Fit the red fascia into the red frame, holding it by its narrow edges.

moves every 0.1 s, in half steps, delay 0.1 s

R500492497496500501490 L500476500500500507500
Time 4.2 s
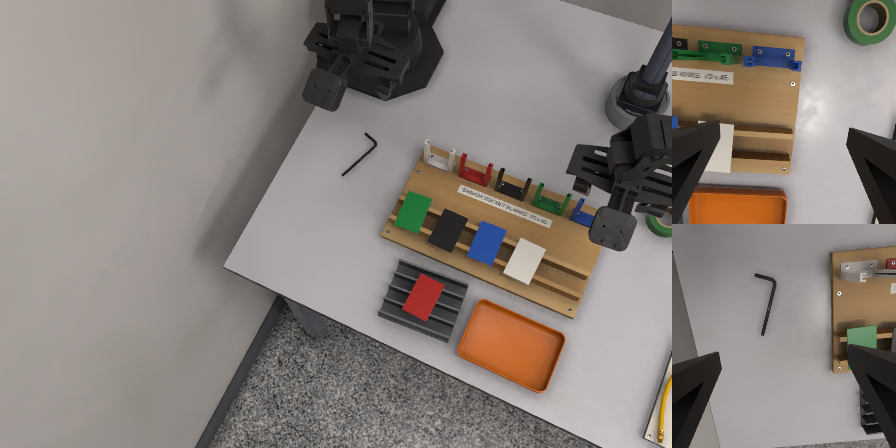C567 R487716390500600501589501455066 L574727346503600500589498454066

R506502488
R519516475495500503500
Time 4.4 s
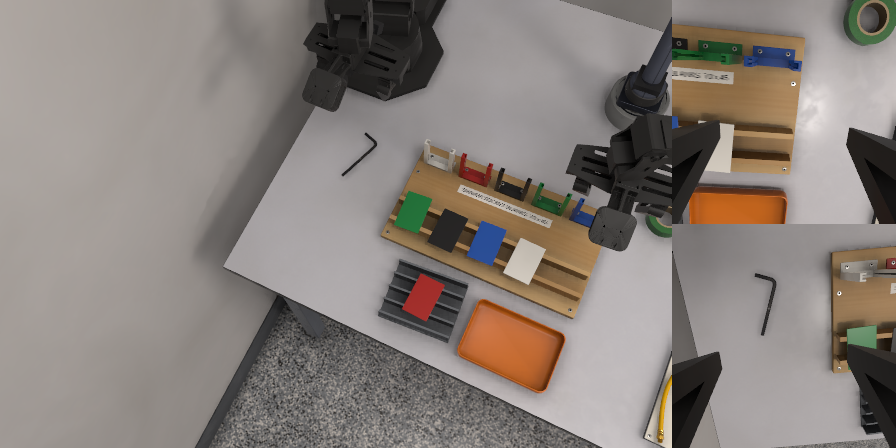C567 R487716390500600501589500455061 L574727346502600500589498454066

R535532453492500506500
R553544433487500506500 L503470500
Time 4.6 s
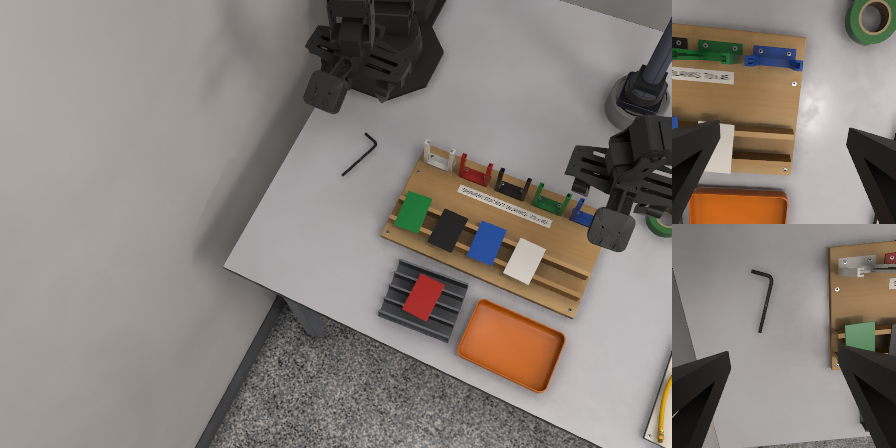C567 R488717389499600500589501454056 L574728346502600500589498454066

R563550416481500511500
R566554407475500513500
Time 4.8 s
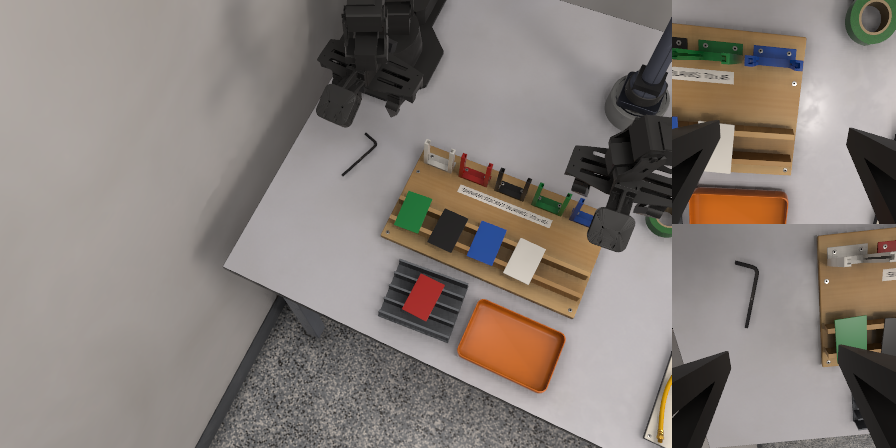C567 R492721383497600497588501453056 L574728346502600500589498454066

R566554402470498516500
R562554400467498516500
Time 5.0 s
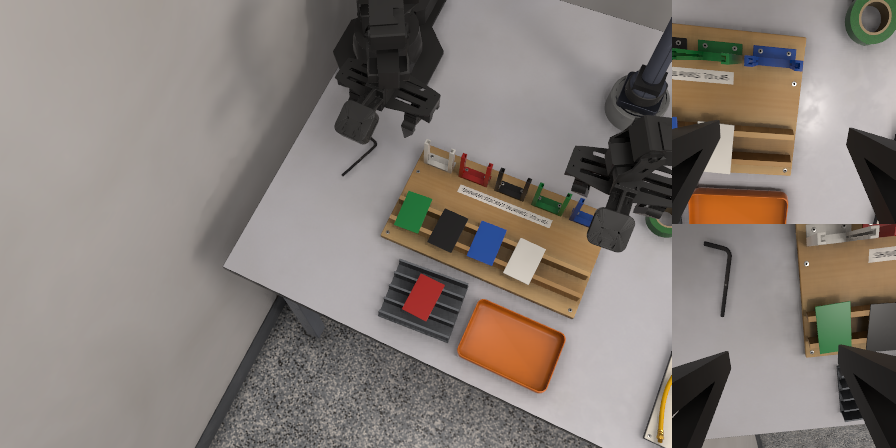C567 R497725376494599491588501453056 L574728346503600500589498454066

R558556398464500518500
R554558396461500520500
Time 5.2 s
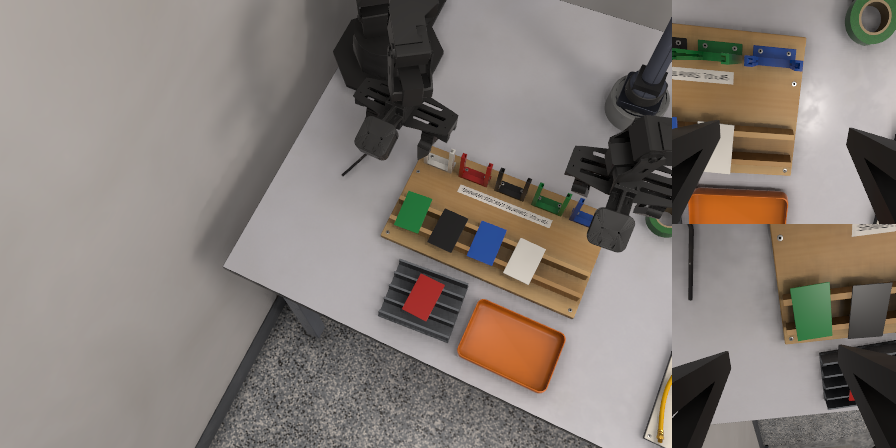C567 R501730368489598483588501452056 L574728346503600500589498454066

R554562399459500522500
R551564403459498522500
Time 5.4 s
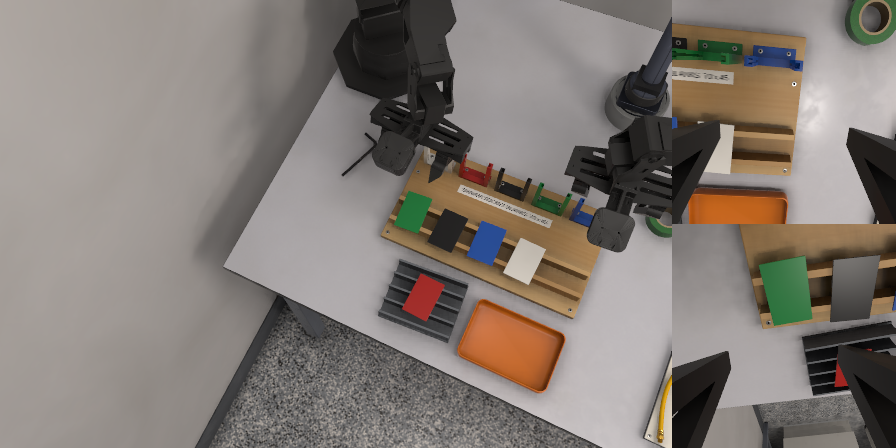C567 R505735360483595473587501451056 L574728346503600500589498454066

R548564408459496522500
R543564411461496520500
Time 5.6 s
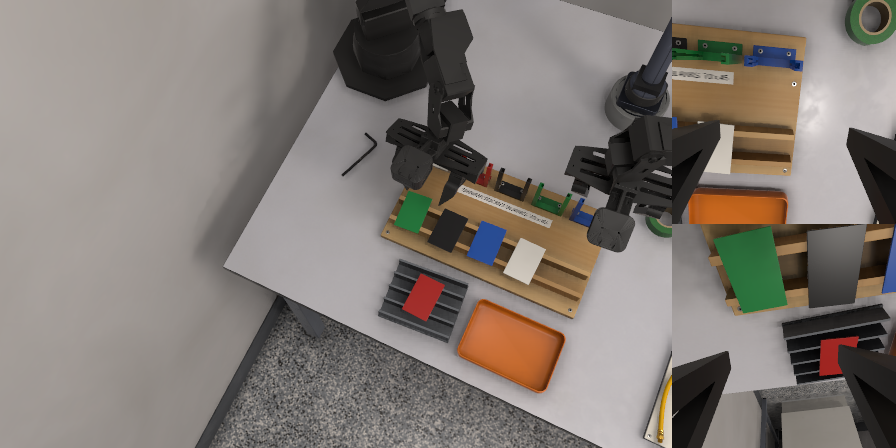C567 R509741353478590464586501450056 L574728346503600500589498454066

R539554416464496518500
R536540419468496513500
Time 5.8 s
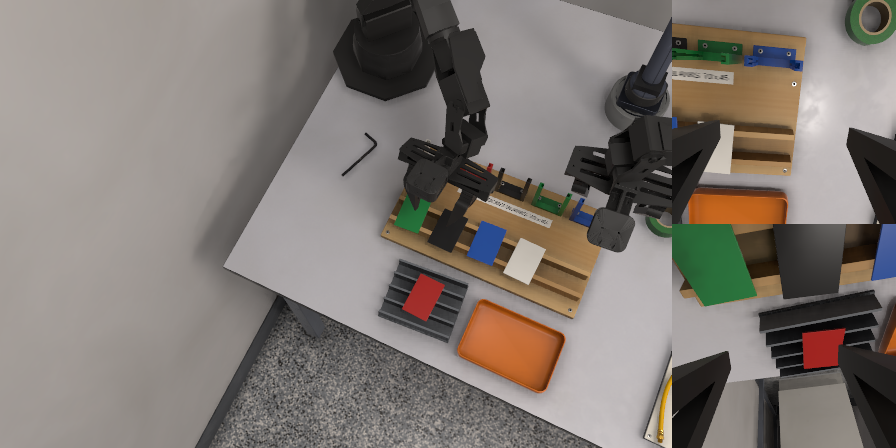C567 R512746346473585455586500449056 L574728346503600500589498454066

R529526430475494510500
R523514442480494507500
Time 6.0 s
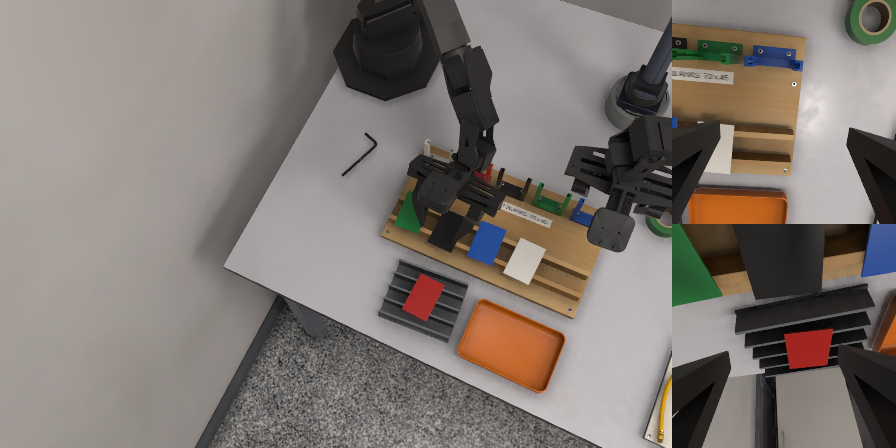C567 R514751341470580449586500449056 L574728346503600500589498454066

R517502459
hold
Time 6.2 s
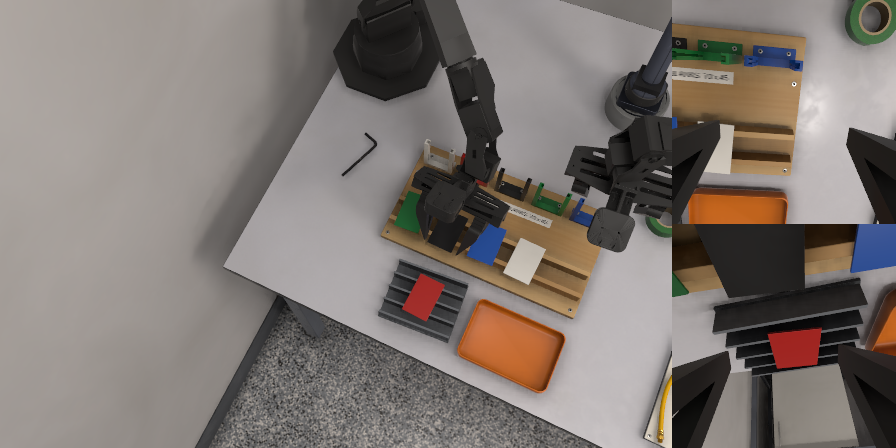C567 R515753338469578445587500450056 L574728346503600500589498454066

R512488482
hold
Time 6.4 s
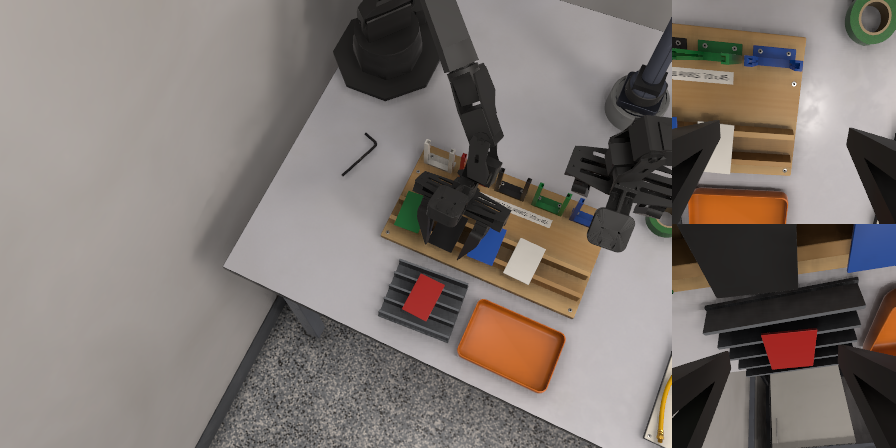C567 R516754336468577445587500451056 L574728346503600500589498454066

hold
R505486482
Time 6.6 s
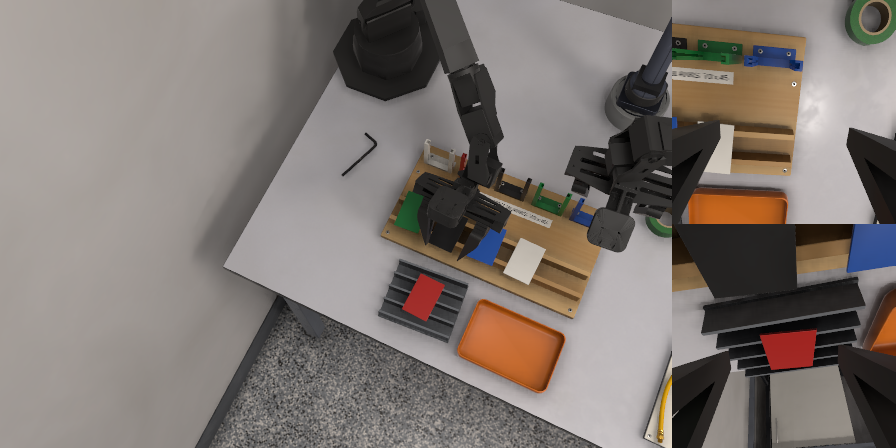C567 R516754336468577445587500451056 L574728346503600500589498454066

R496494473496498501500
R489502464
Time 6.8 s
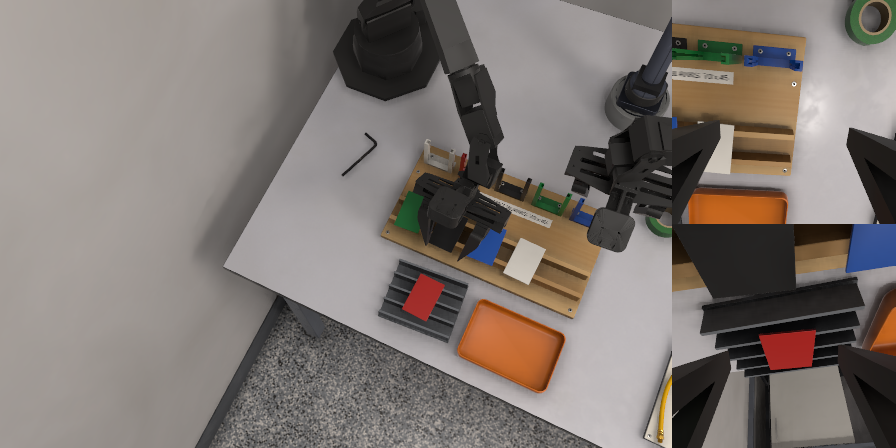C567 R516755336469577444587500451056 L574728346503600500589498454066

R481510455
R479514453495498503500
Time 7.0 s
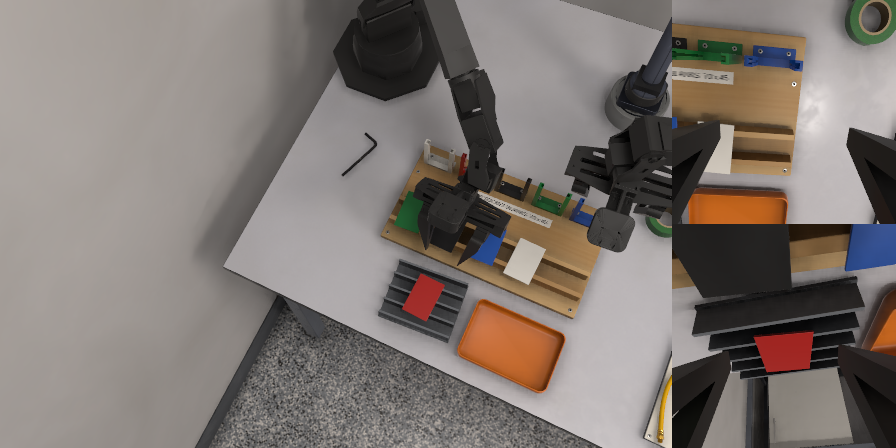C567 R515756334468577444587501452056 L574728346503600500589498454066

R483514455
R488512459
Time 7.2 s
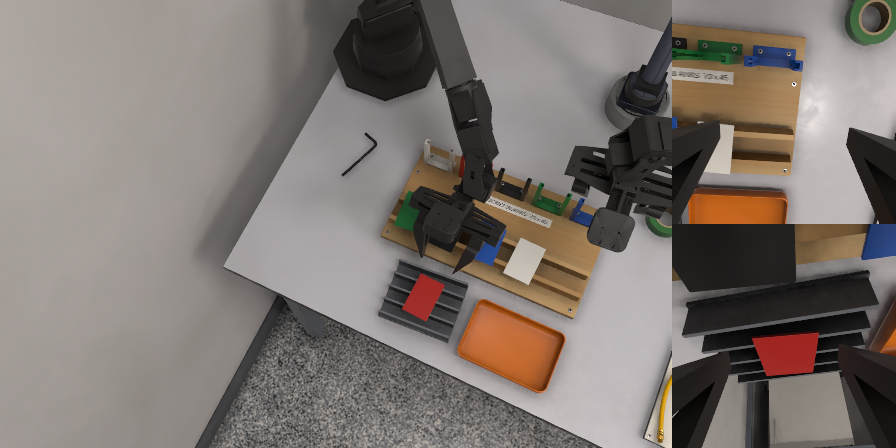C567 R513759331468577444588502452056 L574728346503600500589498454066

R492510464494498502500
R493508469
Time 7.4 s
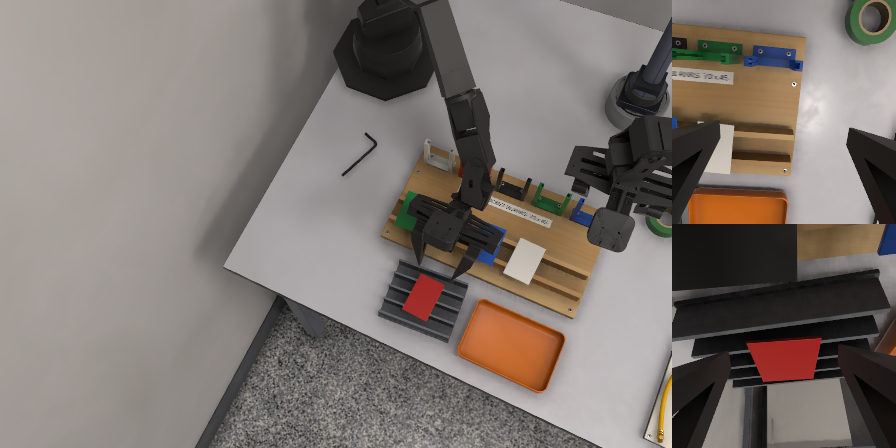C567 R513761329468576444588503453056 L574728346503600500589498454066

R494506475
R495502479
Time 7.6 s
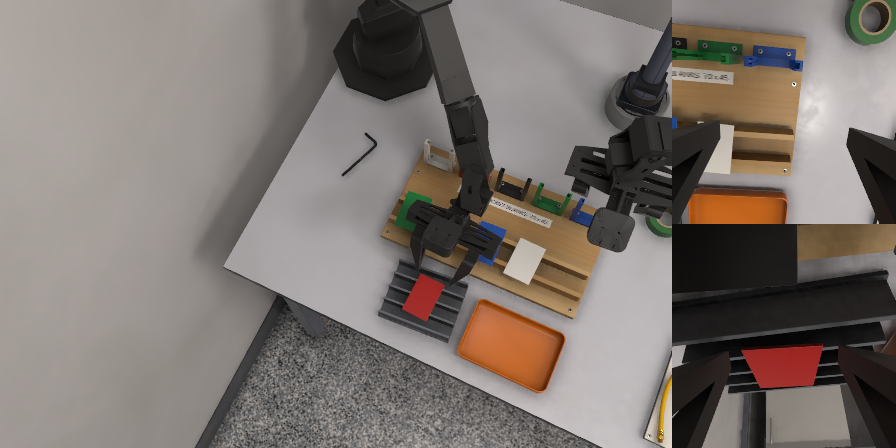C567 R512763328467576444588503453056 L574728346503600500589498454066

R496498481
R496492483
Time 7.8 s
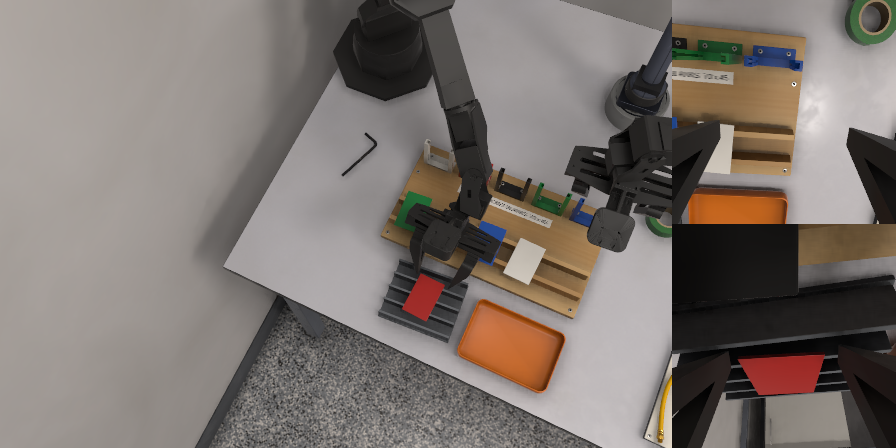C567 R512765327467576444588503453056 L574728346503600500589498454066

hold
hold
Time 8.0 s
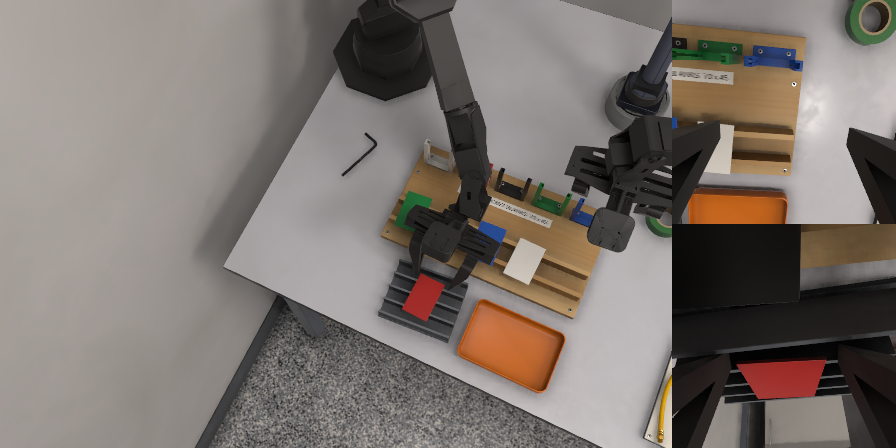C567 R512765327467576444588504453056 L574728346503600500589498454066

R498486487494502499460
R498486487494502499460
R498486487496502498460
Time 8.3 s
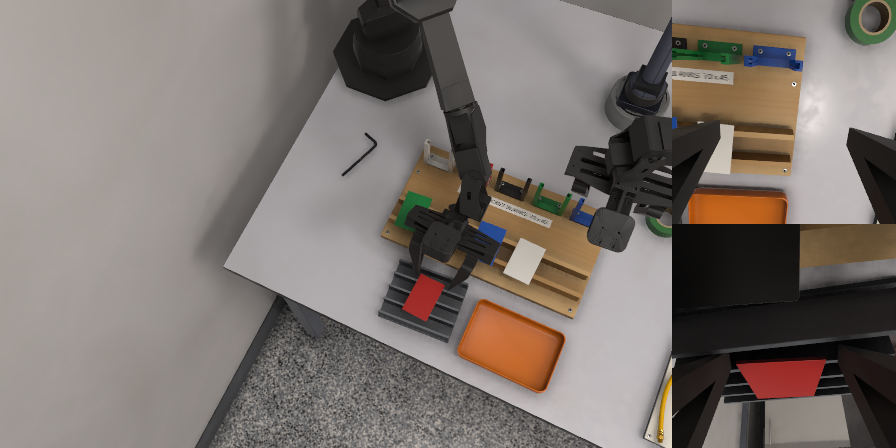C567 R512765327467576444588503453054 L574728346503600500589498454066

R496486488496502498460
R498478490496500498490
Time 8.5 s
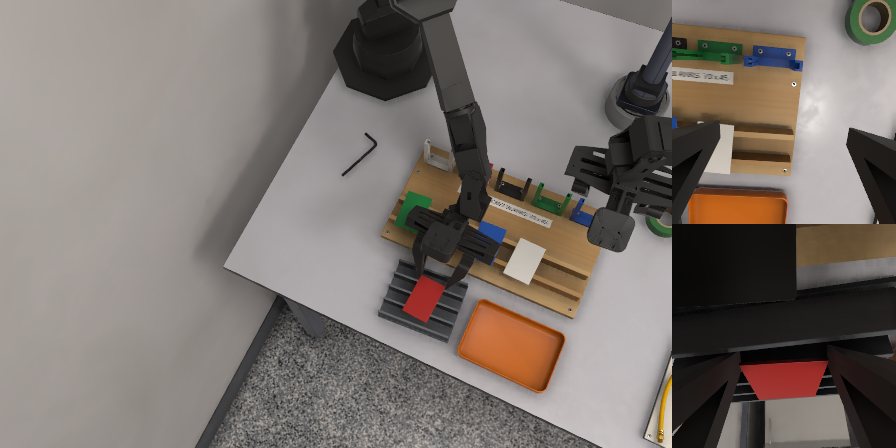C567 R512765327467576443588503453044 L574728346503600500589498454066

R496450491498500497490
R497420495503500493490
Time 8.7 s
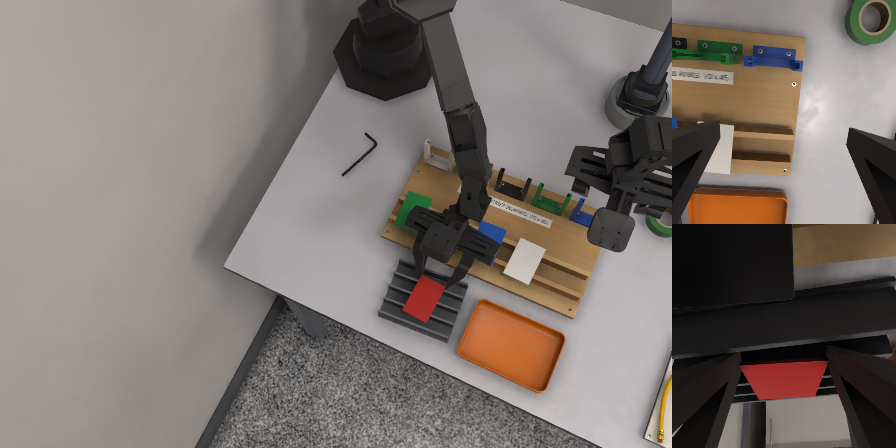C567 R512765327467576444588503453044 L574728346503600500589498454066

R501392504511502488500
R508376511521504481500
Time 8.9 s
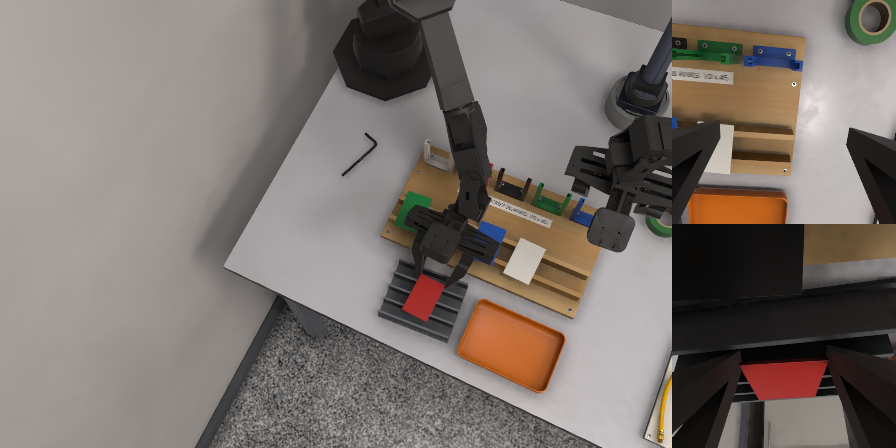C567 R512764327468578446589505454044 L574728346503600500589498454066

R514382520527504476500
R516394526532504473500
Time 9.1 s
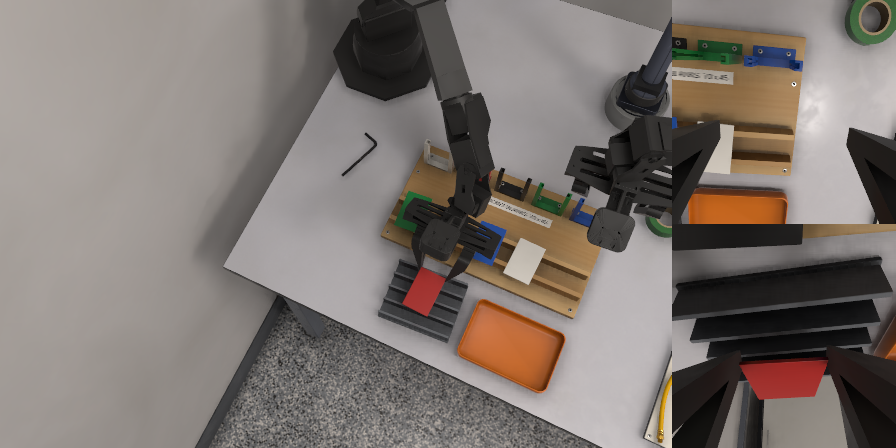C567 R512757329470582451589506455044 L574728346503600500589498454066

R517402532534504471500
R518410536534502471500
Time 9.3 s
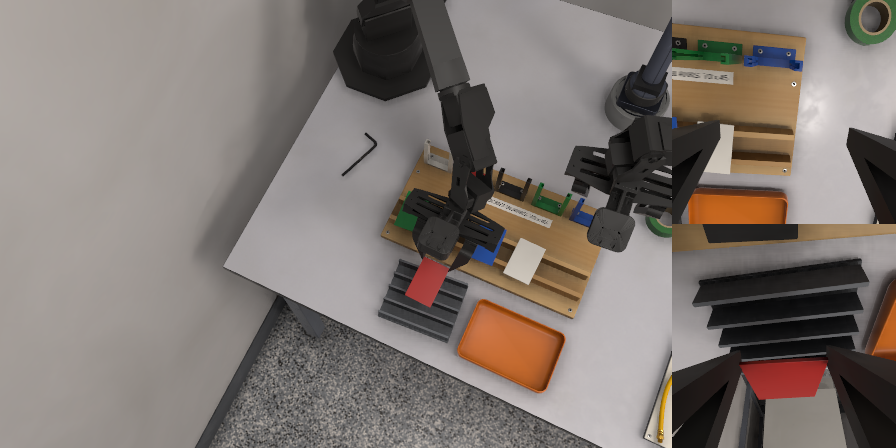C567 R513751331474588460589506455044 L574728346503600500589498454066

R519424538536502472500
R521436537538502474500
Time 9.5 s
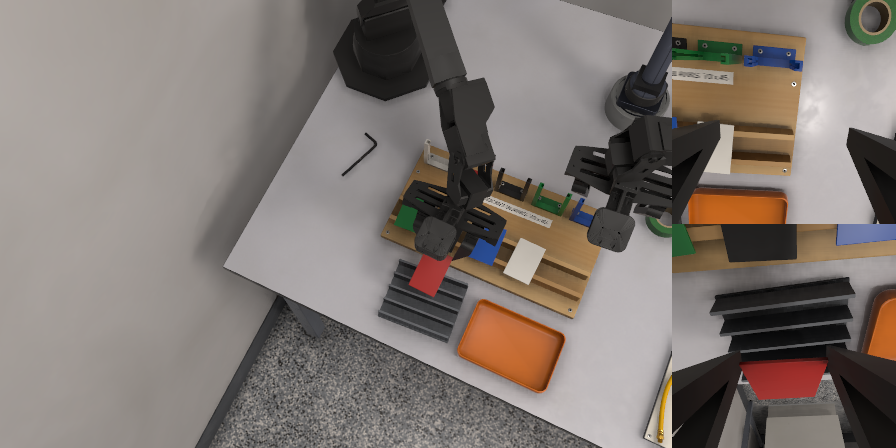C567 R514746334480594471589505455044 L574728346503600500589498454066

R521440534538502474500
R521444534539502475500
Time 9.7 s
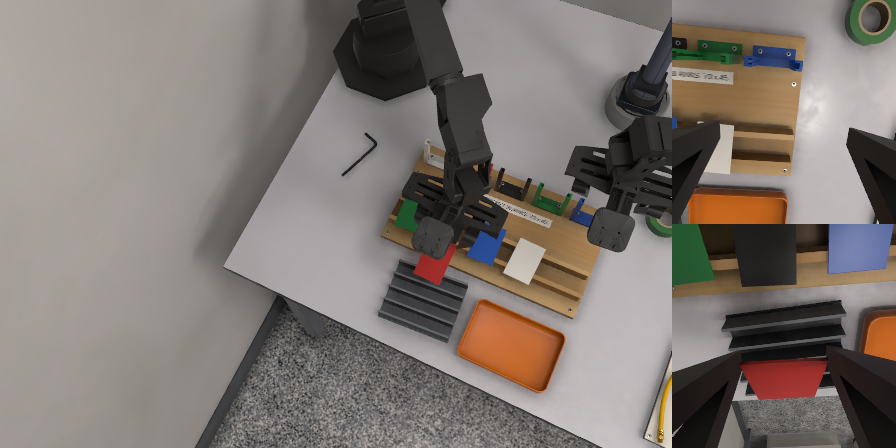C567 R516742338487598482589504456044 L574728346503600500589498454066

R521446537539500475500
R519446541537500476500
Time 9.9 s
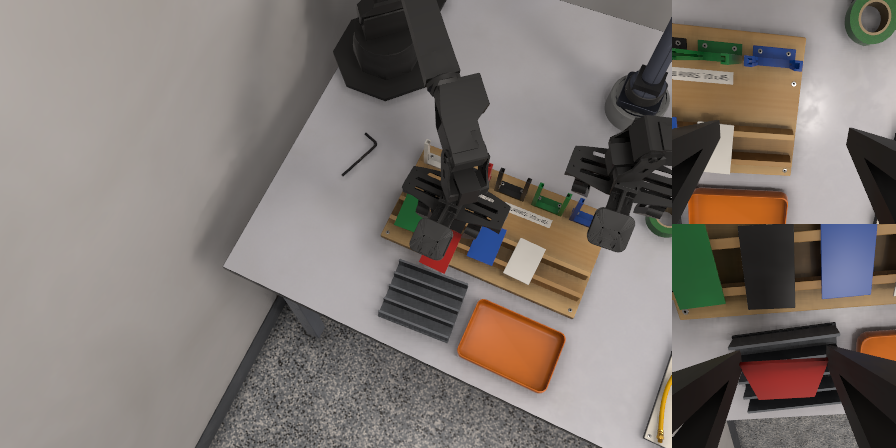C567 R518739341493600494590504456044 L574728346503600500589498454066

R519450545537500476500
R521452547537500476500
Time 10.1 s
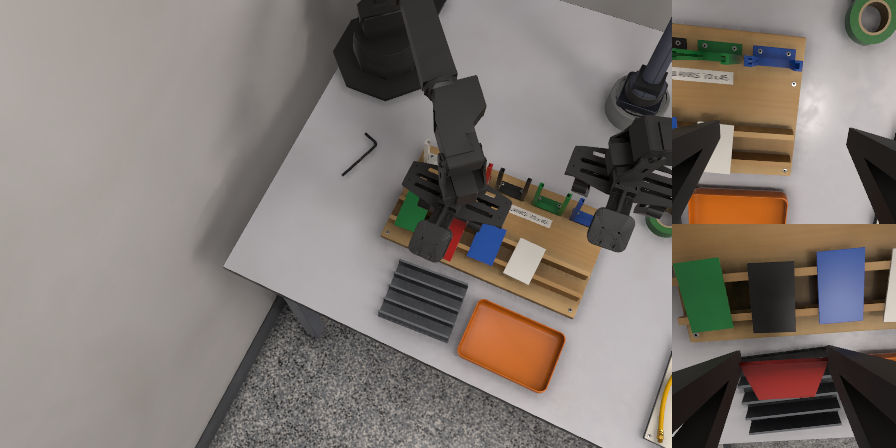C567 R519736345499600506590503456044 L574728346503600500589498454066

R521454547539500475500
R521456547539498475500
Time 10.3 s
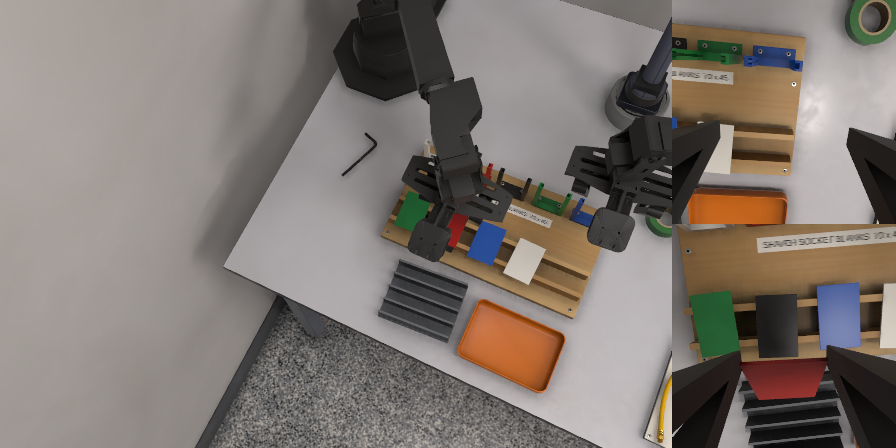C567 R521734349505598517590503456044 L574728346503600500589498454066

R519456548539500475500
R520458549537500476500
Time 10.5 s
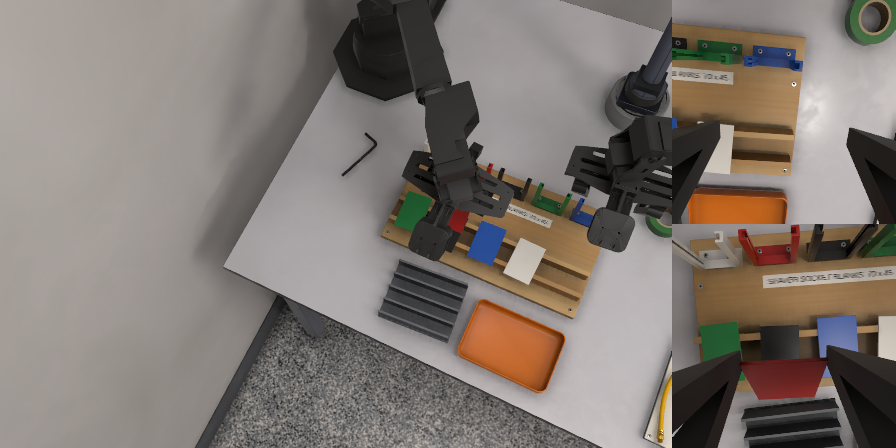C567 R523731353511595528590503457044 L574728346503600500589498454066

R523464557540502477500
R525468563540502477500
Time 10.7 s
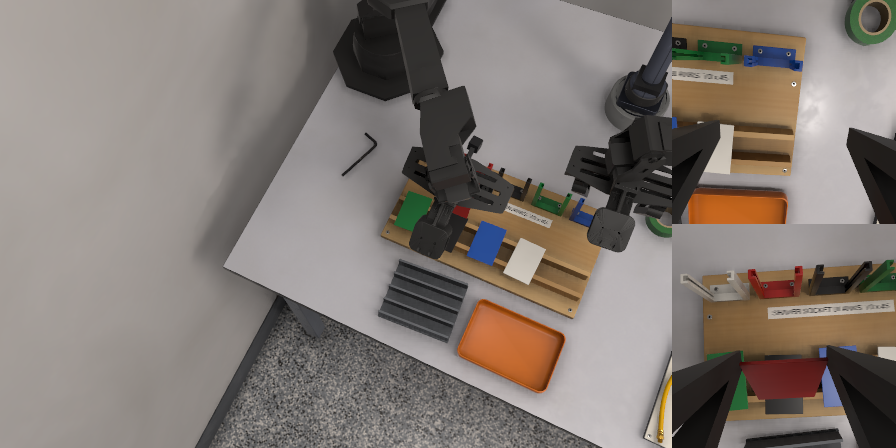C567 R524729357516590539590502457044 L574728346503600500589498454066

R527466569538502478500
R526468572536500477500
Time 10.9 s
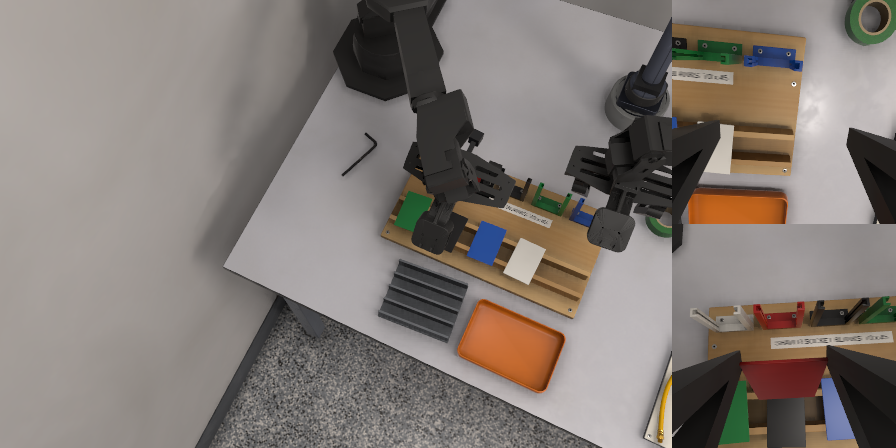C567 R526727362522585549590502457044 L574728346503600500589498454066

R527472569531498481500
R526474565525498483500
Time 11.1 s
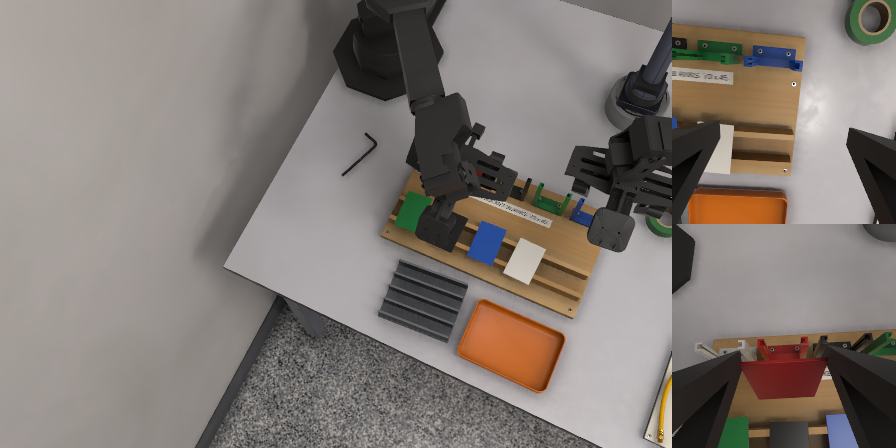C567 R529726367526577558590502457044 L574728346503600500589498454066

R524478554517498486500
R520480542511498488500
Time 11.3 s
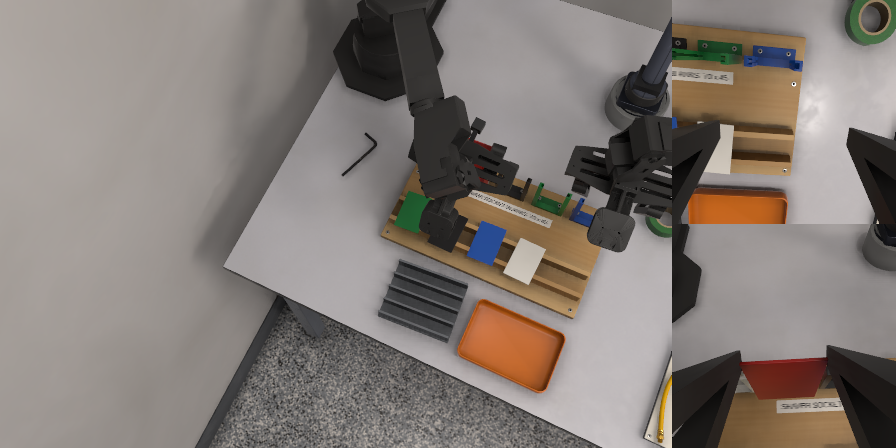C567 R530726372529570565591501458044 L574728346503600500589498454066

R515482528
hold
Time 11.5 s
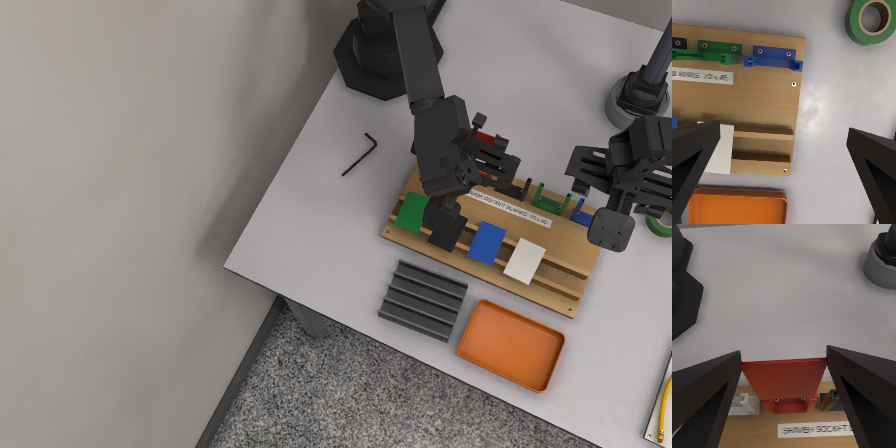C567 R532726376531566568591501458044 L574728346503600500589498454066

hold
hold
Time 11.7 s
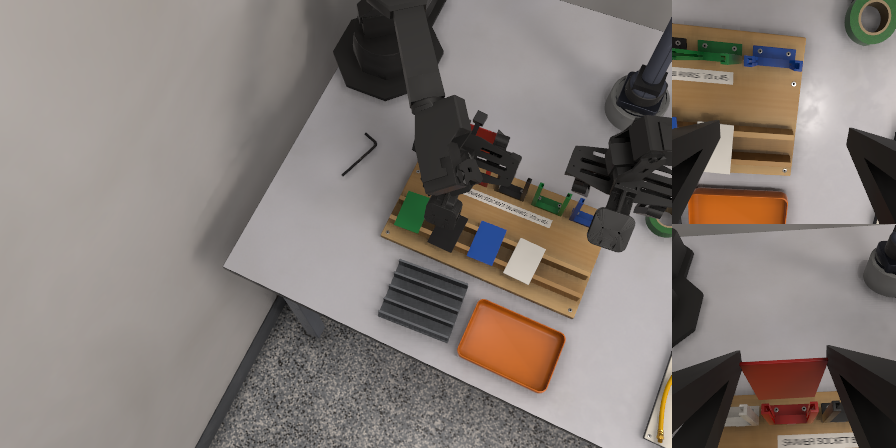C567 R532726377532564570591500458044 L574728346503600500589498454066

R501496502496500498500
R499510498498502497500
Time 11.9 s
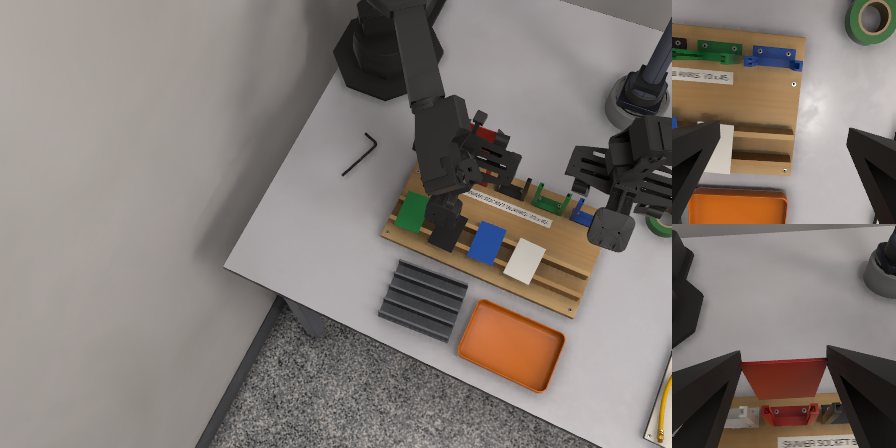C567 R532726377532564570591500458044 L574728346503600500589498454066

R498520497
R497526495
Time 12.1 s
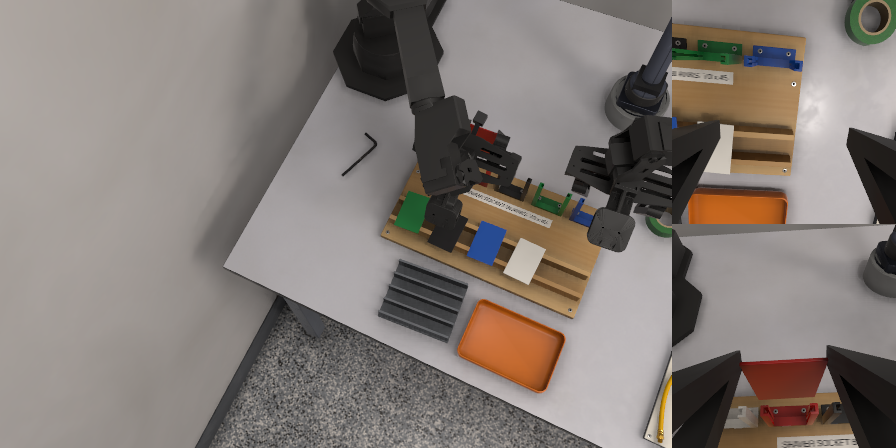C567 R532727377533564570591500458044 L574728346503600500589498454066

R497526495
R498522497499502498500
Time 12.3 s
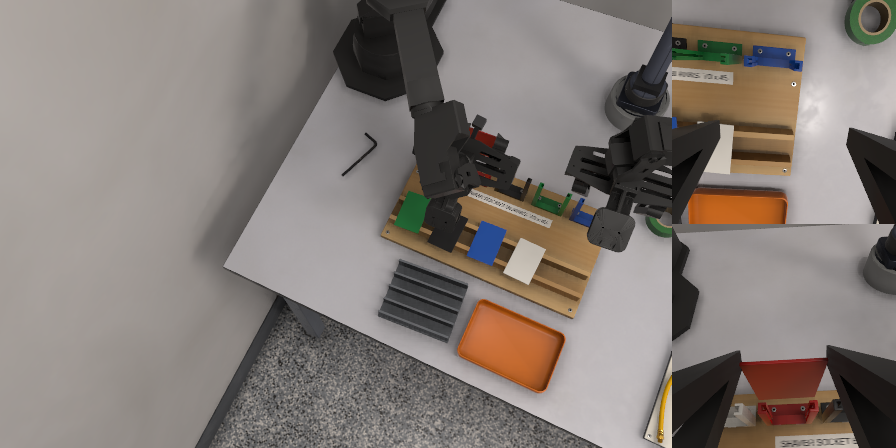C567 R532729377533564570591500457044 L574728346503600500589498454066

R498516497
R496510498
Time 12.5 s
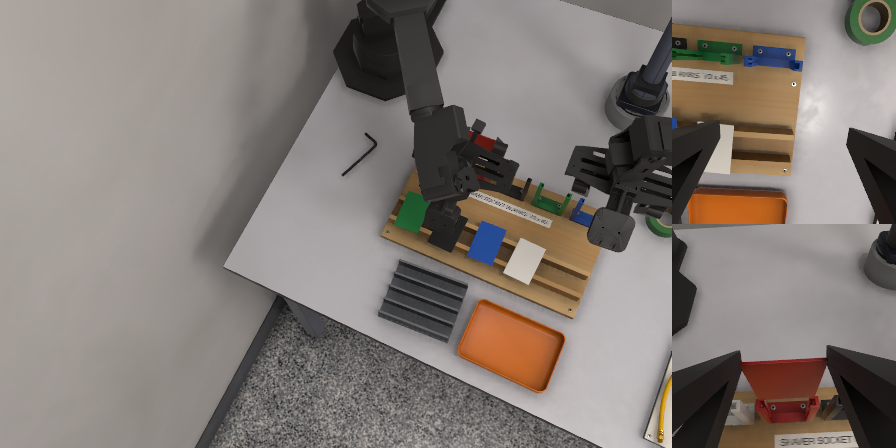C567 R532731377533564570590500457044 L574728346503600500589498454066

hold
hold
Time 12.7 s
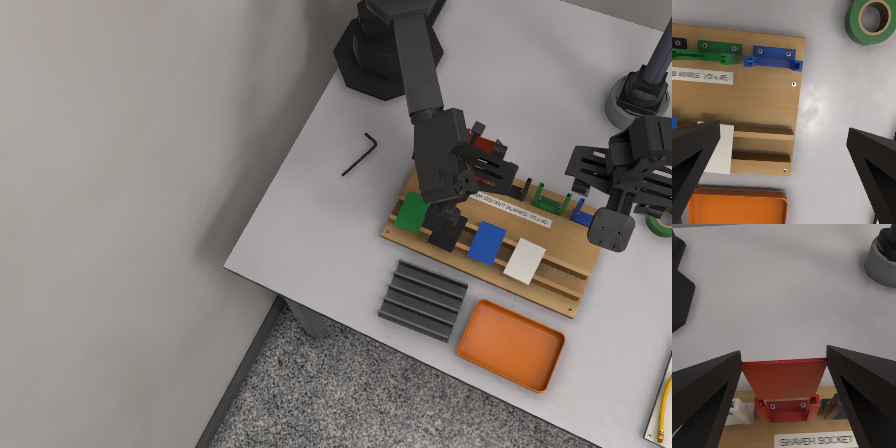C567 R532733377533564570590500457044 L574728346503600500589498454066

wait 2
R498498497498502497500
R499500496
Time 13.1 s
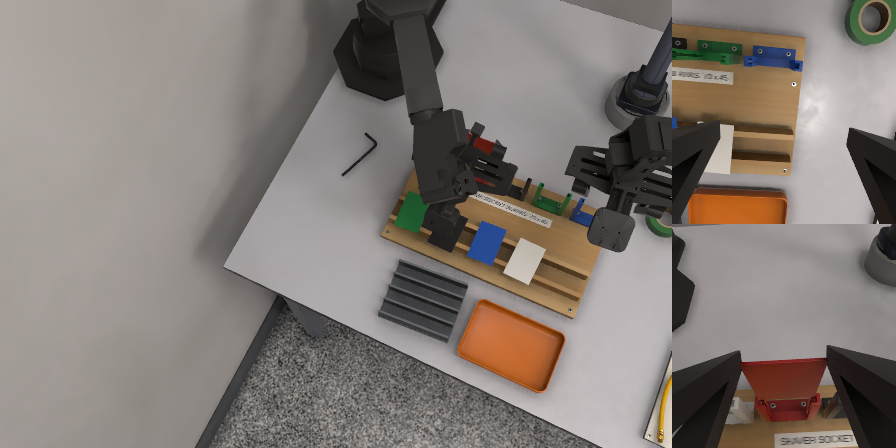C567 R532733376533564570590500457044 L574728346503600500589498454066

R499502496
R498502497
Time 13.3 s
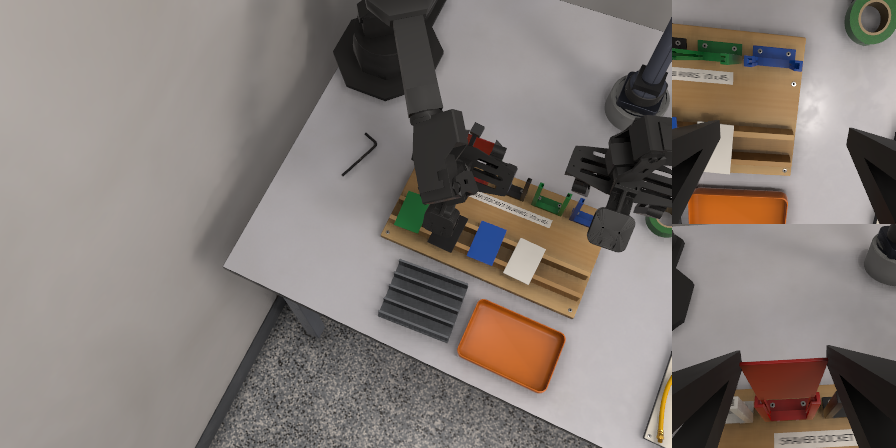C567 R532733376534564569590499457044 L574728346503600500589498454066

R499504498
R499506498
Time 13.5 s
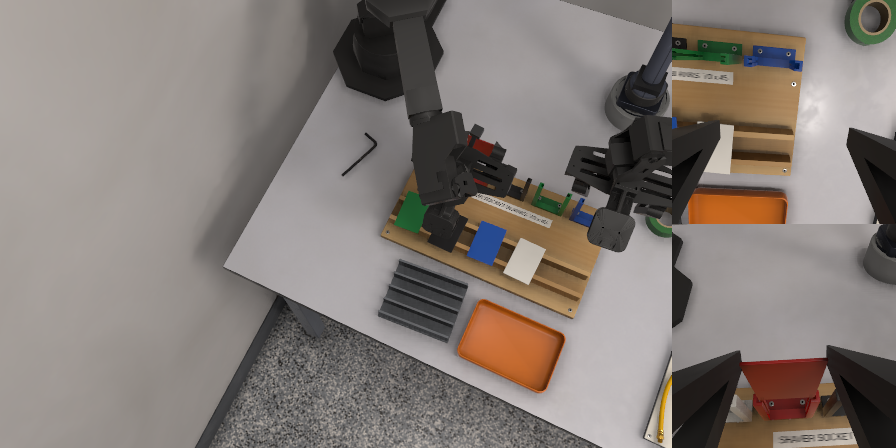C567 R532734376534564569590499456044 L574728346503600500589498454066

R499510498
R497514500
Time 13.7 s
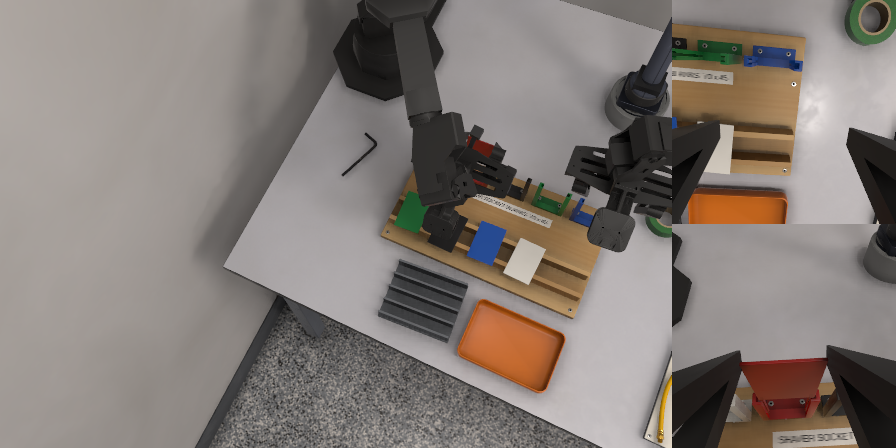C567 R532734376534564569590499456044 L574728346503600500589498454066

R499522498
R499528498
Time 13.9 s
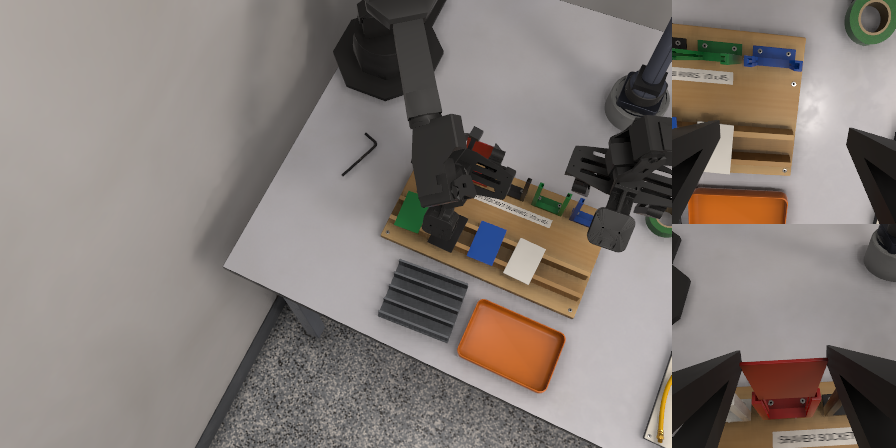C567 R532736376534563569590499456044 L574728346503600500589498454066

R499534498
R499540498
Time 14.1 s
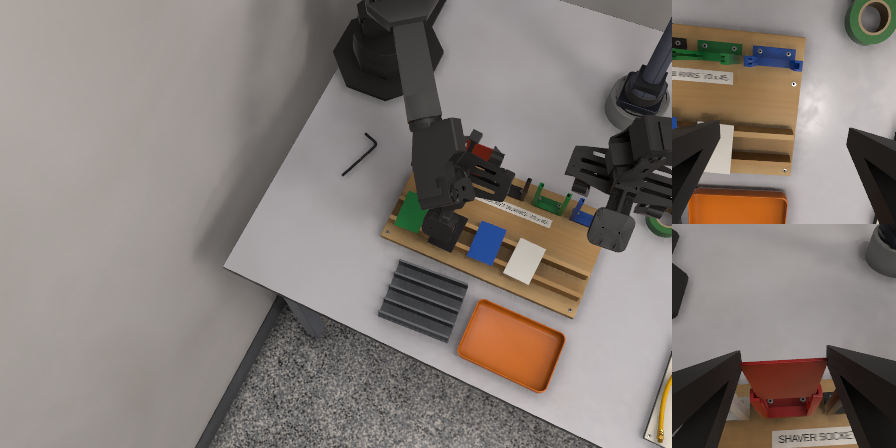C567 R532738376534563569590499456044 L574728346503600500589498454066

R499540498
R499538498
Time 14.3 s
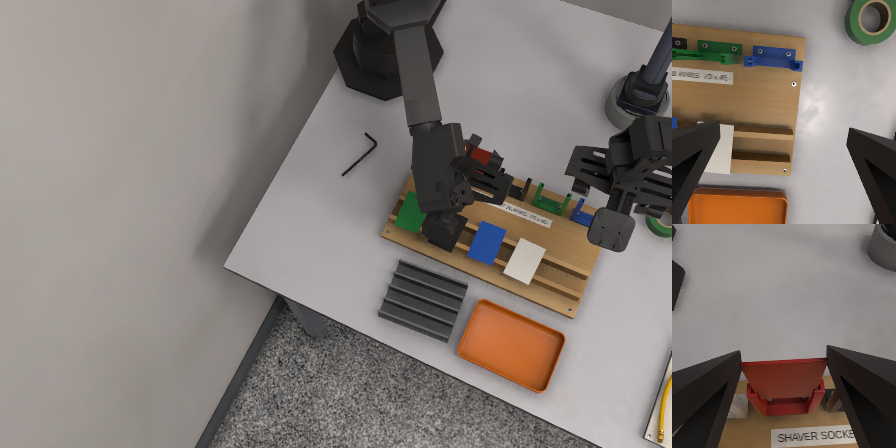C567 R532741376534563569590499456044 L574728346503600500589498454066

R500532500
R500528500
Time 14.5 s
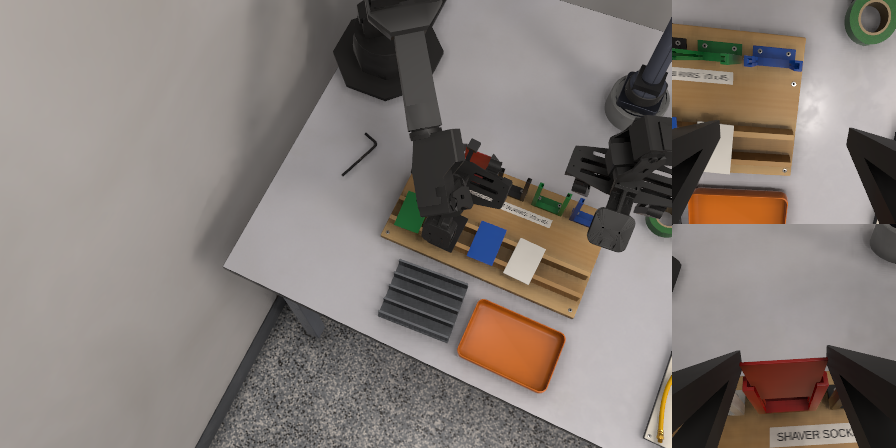C567 R532745376534563569590499456044 L574728346503600500589498454066

R499520498
R499514498
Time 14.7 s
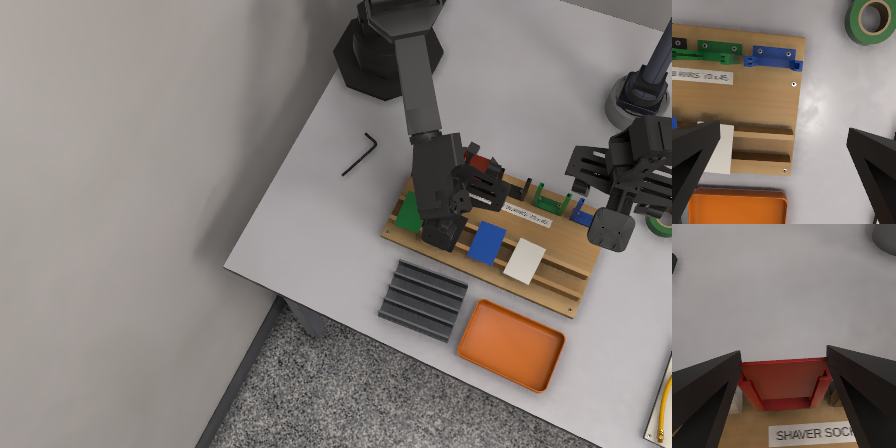C567 R532748376535563569590499456044 L574728346503600500589498454066

hold
hold
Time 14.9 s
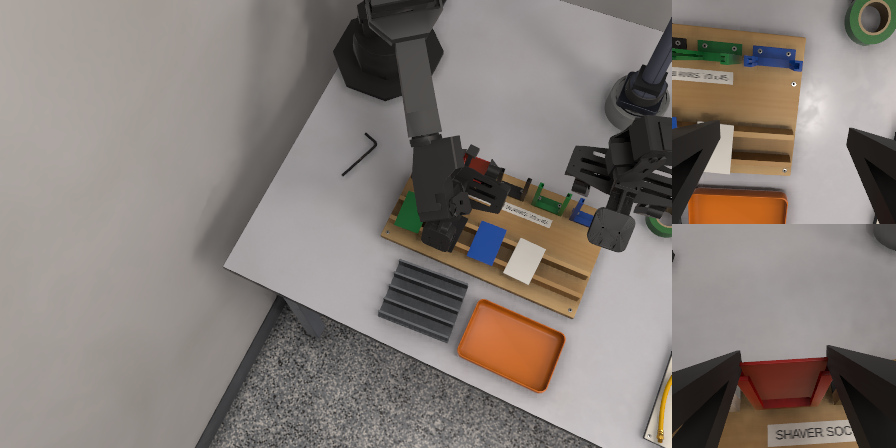C567 R532749376535563569590499456044 L574728346503600500589498454066

hold
hold
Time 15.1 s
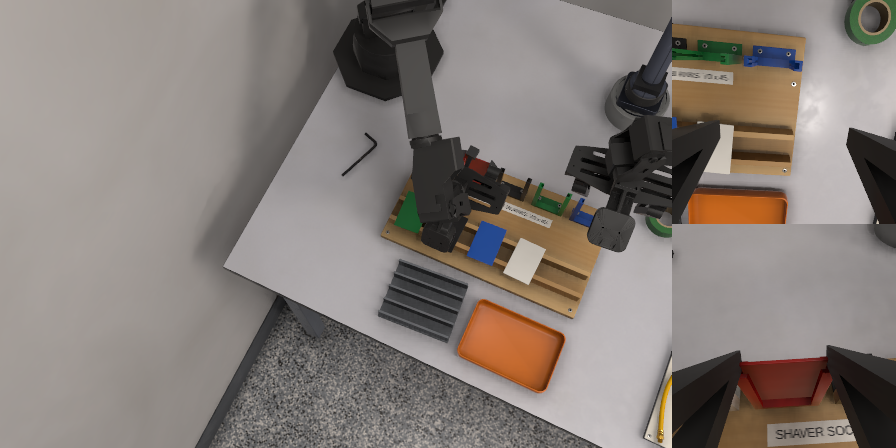C567 R532750376535563569590499456044 L574728346503600500589498454066

R500490497497500500512
R500486497496500498500
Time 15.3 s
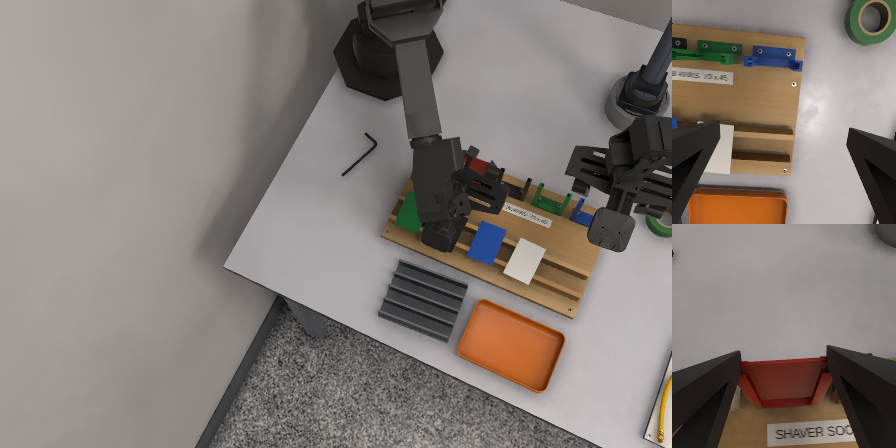C567 R532750376535563569590499456044 L574728346503600500589498454066

R501480494494502499500
R502474489492502499500
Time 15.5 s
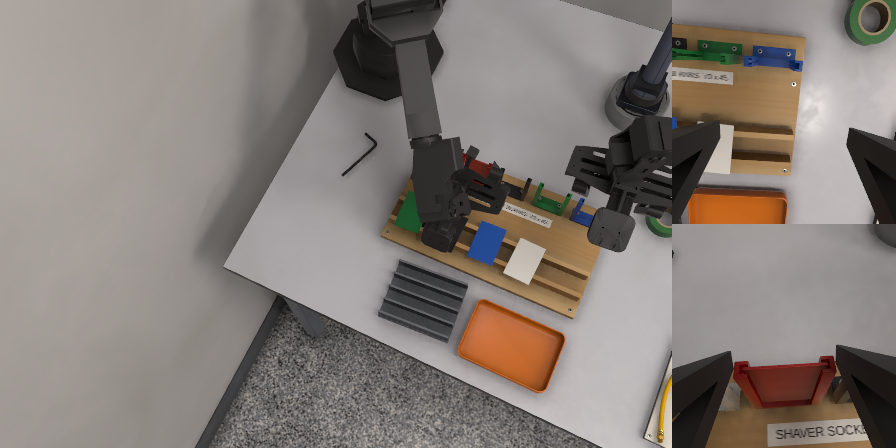C567 R532750376534563569590499456056 L574728346503600500589498454066

R502466489
R499458488490502497500
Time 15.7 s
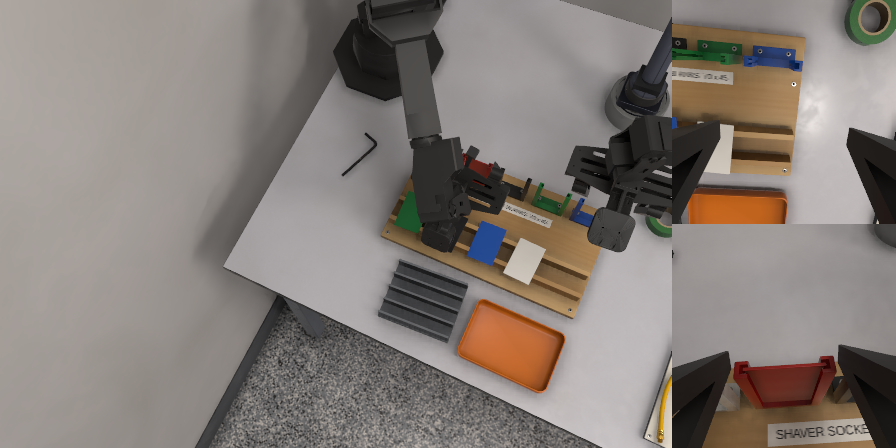C567 R532750376534563569590499456056 L574728346503600500589498454066

R498446487
R498436484
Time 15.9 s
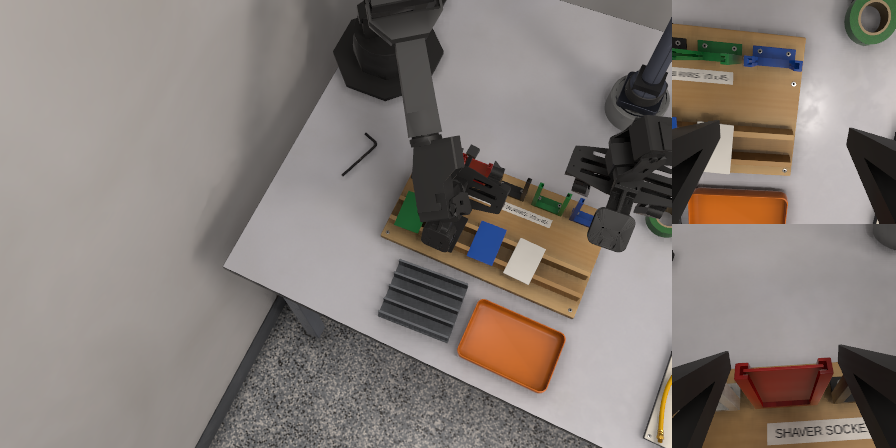C567 R532748376535564569590499456056 L574728346503600500589498454066

R495424479
R492416471
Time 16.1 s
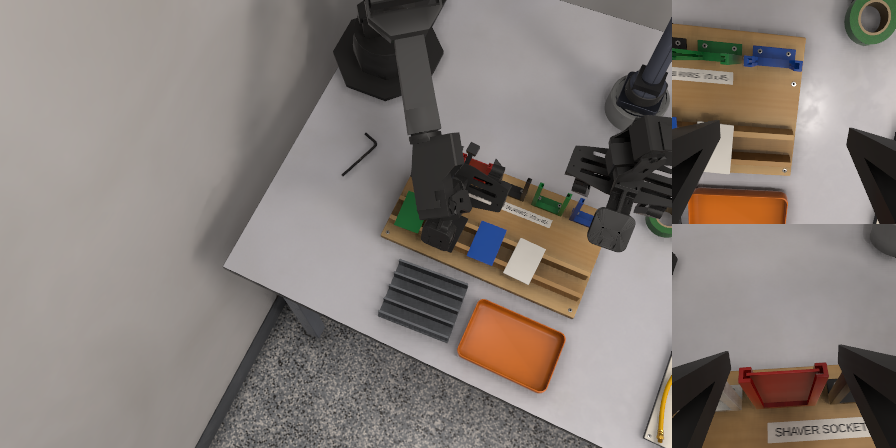C567 R532745375535564569590498456056 L574728346503600500589498454066

R487422468494502499500
R482432464497502500500
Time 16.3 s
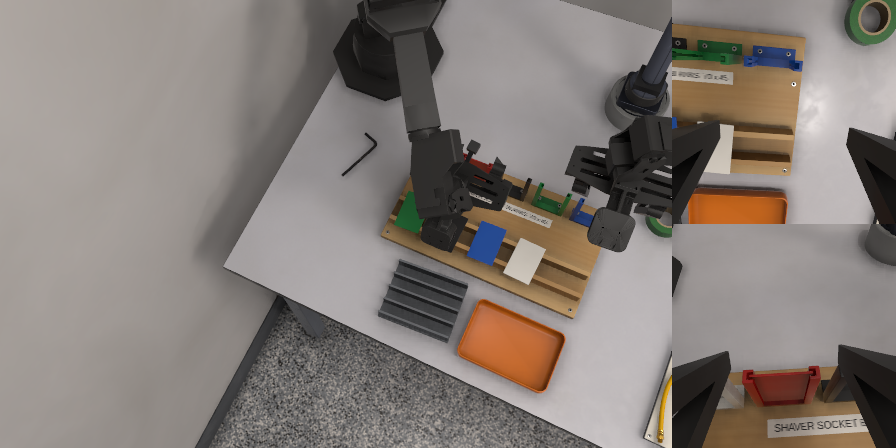C567 R531740374535564569590498456056 L574728346503600500589498454066

R480446468
R482462474
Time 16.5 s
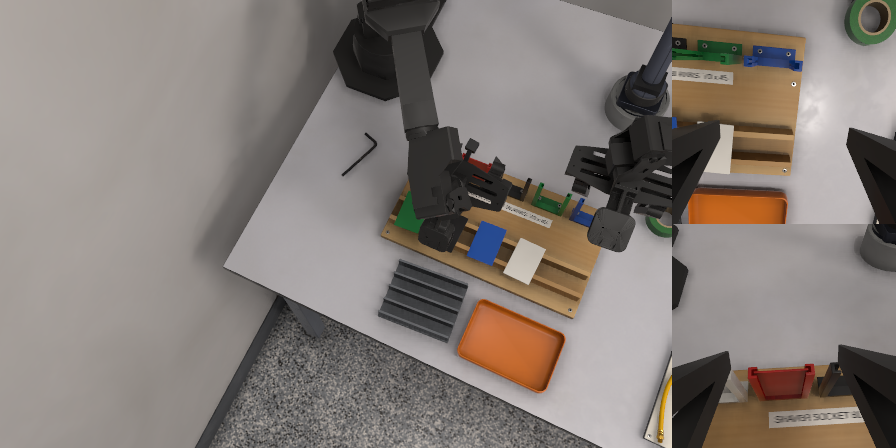C567 R530736371535564568590498456056 L574728346503600500589498454066

R487474482
hold
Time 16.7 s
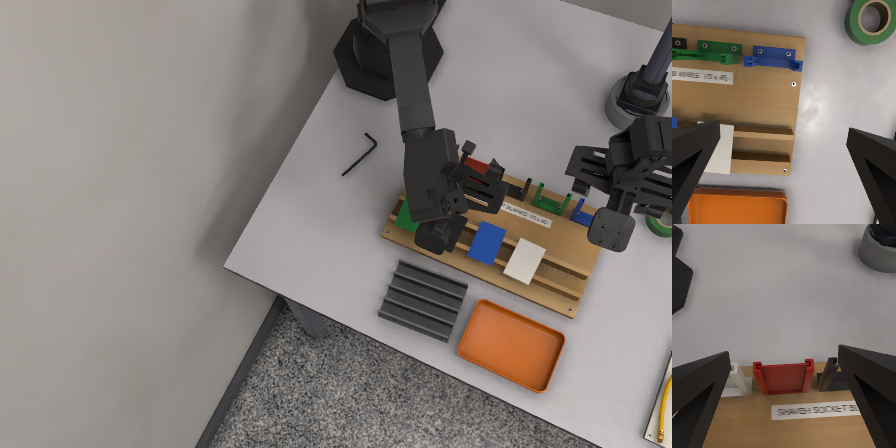C567 R529734370535564569590499456056 L574728346503600500589498454066

hold
hold
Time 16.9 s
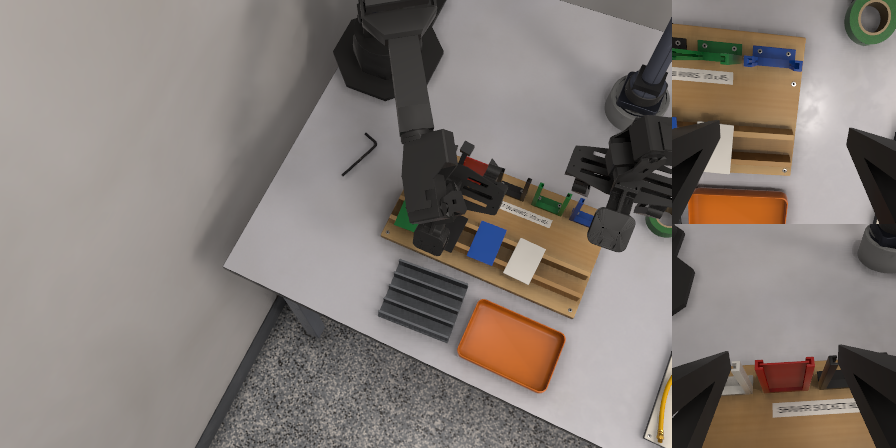C567 R528733369535564569590499456056 L574728346503600500589498454066

hold
hold
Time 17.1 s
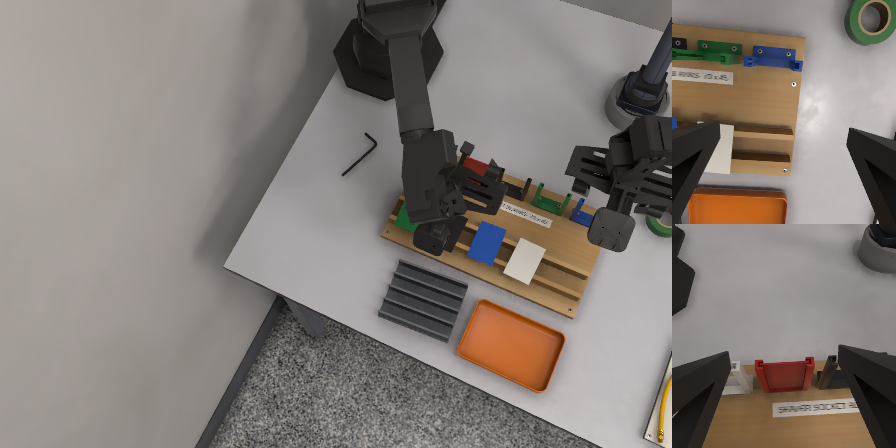C567 R528733369535564569590499456056 L574728346503600500589498454066

hold
hold
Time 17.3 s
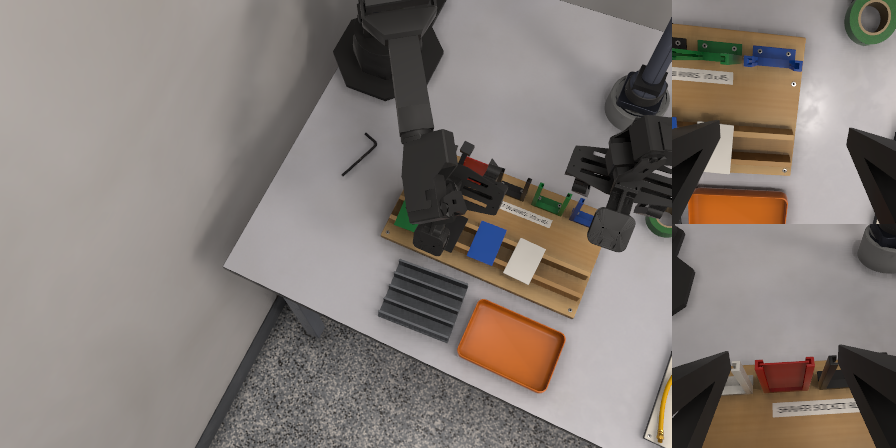C567 R528733369535564569590499456056 L574728346503600500589498454066

hold
hold
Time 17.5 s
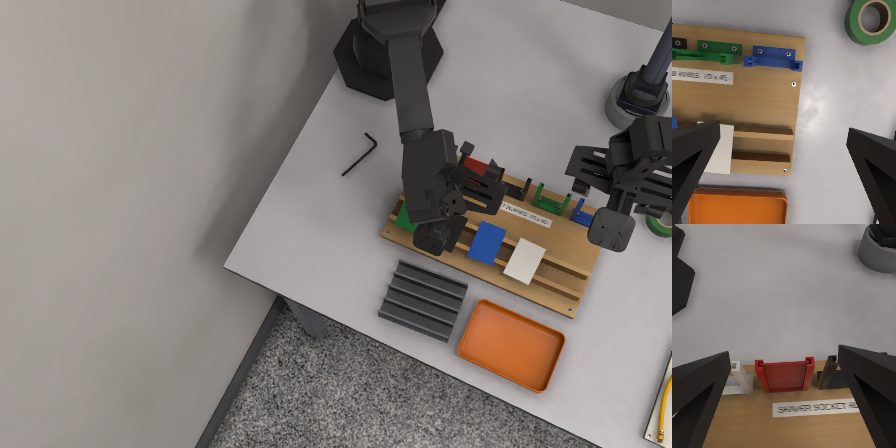C567 R528733369535564569590499456056 L574728346503600500589498454066

done
